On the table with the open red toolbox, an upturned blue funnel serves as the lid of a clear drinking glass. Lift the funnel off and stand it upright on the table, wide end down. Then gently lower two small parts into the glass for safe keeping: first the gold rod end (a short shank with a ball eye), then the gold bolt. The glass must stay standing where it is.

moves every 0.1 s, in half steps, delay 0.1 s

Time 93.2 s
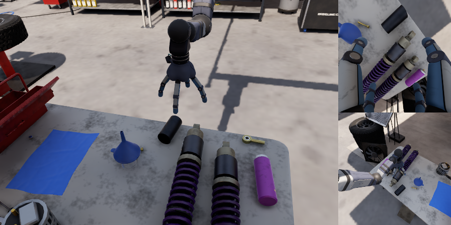C539 R499634437500600500595500469150t500414647i586500647m500586647r414500647e522590497

hold
Ri503500499r497500499
Ri511500495r489500495
Ri517500491r483500491
Ri521500487r479500487
Ri516500489r484500489
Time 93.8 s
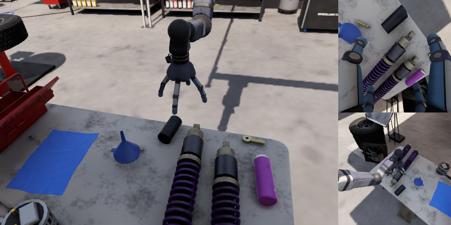C539 R499634437500600500595500469150t500414647i601500639m500586647r399500639e522590497

Ri511500492r489500492
Ri507500495r493500495
Ri505500496r495500496
hold
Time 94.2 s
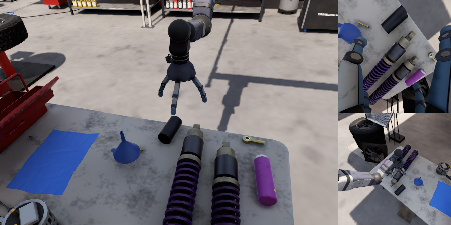C539 R499634437500600500595500469150t500414647i614500629m500586647r386500629e522590497

R489492488t500504500m500496500
R475480471t500507500m500493500
R458464454t500510500m500491500
R446452446t500510500m500490500
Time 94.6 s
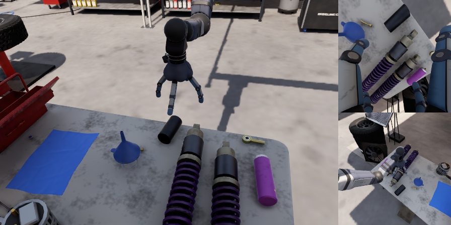C539 R494630431500600500595500469141t500422647i612500632m500578647r388500632e518585491

R438440449t500509500m500490500
R434434459t500507500m500489500
R432432467t500505500m500489500
R429428473t500505500m500489500
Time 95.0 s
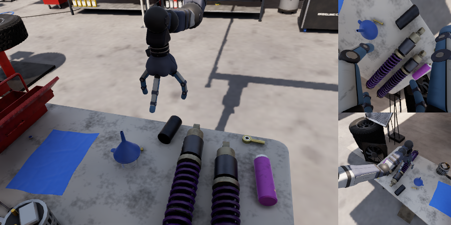C539 R480616422500600500595500469117t500432647i612500632m500565647r388500632e508570480

R429426481t500506500m500489500
R431426489t500507500m500489500
R432424495t500508500m500489500
R432422501t500508500m500489500
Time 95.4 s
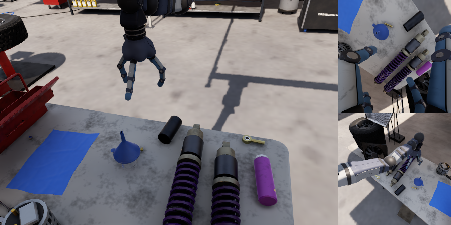C539 R464599419500600500595500469096t500440647i612500632m500552647r388500632e498554474

R432422507t500508500m500488500
R435422513t500507500m500488500
R437424517t500508500m500488500
R441426517t500509500m500488500
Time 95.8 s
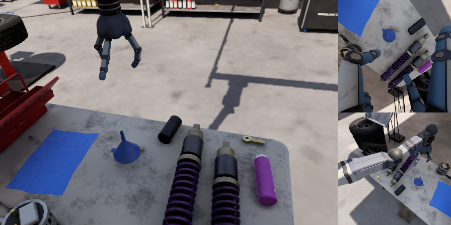C539 R450582421500600500595500469072t500450647i612500632m500538647r388500632e488536473

R448438512498500502500t500510500m500488500
R456452506494500504500t500511499m500494499
R472472501494500504500t500511499m500494499
R488488499498500504500t500511500
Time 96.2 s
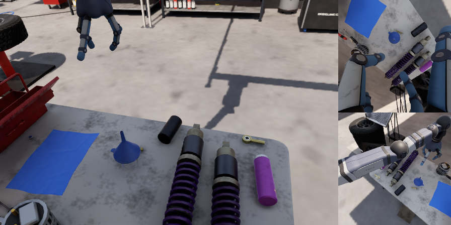C539 R440571423498600497595501469049t500463646i612500632m500528647r388500632e483523475

Rt500511500m500497500
Rt500502500m500495499
Rt500501500m500500501
Rt500502500m500500501
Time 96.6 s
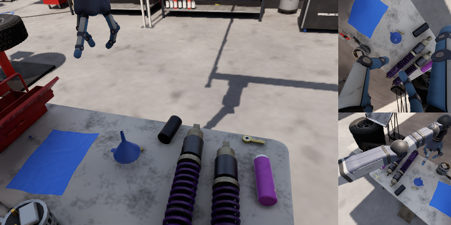C539 R440571423497600497595502469038t500470647i612500632m500524646r388500632e483523475

R500502500t500506498i502500498m500494497r498500498
R500508500t500514495i499500500m500481491r501500500e500510502
R500516500t500502500i503500497m500501500r497500497e500518502
R500522502t500501500i503500497m500498500r497500497e500524500
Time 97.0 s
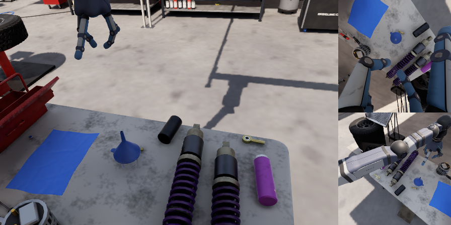C539 R440573423497600497595502469017t500480644i609500634m500514642r391500634e483525475

R500528500t500495503i502500498m500511505r494500495e500530500
R500536500i502500498e500536500
R500540500m500506502r496500496e500542500
R500546500r498500498e500546500
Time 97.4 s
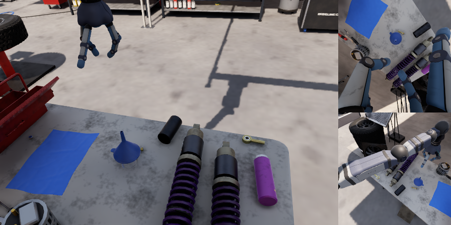C539 R440581423497600497595502469032t500476647i608500635m500524647r386500630e483533475

R500554500e500552500
R500552500e500550500
R500548500e500548500
R500546500e500546500
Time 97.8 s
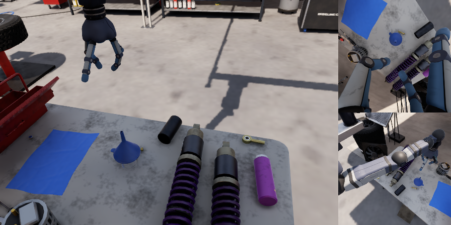C539 R440592423497600497595502469033t500475647i608500635m500525647r386500629e483544475

R500544500e500544500
R500542500e500542500
R500538500e500540500
R500540500e500542500
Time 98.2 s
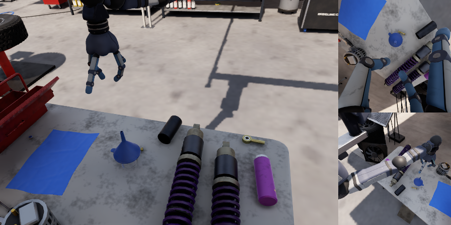C539 R440602423497600497595502469033t500475647i608500635m500525647r386500629e483553475

R500544500e500544500
R500544500e500544500
R500544500e500544500
R500542500e500542500
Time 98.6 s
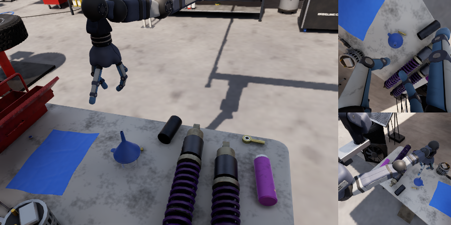C539 R440613423497600497595502469033t500475647i608500635m500525647r386500629e483563475

R500542500e500544500
R500542500e500542500
R500540500e500540500
R500540500e500542500
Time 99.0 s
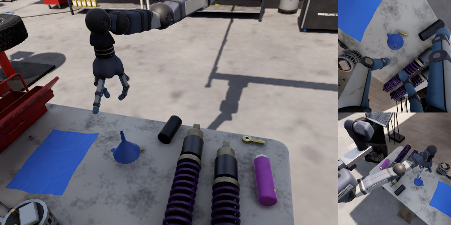C539 R440622423497600497595502469033t500475647i608500635m500525647r386500629e483572475

R500544500e500544500
R500544500e500544500
R500542500e500544500
R500546500e500546500
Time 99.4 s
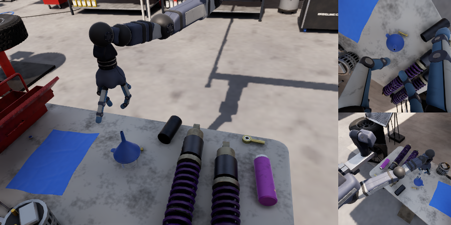C539 R440630423497600497595502469033t500475647i608500635m500525647r386500629e483582475

R500544500e500544500
R500542500e500542500
R500542500e500542500
R500536500e500536500
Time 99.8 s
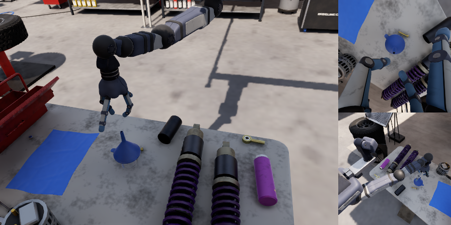C539 R440640423497600497595502469033t500475647i608500635m500525647r386500629e483592475

R500536500e500536500
R500538500e500538500
R500536500e500534500
R500534500e500534498
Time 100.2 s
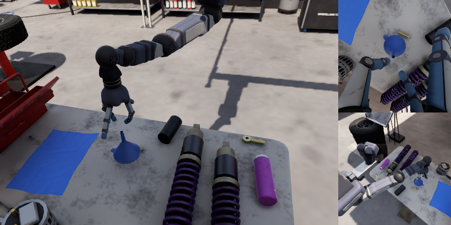C539 R440648423497600497595502469033t500475647i608500635m500525647r386500629e483600475

R500534500e500536500
R500536500e500536500
R500532500e498532498
R500524500e500528500
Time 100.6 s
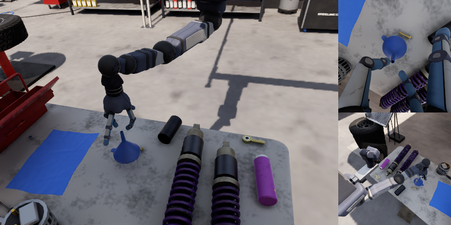C539 R440656423497600497595502469033t500475647i608500635m500525647r386500629e483607475

R500516500e500520500
R500510498
hold
R500502500
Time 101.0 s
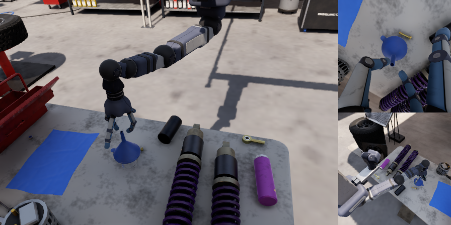C539 R440658423497600497595502469033t500475647i608500635m500525647r386500629e483610475

hold
hold
hold
R496514498498500500500t500503500i507500494m500497500
R492530496496500502500t500503499m500496499
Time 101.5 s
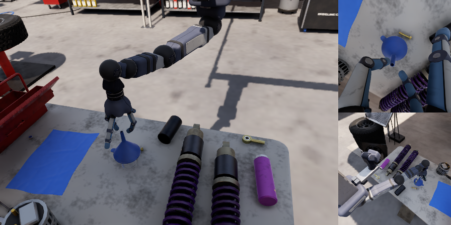C539 R440658423497600497595502469033t500476647i608500635m500525647r386500629e483611475

R492540496496500502500t500506498i504500496m500491497r503500503
R492546496t500501500i504500496m500498500r499500500
R496540498498500502500t500502499i503500498m500496498r501500501
R498530500t500499501i504500496m500502501r499500499
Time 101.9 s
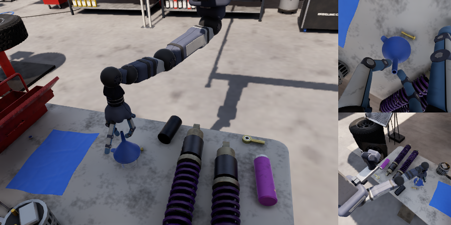C539 R438667422496600495595502470023t500480646i610500633m500519645r386500630e484616476

R500518500m500502501
hold
Rr498500498
Rt500501500m500499500
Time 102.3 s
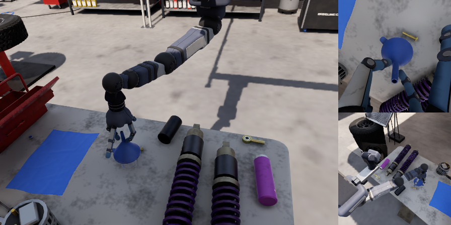C539 R438670422495600494595503469025t500479646i614500629m500520646r387500631e484618476

Rt500505500m500496500
hold
Rt500505500m500496500r498500498
Rt500505500m500496500
Rt500505500m500496500
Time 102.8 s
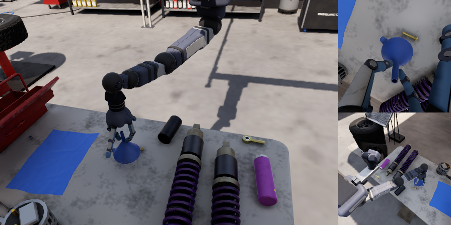C539 R438670422495600494595503469016t500485647i614500629m500517646r387500631e484618476

Rt500501500m500499500
Rt500503498i499500501m500494497r499500499
Rt500506496i496500503m500489494r502500501
Rt500509494i494500505m500486492r505500504
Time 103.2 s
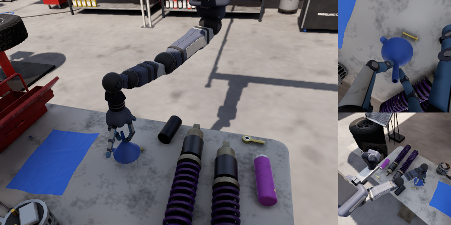C539 R438670422495600494595503469012t500487646i613500630m500515646r389500633e484618476

Rt500509495i494500505r506500505
Rt500509495i494500505m500486493r505500503
Ri493500505r503500502
Ri493500504r503500502
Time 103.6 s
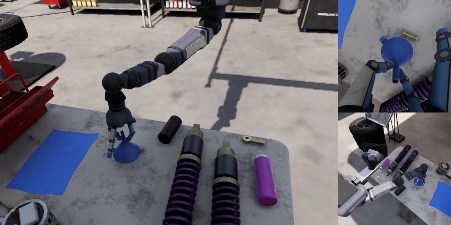C539 R438670422495600494595503469011t500487646i606500636m500514646r397500639e484618476

Ri493500504m500486493r506500504
R500496500t500510495i493500504r505500503
R500480500i494500503r503500502
R496460502i495500503r501500501
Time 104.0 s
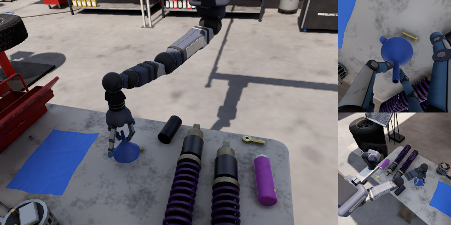C539 R438668422495600494595503469011t500487646i597500641m500514646r402500642e484617476

R485454515500502500500i496500503r501500501
R471460533502504500500i496500502r499500499
R460476550502506500500i495500503r498500498
R455492558500508500500
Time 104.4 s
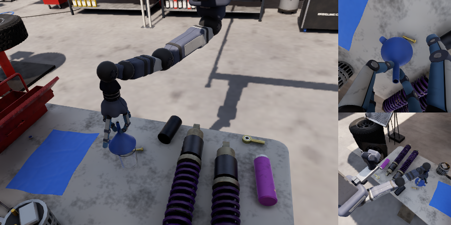C539 R432660428495600495594503467011t500487646i592500644m500514646r404500643e480615479

R455502564500508500500
R455502564502508500500
R457500564502508500500
R459500566502506500500
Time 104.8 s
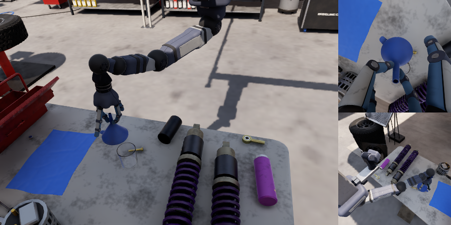C539 R422660442495600495592503461011t500487646i590500645m500514646r405500643e474619486

R465510566504506496500
R471518559506506492500
R476534553504506496500
R480550549502506500500
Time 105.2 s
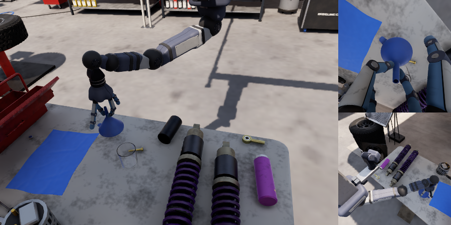C539 R415664456498600498590501457011t500487646i590500645m500514646r405500643e469622493

R488558547498504504500
R490554542496504508500
R496556542498504506500
R500556538498504502500
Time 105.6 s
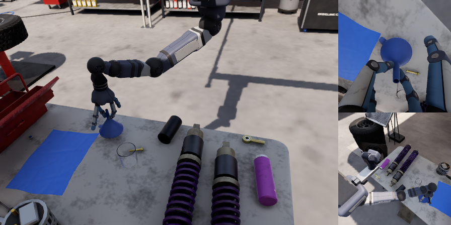C539 R413677466494600497589504454011t500487646i590500645m500514646r405500644e470637500

R503548524
R509540514
R510528508
R512520507
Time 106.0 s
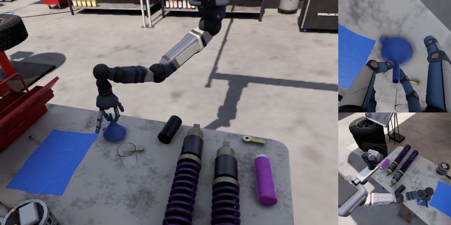C539 R414686470494600496588503453011t500487646i590500645m500514646r405500644e473645503

R508510504
hold
hold
hold
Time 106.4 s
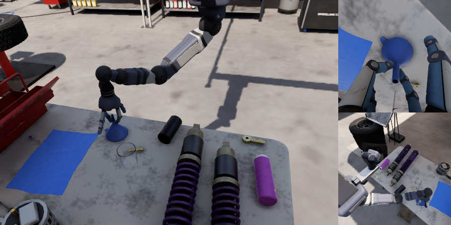C539 R415687470494600496588503453011t500487646i590500645m500514646r405500644e474647504

Rt500507497m500489495r496500497
Rt500502499m500496498r498500499
Rt500500499m500501500r499500500
Rt500500499
Rt500500499m500501500
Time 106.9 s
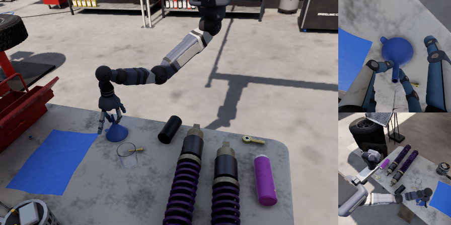C539 R415687470494600496588503453014t500486646i590500645m500516646r405500644e474647504

Rt500499500
Rt500496500i504500498m500503500r497500498
R500500500500500502500t500492501i511500494m500507500r492500495
R500496500498500508500i514500492r487500491
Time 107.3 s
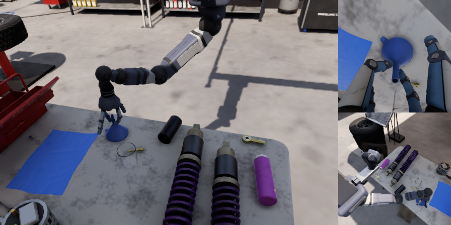C539 R415687470493600496588504453021t500482646i594500643m500519646r402500642e474647504

R502492500493500516500i515500491m500504500r487500491
R502484502487500523500i513500491r491500493
R504480502483500527500t500499500i510500492m500501500r493500494
R510464490483504527500t500498500m500502500
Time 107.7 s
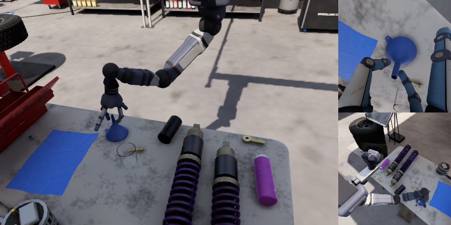C539 R415683470477597487587514452029t500477647i611500633m500523646r388500632e480657507

R521448471483506523500t500498500i504500496
R536460444482510511500r497500498
R551484424484516499500
R560498415486518491500
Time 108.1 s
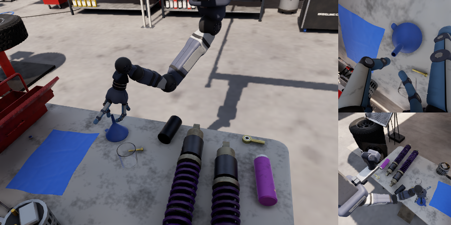C539 R423676459467592478581515443033t500475647i611500633m500524646r387500630e486660503

R562500417485518489500
R565498421485518489500
R571500423487518489500
R575500425487518487500
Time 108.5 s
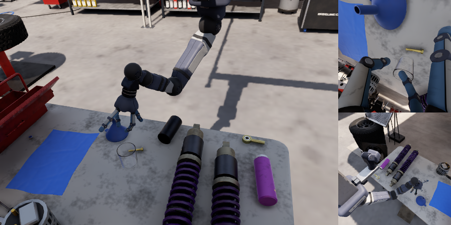C539 R438675441471592473572503431033t500475647i610500633m500524646r385500629e492660495

R577500428487518487500
R579500432487518487500
R581500436489518486500
R583500438491518484500
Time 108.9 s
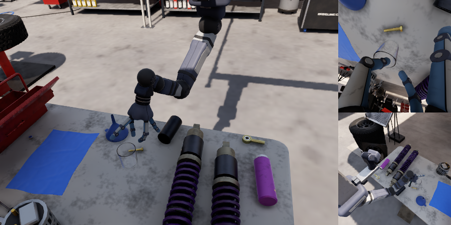C539 R455675426476592469561489422033t500475647i610500633m500524646r385500629e500660488

R585500442491516484500
R588500446491516484500
R590500450491518484500
R592500454493518484500
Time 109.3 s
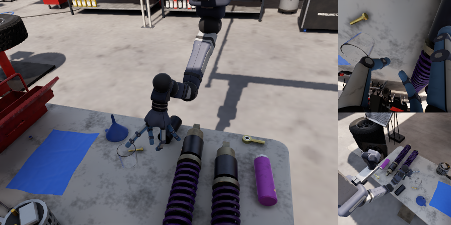C539 R475675413482592466548478415033t500475647i610500633m500524646r385500629e509659482

R594500458493518484500
R596500462493518484500
R599500466493518482500
R601500469493518482500
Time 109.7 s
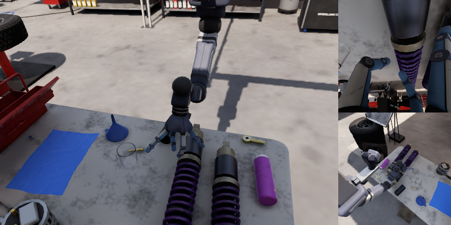C539 R497675405488592464532469411033t500475647i610500633m500524646r385500629e519659478

R601500473495518484500
R601500477497516484500
R603498481497516482500
R604498487497518482500
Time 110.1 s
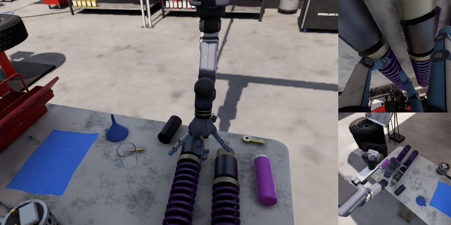C539 R520675400495592462515463408033t500475647i610500633m500524646r385500629e530659475

R604500491497518482500
R604502495499518482500
R604500499499518482500
R602500503501518482500
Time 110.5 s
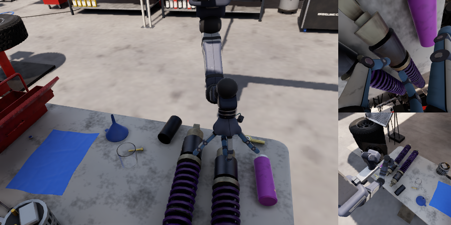C539 R543675399501592461497462408033t500475647i610500633m500524646r385500629e540659475

R600504508503518484500
R597516510509516486500
R591528512518516489500
R583536512524516493500
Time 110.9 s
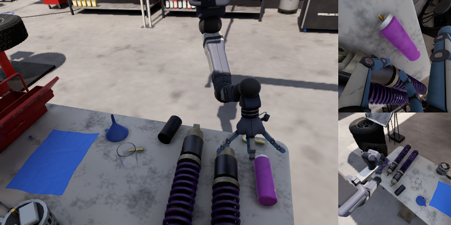C539 R565679401506595468481470407033t500475647i610500633m500524646r385500629e551658475

R579538514528514497500
R575538517530514499500
R573538517528514501500
R561532515522512503500
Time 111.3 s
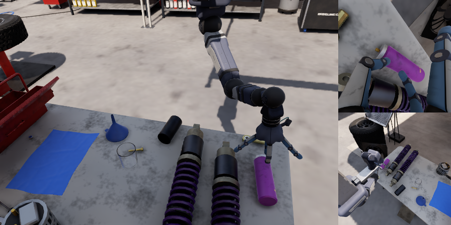C539 R582688405504599489469491405033t500475647i610500633m500524646r385500629e560650471

R545524514518510503500
R524514509510506502500
hold
hold
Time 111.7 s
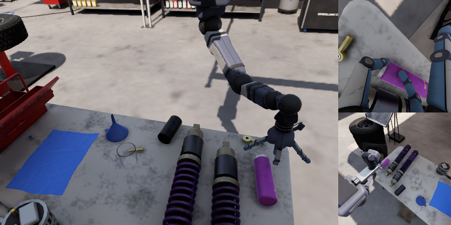C539 R588691407502600497465498406033t500475647i610500633m500524646r385500629e564645470

hold
hold
R500500500 B494498500
B482493500
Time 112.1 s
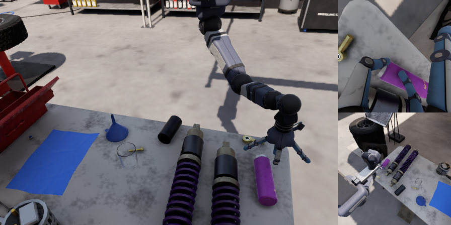C539 R588691408502600497465498406033t500475647i610500633m500524646r385500629e564645471

B467487500
B456483500
B450481500
B450481500
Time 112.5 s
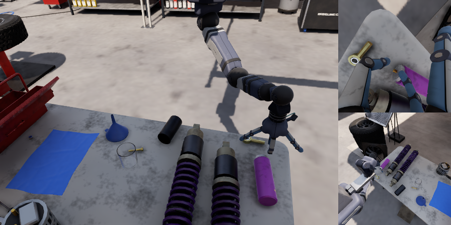C539 R587691427502600497465498406033t500475647i610500633m500524646r385500629e563645490

B456483500
B466487500
B479492500
hold
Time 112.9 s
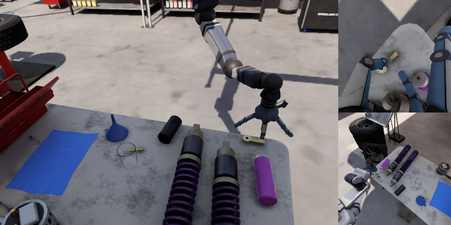C539 R586691445502600497465498406033t500475647i610500633m500524646r385500629e562645507

hold
hold
hold
hold
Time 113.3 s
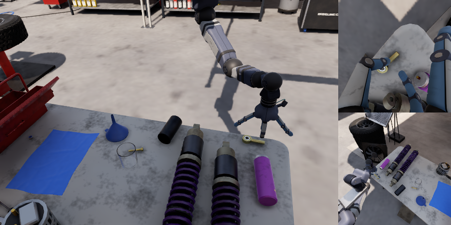C539 R586691444502600497465498406033t500475647i610500633m500524646r385500629e562645506

hold
R500512500
R502528502502500502500
R502540502504502504500
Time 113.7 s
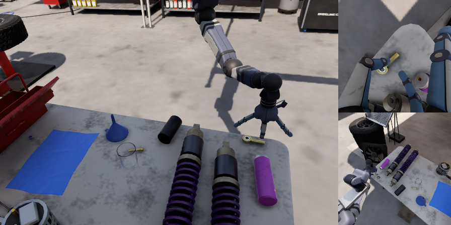C539 R586694444501600498465498406033t500475647i610500633m500524646r385500629e562646507

R504544500504502502500
R502542500
R500536500
R500528500500500500500
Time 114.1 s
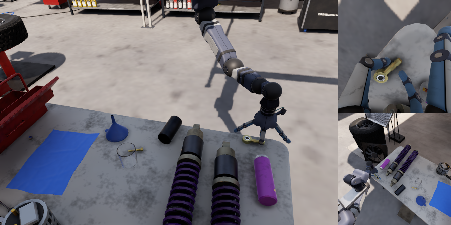C539 R586703444500600500464500407033t500475647i610500633m500524646r385500629e563645507

R500520500
R500510500
R500504500
hold
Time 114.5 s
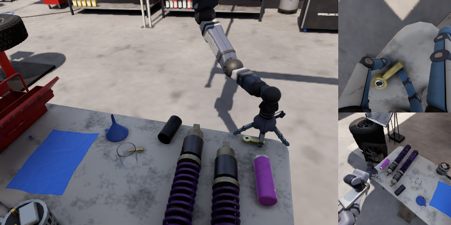C539 R586706444500600500464500407033t500475647i610500633m500524646r385500629e563646507

hold
Rt500502500m500499500
Rt500505500m500496500
Rt500505500
Rt500505500m500496500
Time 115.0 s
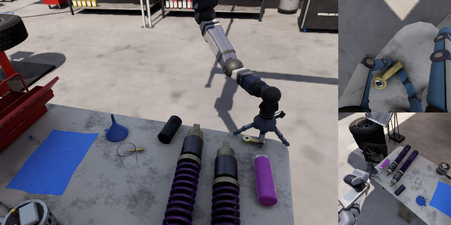C539 R586706444500600500464500407026t500479647i610500633m500522646r385500629e563646507

Rt500505500m500496500
Rt500505500m500496500
Rt500505500m500495500
Rt500505500m500495500
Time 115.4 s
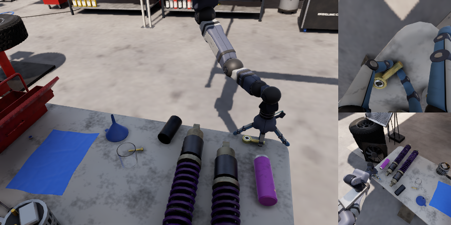C539 R586706444500600500464500407016t500485647i610500633m500518647r385500629e563646507

Rt500505500m500495500
Rt500502499m500498499
Rt500506496i503500497m500491495r502500502
Rt500510493i499500500m500484491r506500505
Rt500513492i496500503m500481489
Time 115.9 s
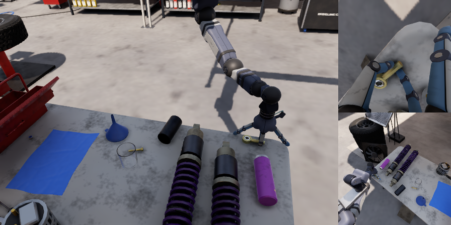C539 R586706444500600500464500407012t500488647i610500633m500516646r386500630e563646507

Rt500512493i495500504r506500505
Ri497500502m500482490r506500505
Ri498500501r507500505
Ri498500501r507500505
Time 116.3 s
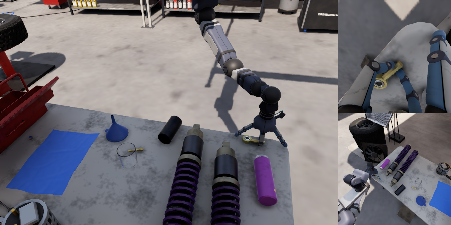C539 R586706444500600500464500407010t500488646i603500639m500515646r394500636e563646507

Ri496500503r507500504
Ri494500503r507500504
Ri496500502r507500504
R500498498i499500500r507500504
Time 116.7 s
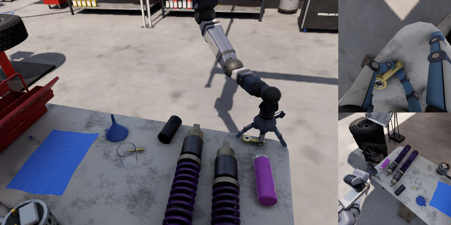C539 R586706444500600500464500407010t500488646i597500642m500515646r402500641e563646507

Ri497500502
hold
hold
R496478494i499500500
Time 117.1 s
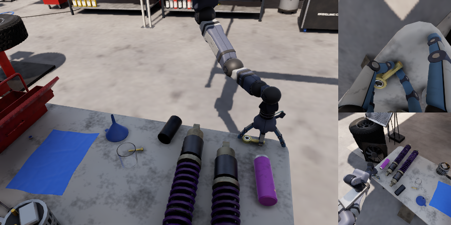C539 R586706444500600500464500407010t500488646i595500644m500515646r408500644e563645507

R490456490
R481448489
R474450493i498500501
R466452494
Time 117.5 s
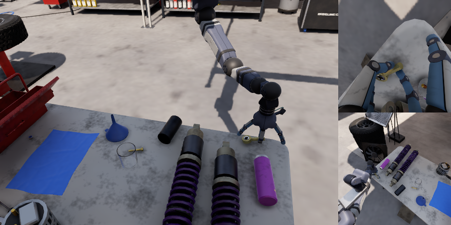C539 R583697442500600500464500407010t500488646i594500643m500515646r408500645e561643505

R462454492
R457456486500502502500
R455458482500504502500
R451454474502506500500
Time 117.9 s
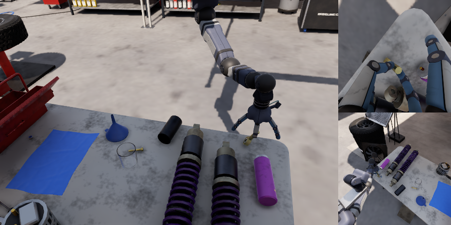C539 R574687440500600499463499407010t500488646i592500645m500515646r408500645e556641502

R445450468502506500500
R438444467500506502500
R432438467500506502500
R427436469500506500500
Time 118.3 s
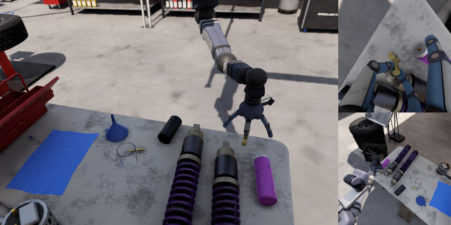C539 R562676433500600500459500409010t500488646i592500645m500515646r408500645e549628496

R423436473500506500500
R419440482500508500500
R417444486500508500500
R410460492500508502500
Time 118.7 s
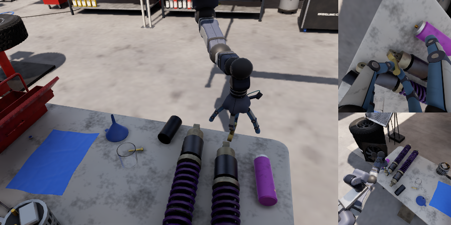C539 R544663428500600500454500411010t500488646i592500645m500515646r408500645e539615492

R402478498500508502500
R398492505500508500500
R398496507500510500500
R400498510500510500500
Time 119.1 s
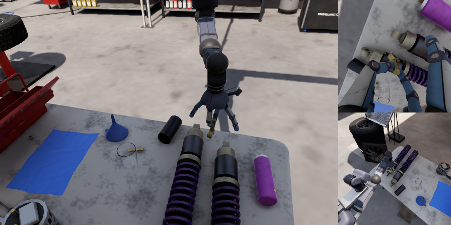C539 R523658428500600500449500414010t500488646i592500645m500515646r408500645e527612492

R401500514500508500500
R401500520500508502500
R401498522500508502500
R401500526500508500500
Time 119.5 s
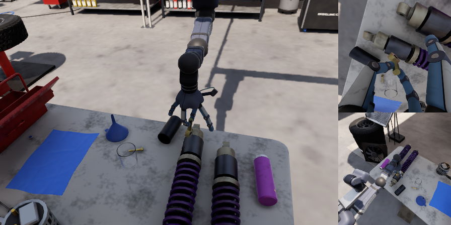C539 R500658431500600500443500418010t500488646i592500645m500515646r408500645e514612494

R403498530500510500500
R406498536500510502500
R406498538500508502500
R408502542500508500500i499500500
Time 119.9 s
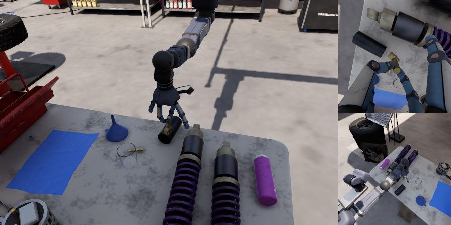C539 R479658438500600500438500422000t500495643i592500645m500507642r408500645e502613499

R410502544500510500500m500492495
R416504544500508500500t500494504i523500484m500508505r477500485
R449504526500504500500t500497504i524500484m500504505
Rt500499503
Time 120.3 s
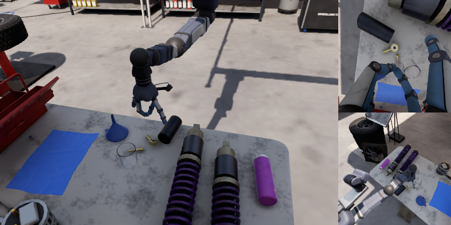C539 R460659448500600500433500426000t500492644i602500638m500509644r397500638e493613503

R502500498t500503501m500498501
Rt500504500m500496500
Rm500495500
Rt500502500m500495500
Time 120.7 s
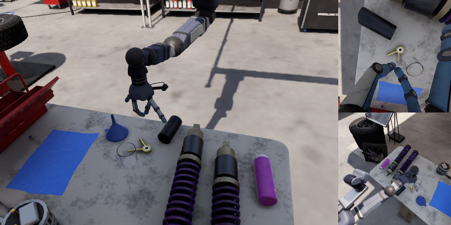C539 R459659448500600500433500426000t500494647i614500629m500509647r386500629e493612503

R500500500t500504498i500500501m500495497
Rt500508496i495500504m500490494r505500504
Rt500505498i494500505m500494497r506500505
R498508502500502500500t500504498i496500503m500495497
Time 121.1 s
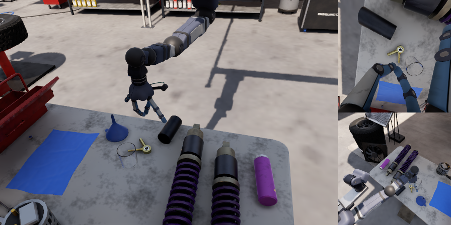C539 R459659448500600500433500426000t500495647i611500632m500507647r388500631e493612503

R493528512500508500500t500496500i502500498m500502499r501500501
R483552523500514500500t500488500i503500497m500512500r496500497
R477574533500518500500t500481500i505500496m500517500r494500495
R476586537500520500500t500484500
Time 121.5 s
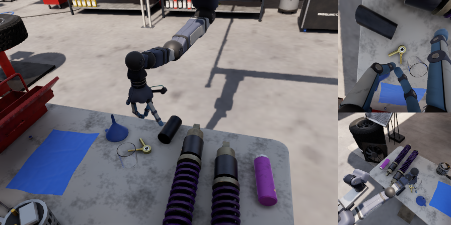C539 R457667451500600500428500431009t500488647i606500637m500513646r388500632e491624507

R476590539500522500500
R476590539500522500500
R478586537500522500500i504500497
R480580535500520500500
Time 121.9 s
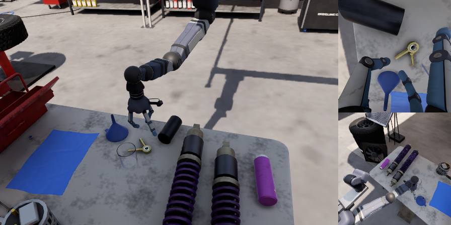C539 R452687460500600500417500444033t500475647i608500635m500524646r385500629e490638513

R483564527498516500500i504500497
R489544519498512502500i504500496
R494522510
Ri503500497
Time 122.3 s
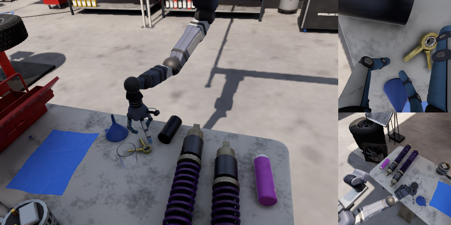C539 R448699465500600500411500454034t500475647i612500632m500525647r385500629e490645518

Ri503500498
hold
Ri503500497
hold
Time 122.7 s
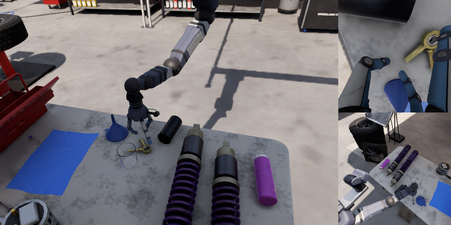C539 R448699465500600499411499454034t500475647i613500631m500525647r385500629e490645518

hold
hold
B502501500
B511505500
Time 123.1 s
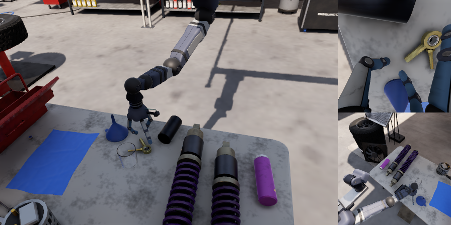C539 R448699465500600500411499454034t500475647i614500629m500525647r385500629e490645517

B523510500
B530513500
B526511500
hold
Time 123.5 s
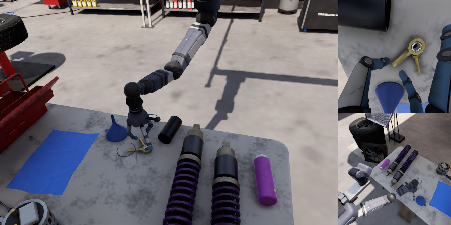C539 R450699452500600499411499454034t500475647i614500629m500525647r385500629e491645506

hold
hold
hold
hold
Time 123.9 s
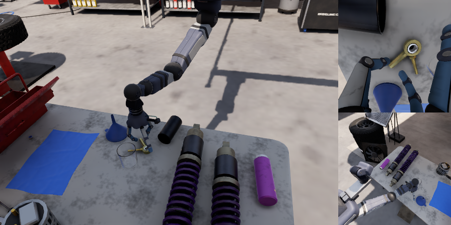C539 R449699453500600499411499454034t500475647i614500629m500525647r385500629e491645505

hold
hold
R500500500
hold
hold
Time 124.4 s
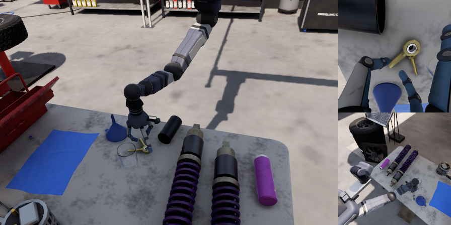C539 R449699453500600499411499454034t500475647i614500629m500525647r385500629e491645505

R500516498
R502530496
R502532498
R500526500
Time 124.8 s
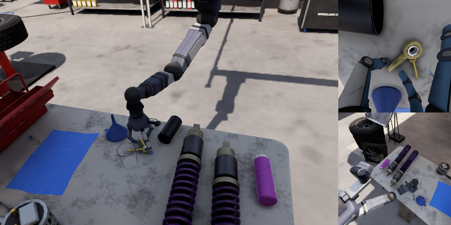C539 R450704453500600500411500454034t500475647i614500629m500525647r385500629e491645505

R500514500
R500504500500500500500
hold
hold
Rt500502500m500498500
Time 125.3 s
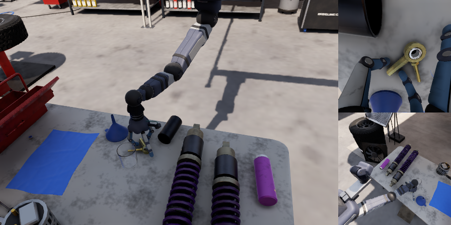C539 R450706453500600500411500454033t500475647i614500629m500524647r385500629e491645505

Rt500505500m500495500
Rt500505500
Rt500505500m500495500
Rt500505500m500495500
Rt500505500m500495500
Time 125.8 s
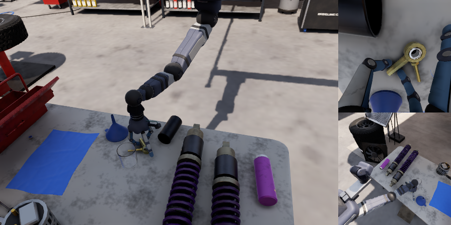C539 R450706453500600500411500454021t500482647i614500629m500519647r385500629e491645505

Rt500505500m500495500
Rt500505500m500495500
Rt500503500m500494500
Rt500503498i499500501m500495497r501500501
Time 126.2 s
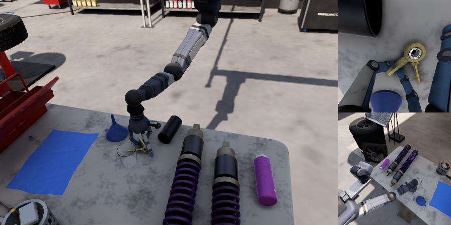C539 R450706453500600500411500454013t500486648i614500629m500515648r385500629e491645505

Rt500508495i495500504m500488493r505500504
Rt500513492i494500505m500482488r506500505
Ri494500505r506500505
Rt500513493i494500505m500482490r506500505
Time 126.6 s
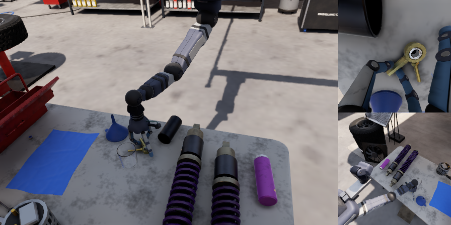C539 R450706453500600500411500454010t500487646i609500633m500513646r390500633e491645505

Ri494500505r506500505
Ri493500505r507500505
Ri493500504r507500504
Ri494500504r506500504
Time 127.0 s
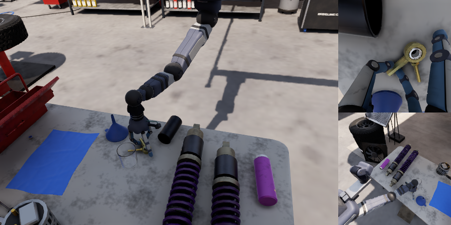C539 R450706453500600500411500454010t500487646i601500640m500514646r399500639e491645505

R500494500i494500504r506500504
R500484500i494500503r506500504e498478498
R500472500i498500501r503500502e498464498
R498460498500500500500i499500500e498456498
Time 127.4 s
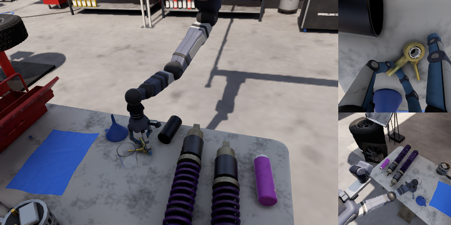C539 R450703453500600500411500454010t500487646i595500643m500514646r405500643e491641505

R500454500i498500501r499500499e500458498
R500444500e500456498
R500446500e500456500
R500452500i498500501r501500501e500456500
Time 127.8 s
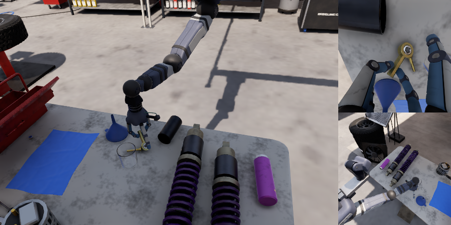C539 R450691452500600500411500454010t500487646i593500644m501514646r404500643e491632505

R500456500e500456500
R500458500e500456500
R500458500i499500500r498500499e500456500
R500454500e500456500
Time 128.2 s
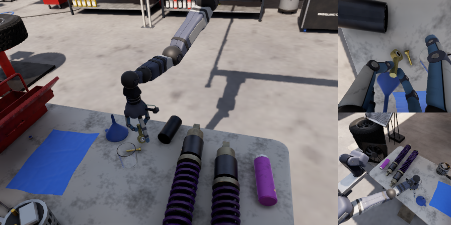C539 R450682453500600500411500454010t500487646i592500645m500514646r404500643e491622505

R500454500i499500500r496500497e500456498
R500456500e500456498
R500456500e500456500
R500454500e500454498
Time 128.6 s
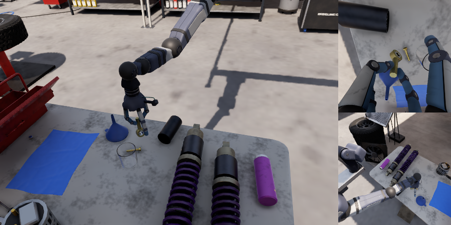C539 R450672453500600500411500454010t500487646i591500645m500514646r404500643e491612505

R500454500e500454498
R500454500e500454498
R500458500e500454500
R500466500e500456500
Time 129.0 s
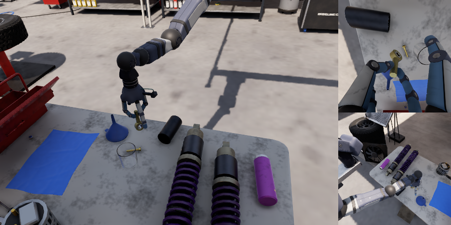C539 R450662453500600500411500454010t500487646i591500645m500514646r405500644e491602505

R500478500e500470498
hold
hold
R496470494
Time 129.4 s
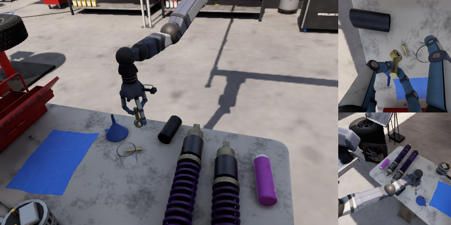C539 R450660453500600500411500454010t500487646i591500645m500514646r405500644e491599505

R493440486
R491418480
R493406478
R491400478
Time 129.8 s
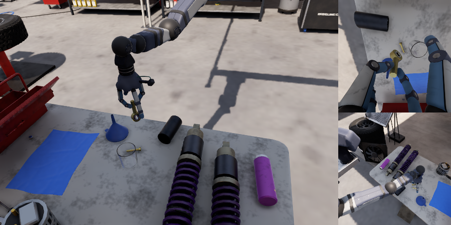C539 R448644449500600500411500454010t500487646i591500645m500514646r405500644e489590502

R491400478
R493402478
R493408480
R495424484
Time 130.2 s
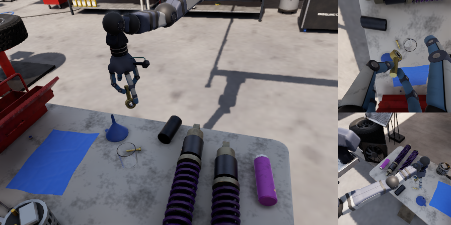C539 R447623444500600500411500454010t500487646i591500645m500514646r405500644e486572497

R496444490
R498470494498500500500
hold
hold
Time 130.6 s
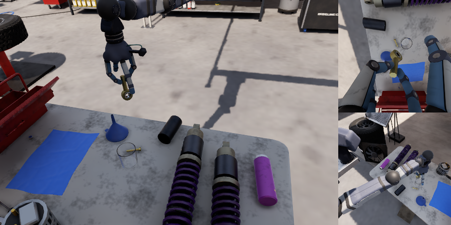C539 R446615443500600499411500454010t500487646i591500645m500514646r405500644e486563496

hold
hold
R500498500
B504500500
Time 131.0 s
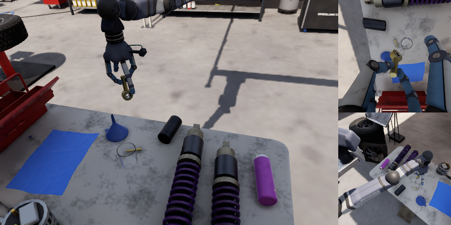C539 R446615443500600499411499454010t500487646i591500645m500514646r405500644e486564496

B517500500
B532500500
B543500500
B544500500
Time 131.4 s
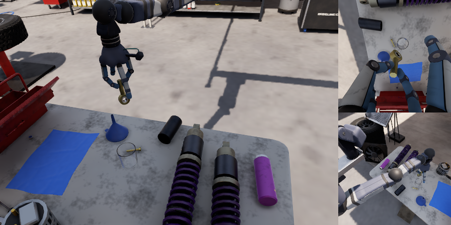C539 R442615432500600499411499454010t500487646i591500645m500514646r405500644e482564485

B537500500
B523500500
hold
Rt500512494i499500500m499481489r494500496
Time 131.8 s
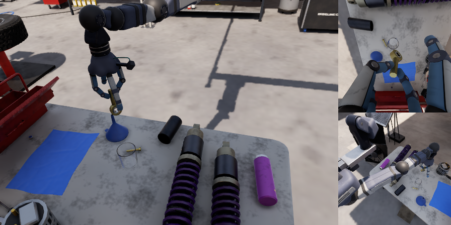C539 R439615421500600499411499454010t500487646i591500645m500514646r405500644e479563474

R500500502
hold
hold
hold
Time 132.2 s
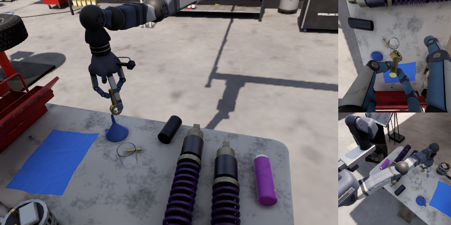C539 R439615421500600499411499454010t500487646i589500645m500514646r404500643e479563475

hold
R500500500
R500508500e500508500
R500520500e500520500
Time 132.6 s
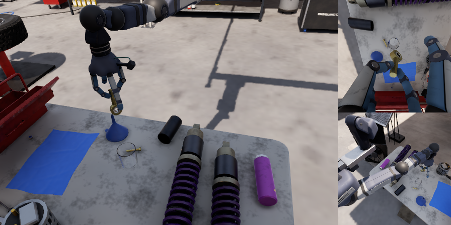C539 R439616421500600499411499454010t500487646i590500645m500514646r404500643e479564475

R500532500e500530498
R500540500e500540500
R500542500e500542500
R500536500e500536500
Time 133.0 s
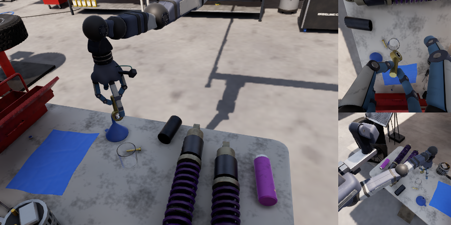C539 R439625421500600499411499454010t500487646i590500645m500514646r404500643e479572475

R500530500e498532498
R500536500e500538498
R500538500e500538500
R500530500e500532498
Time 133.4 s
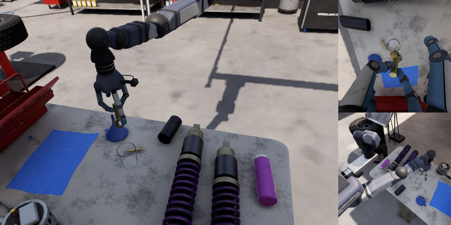C539 R439633421500600499411499454010t500487646i590500645m500514646r404500643e479581475

R498532498e500532500
R500540500e500540498
R500540500e500542500
R500540500e498542500
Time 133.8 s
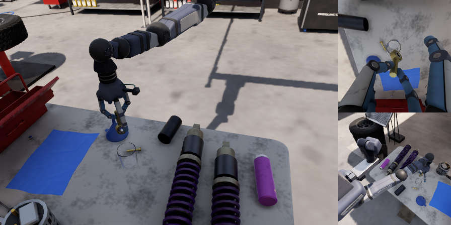C539 R439641421500600499411499454010t500487646i590500645m500514646r404500643e479589475

R500540500e498542500
R500542500e500540498
R500538500t500512493m501481489e498538498
R500536500e498540500
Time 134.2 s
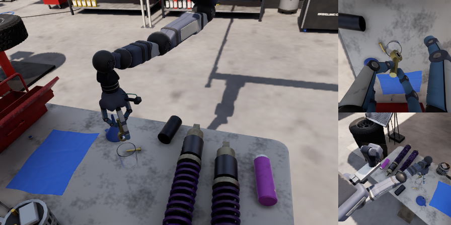C539 R439651421500600499411499454010t500487646i590500645m500514646r404500643e479598475

R500538500e498542500
R500542500e500542498
R500538498e500536500
R500528498e500530500
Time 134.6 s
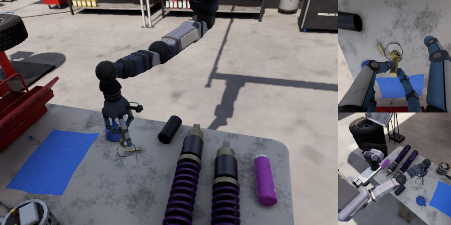C539 R439660421500600499411499454010t500487646i590500645m501514646r404500643e479607475

R500516500e498522498
hold
hold
hold
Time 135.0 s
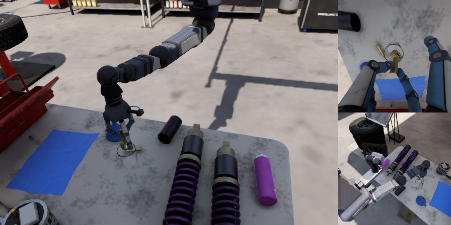C539 R439661421500600499411499454010t500487646i590500645m501514646r404500643e479610474

hold
hold
R496516504498500502500
R496534508
R498550510498500502500
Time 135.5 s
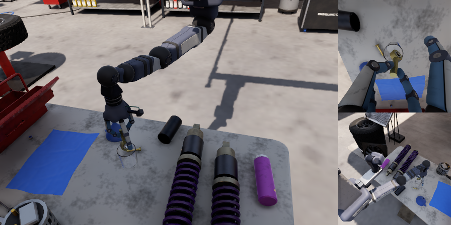C539 R439664422499600498411498454010t500487646i590500645m501514646r404500643e479616475

R500556502
R502562498
R502560496
R502550496
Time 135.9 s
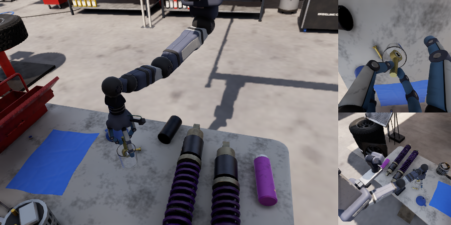C539 R439679422498600498411497454010t500487646i590500645m501514646r404500643e480625477

R500540496m499481489
R500530498
R500522498
R500512498
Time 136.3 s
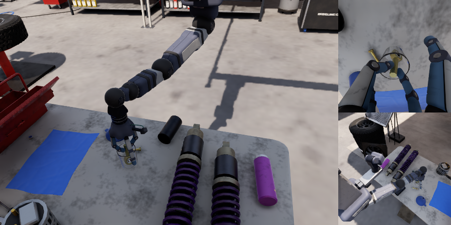C539 R439685422498600498411497454010t500487646i590500645m500514646r404500643e480626477

hold
hold
R498504508t500510495m500484491
R497504514t500507497m500487494
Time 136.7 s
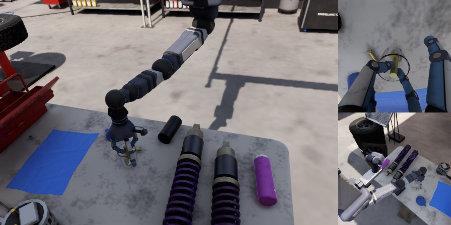C539 R439686422498600497411497454010t500487646i590500645m500514646r404500643e480627477

R495504516t500505497m500490495
R495502516t500504498i501500500m499492497
R495498514t500504498i504500499m500494497r493500496
R495498512t500503499m500496498r495500497
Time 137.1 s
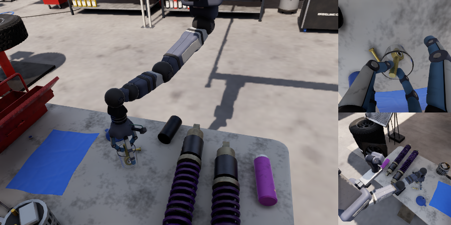C539 R438686425498600497411497454012t500486646i590500645m500514647r404500643e480631479

R496496508t500501499i499500500m500498499r499500499
Rt500500499i497500501m500500499r502500501
Ri497500501r503500502
Rt500499500m500501500
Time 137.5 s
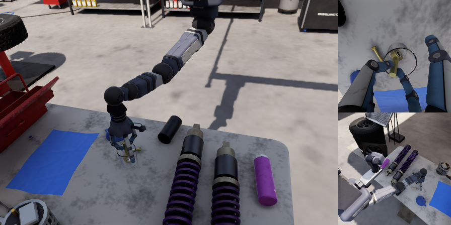C539 R437686426498600497411497454014t500485646i591500645m500515647r403500642e480632480

Rt500499500m500501500
Rt500497500i504500498m500503500r497500498
Rt500496500m500504500r497500498
Ri511500494r492500495
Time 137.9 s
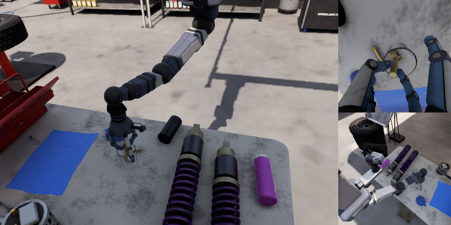C539 R437685426498600498411497454019t500482646i592500644m500518646r402500642e480632480

Ri513500492r488500491
Ri513500492r490500493
Ri511500493
Ri508500494r490500492
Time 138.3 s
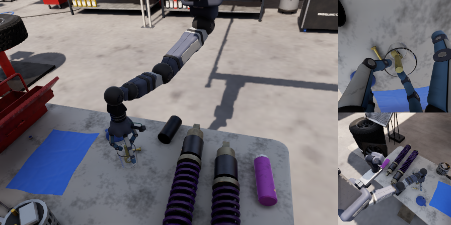C539 R437685426498600498411497454023t500480646i606500636m500520647r395500637e480632480

Ri507500495
Rr496500496
Rr497500497
Ri501500499r498500498
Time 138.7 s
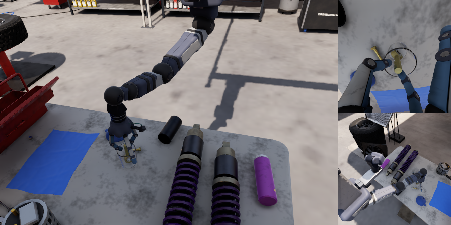C539 R437685426498600498411497454023t500480646i614500630m500520647r388500631e480632480

R500480498
R498452496t500499500m500501500
R500442496500494500500t500498500m500502500
R502450500500482500500t500498500
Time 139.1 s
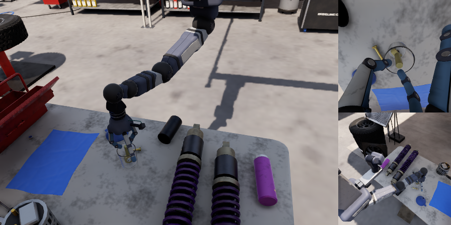C539 R437679426498600497412497453024t500480646i614500629m500520647r386500629e479628479

R506468500500474500500
R506488498502468502500
R506498498502466502500
R506500500500466500500
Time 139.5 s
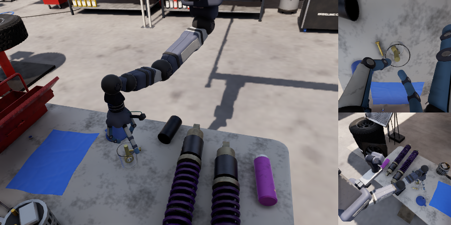C539 R438673425498600498424497436027t500478646i614500629m500522647r386500629e479627478

R506500500500466500500
R506500498500466502500
R506498498500466502500
R506498498500466502500
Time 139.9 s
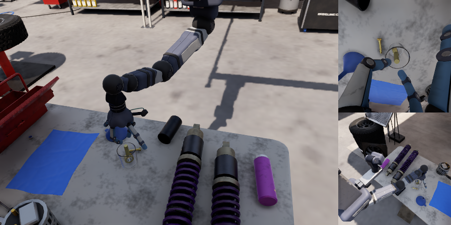C539 R439673425497600497443496418027t500478646i614500629m500522647r386500629e480629478

R506500498500466502500
R506500498500466502500
R506500500500466502500
R506500500500466502500
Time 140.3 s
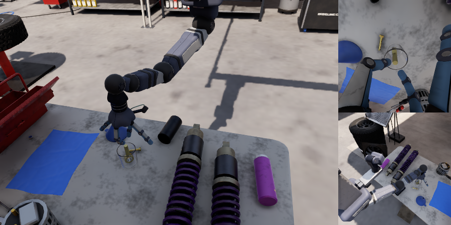C539 R440673425497600496467495406027t500478646i614500629m500522647r386500629e481631478

R506500500502466502500
R504498498502466502500
R504498498500466502500
R506498498500468502500
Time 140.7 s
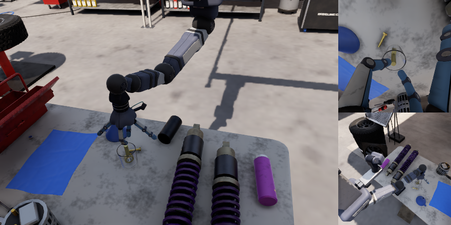C539 R441672424496600496493496400027t500478646i614500629m500522647r386500629e482632478

R504500500502474500500
R502500500504482498500
R500498500502490498500
hold
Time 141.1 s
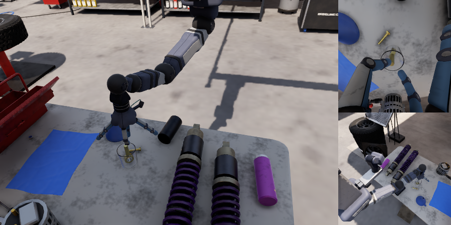C539 R442672424498600497511497401027t500478646i614500629m500522647r386500629e482630477

hold
hold
B493500500
B480500500
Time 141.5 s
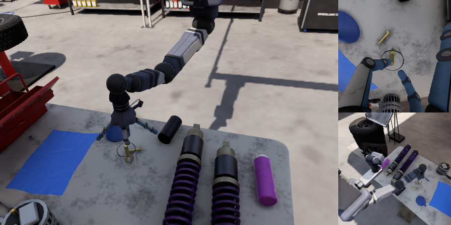C539 R442672425498600497511497401027t500478646i614500629m500522647r386500629e482630478

B466500500
R502504506 B460500500
B465500500
B480500500
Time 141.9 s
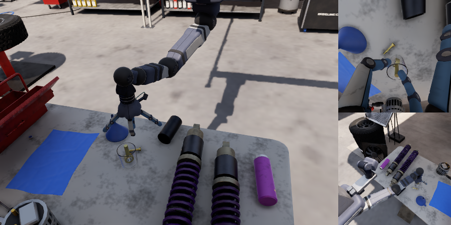C539 R448673441498600497511497401027t500478646i614500629m500522647r386500629e487631493

hold
hold
hold
hold
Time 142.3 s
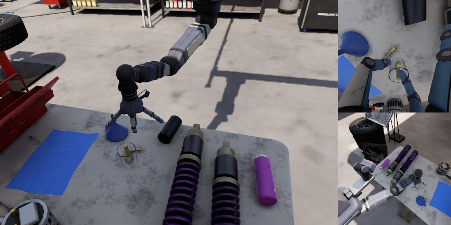C539 R448672441498600497511497401027t500478646i614500629m500522647r386500629e487631494

hold
R500502500
R504520504496500502500
R508540508492500506500
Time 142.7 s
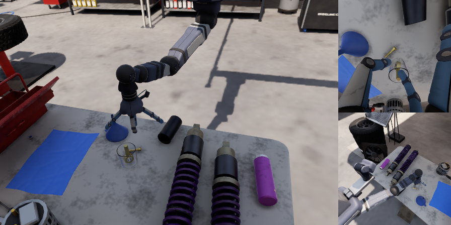C539 R448674441497600495511496401027t500478646i614500629m500522647r386500629e488633495

R511558512490500508500
R509568512490498508500
R504570506494498504500
R498566498
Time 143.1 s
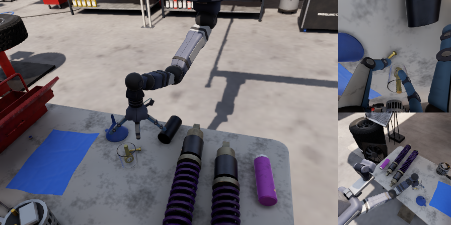C539 R450688443492599489513490401027t500478646i614500629m500522647r386500629e492648500

R496554494
R498540496
R500522498
hold
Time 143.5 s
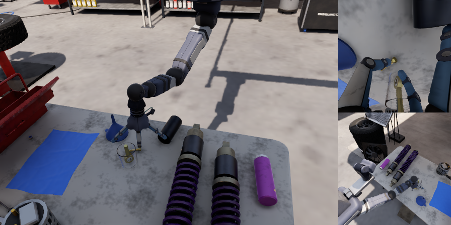C539 R449697442492599489513490401027t500478646i614500629m500522647r386500629e493650501

hold
hold
R498512500500502500500
R498526498
R498532498
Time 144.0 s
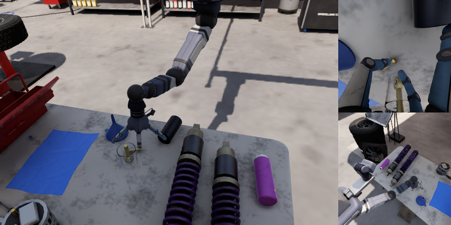C539 R449699442492599489512490401027t500478646i614500629m500522647r386500629e493650502

R498530498
R498526498
R498520498
R500510498
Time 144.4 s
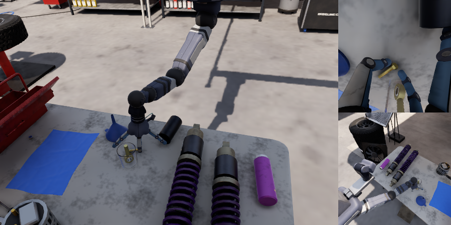C539 R448705442492599489512490401027t500478646i614500629m500522647r386500629e493651502

hold
R500502500
hold
Rt500503501m500496500
Rt500504501m500495500
Rt500504500m500495500
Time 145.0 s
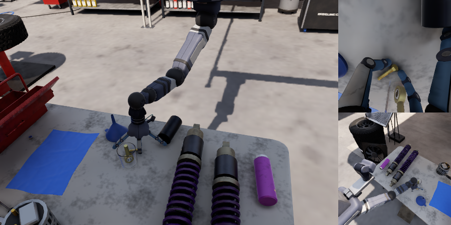C539 R448706442492599490512490401024t500480647i614500629m500520647r386500629e493651502

Rt500505500m500494500
Rt500505500m500495500
Rt500504500m500494500
Rt500501499m500496498
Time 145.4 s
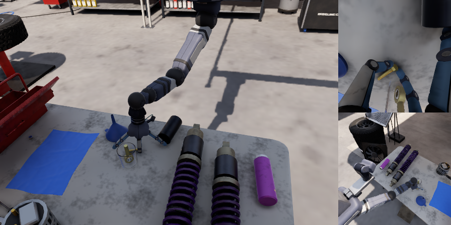C539 R448706442492599489512490401013t500486647i614500629m500515648r386500629e493651502

Ri497500503m500495497r503500503
Rt500501499i495500504r505500504
Rm500497498
hold
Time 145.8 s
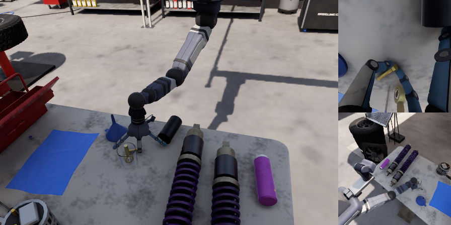C539 R448706441492599489512490401013t500485646i611500632m500514647r389500632e493651502

Ri497500502r503500502
hold
R500490500
R498468500502500498500
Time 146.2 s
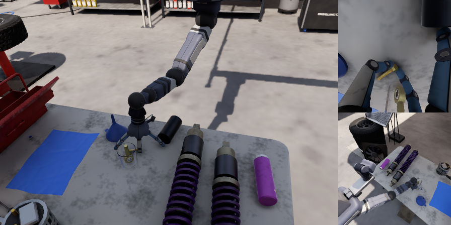C539 R448705442492599489512490401013t500485647i608500635m500515647r393500635e493651502

R496450498
R496442496502502498500
R498446498504506498500
R498452498502510496500
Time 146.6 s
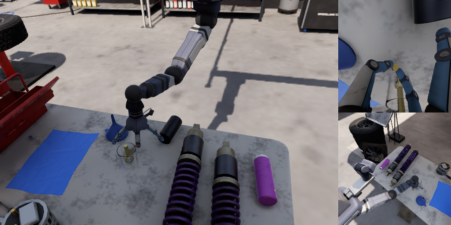C539 R448694441493599491510492401013t500485647i607500635m500514647r393500635e491645499

R498462498502514496500
R500474496502518498500
R500478494500520498500
R500480496500520496500
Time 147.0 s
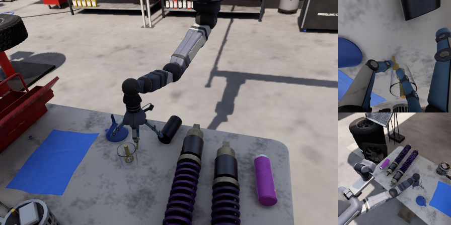C539 R448687440495600493497492400013t500485647i607500635m500514647r393500635e490641497

R500480496500522496500
R500480496500522498500
R500478496502522498500
R500476494502524498500
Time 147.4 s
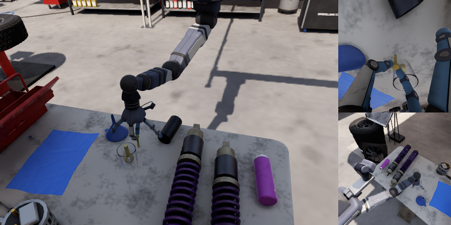C539 R448682440496600494480493402013t500485647i607500635m500514647r393500635e489637496

R500474494500526498500
R500476494500526496500
R500476494500526496500
R500472494500528498500
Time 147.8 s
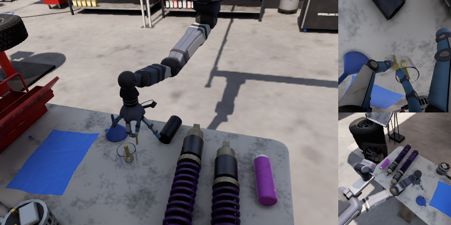C539 R447677438497600495460494409013t500485647i607500635m500514647r393500635e488631494

R500472494502528498500
R500472494502530498500
R500468494500532498500t500503498m500498499
R500468494500532496500
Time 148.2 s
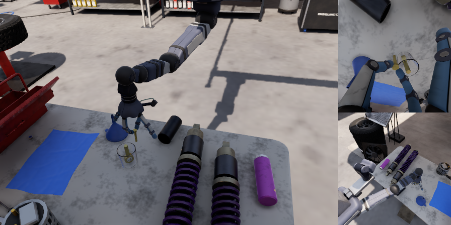C539 R447671437497600496440495420013t500485646i607500635m500515647r393500635e487625492

R500470494502532496500
R500470492502530498500
R500474494502526500500
R500478496500522500500
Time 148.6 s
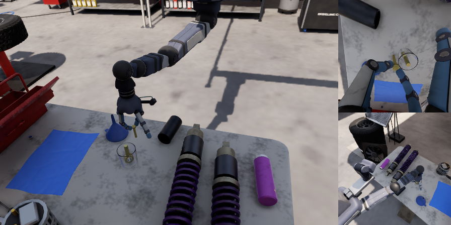C539 R448664436498600498423497436013t500486646i607500635m500515647r393500635e487615490

R500486498500514498500
hold
R500498500500502500500
hold
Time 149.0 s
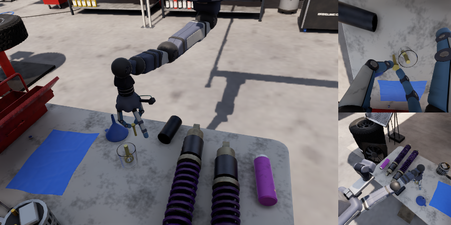C539 R448662435499600498419498442013t500486646i607500635m500515647r393500635e486613490

hold
B505500500
B517498500
B531496500
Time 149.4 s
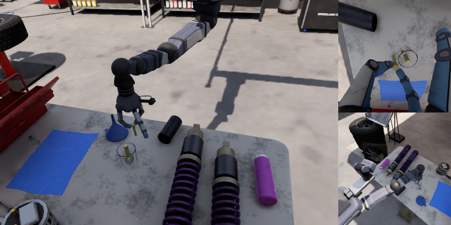C539 R447663433499600498419498442013t500486646i607500635m500515647r393500635e485613487

B539496500
B536496500
B523498500
R500502504
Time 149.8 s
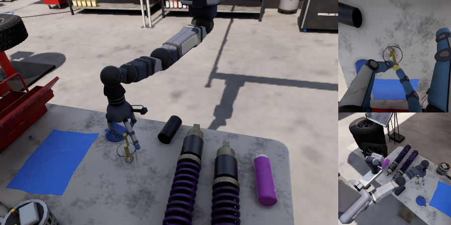C539 R440662419499600498419498442013t500486646i607500635m500515647r393500635e479613474

hold
hold
hold
hold
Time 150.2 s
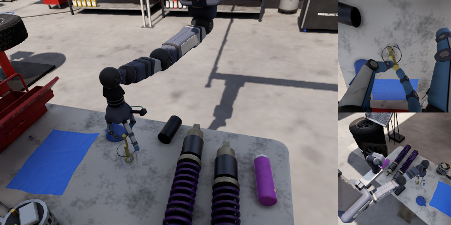C539 R441662420499600498419498442013t500486646i607500635m500515647r393500635e480613474

hold
R500516500
R500534500
R500548500
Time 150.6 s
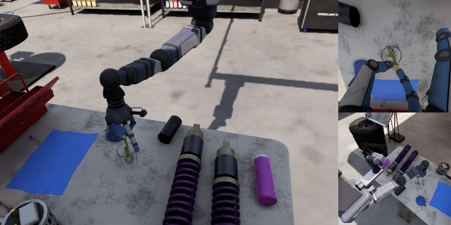C539 R441666420499600498419498442013t500486646i607500635m500515647r393500635e480615474

R500554500
R500558500t500501500m499496499
R500560500
R500552500
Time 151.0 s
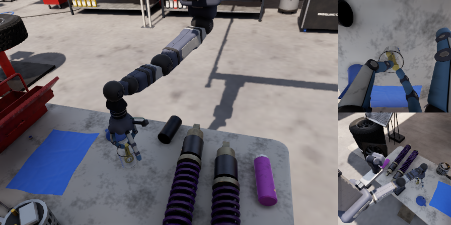C539 R441680420499600498419498442013t500485647i607500635m500514647r393500635e480620475

R498540502498500502500
R496530502
R498524504t500503499m501498499
R498512502
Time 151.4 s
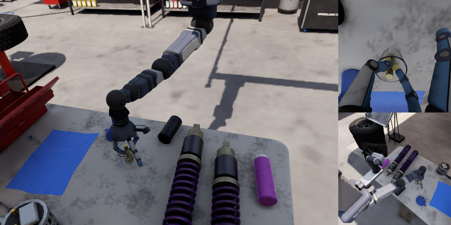C539 R440686420498600498419497442013t500485647i607500635m500514647r393500635e480625476

hold
hold
hold
Rt500501499
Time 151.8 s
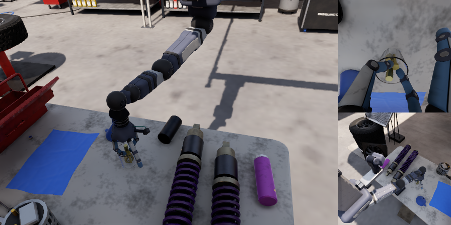C539 R440687420498600497419497442013t500486647i607500635m500515647r393500635e480626476

Rm500499500
Rt500499500m500501500
hold
Rt500499500
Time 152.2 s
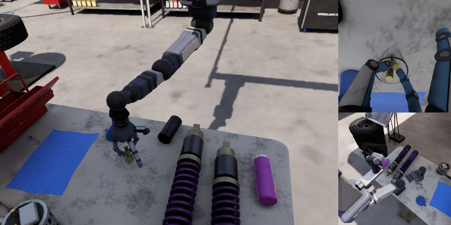C539 R440687420498600497419497442015t500485646i607500635m501516647r393500635e480626476

Rt500498500m500502500
Rt500497500i502500499m500503500r498500499
Rt500498500i504500497r495500497
R500498500i505500496r495500496
R500482500i504500496r496500497
R500462500i503500497m500500499r497500497
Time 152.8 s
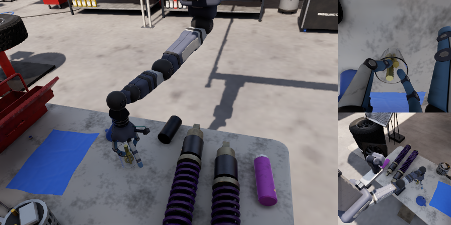C539 R440686420498600498419497442020t500482646i611500632m501518647r389500632e480626476

R500444498i502500498
R502434500t500498500i502500499m499501500
R502432500t500495500m499505500r496500496
R500436500t500492500m500508500
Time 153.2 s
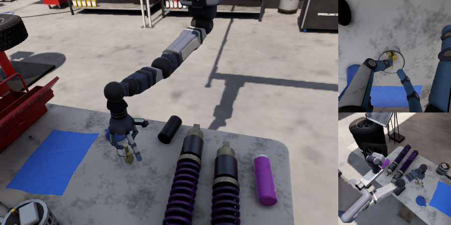C539 R440673420498600497419497442021t500481646i615500629m500519646r388500632e480621475

R500448500t500490500m500511500
R500462502t500490500m500511500
R500480502t500493500
hold
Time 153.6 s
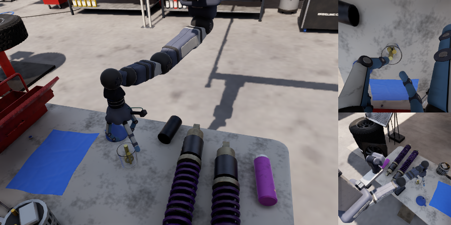C539 R440663420498600497419497442045t500469646i615500629m500530646r388500632e479616475

hold
hold
hold
hold
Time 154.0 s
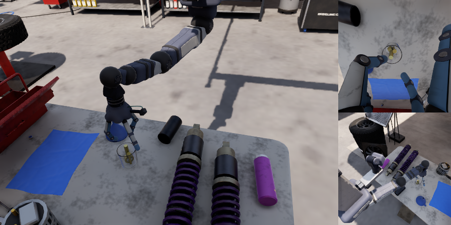C539 R440663420498600497419497442049t500467646i615500629m500533646r388500632e479616475

hold
hold
hold
hold
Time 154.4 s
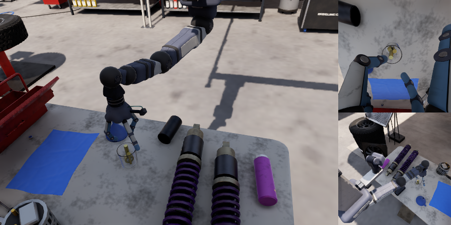C539 R440663420498600497419497442049t500467646i615500629m500533646r388500632e479616475

done
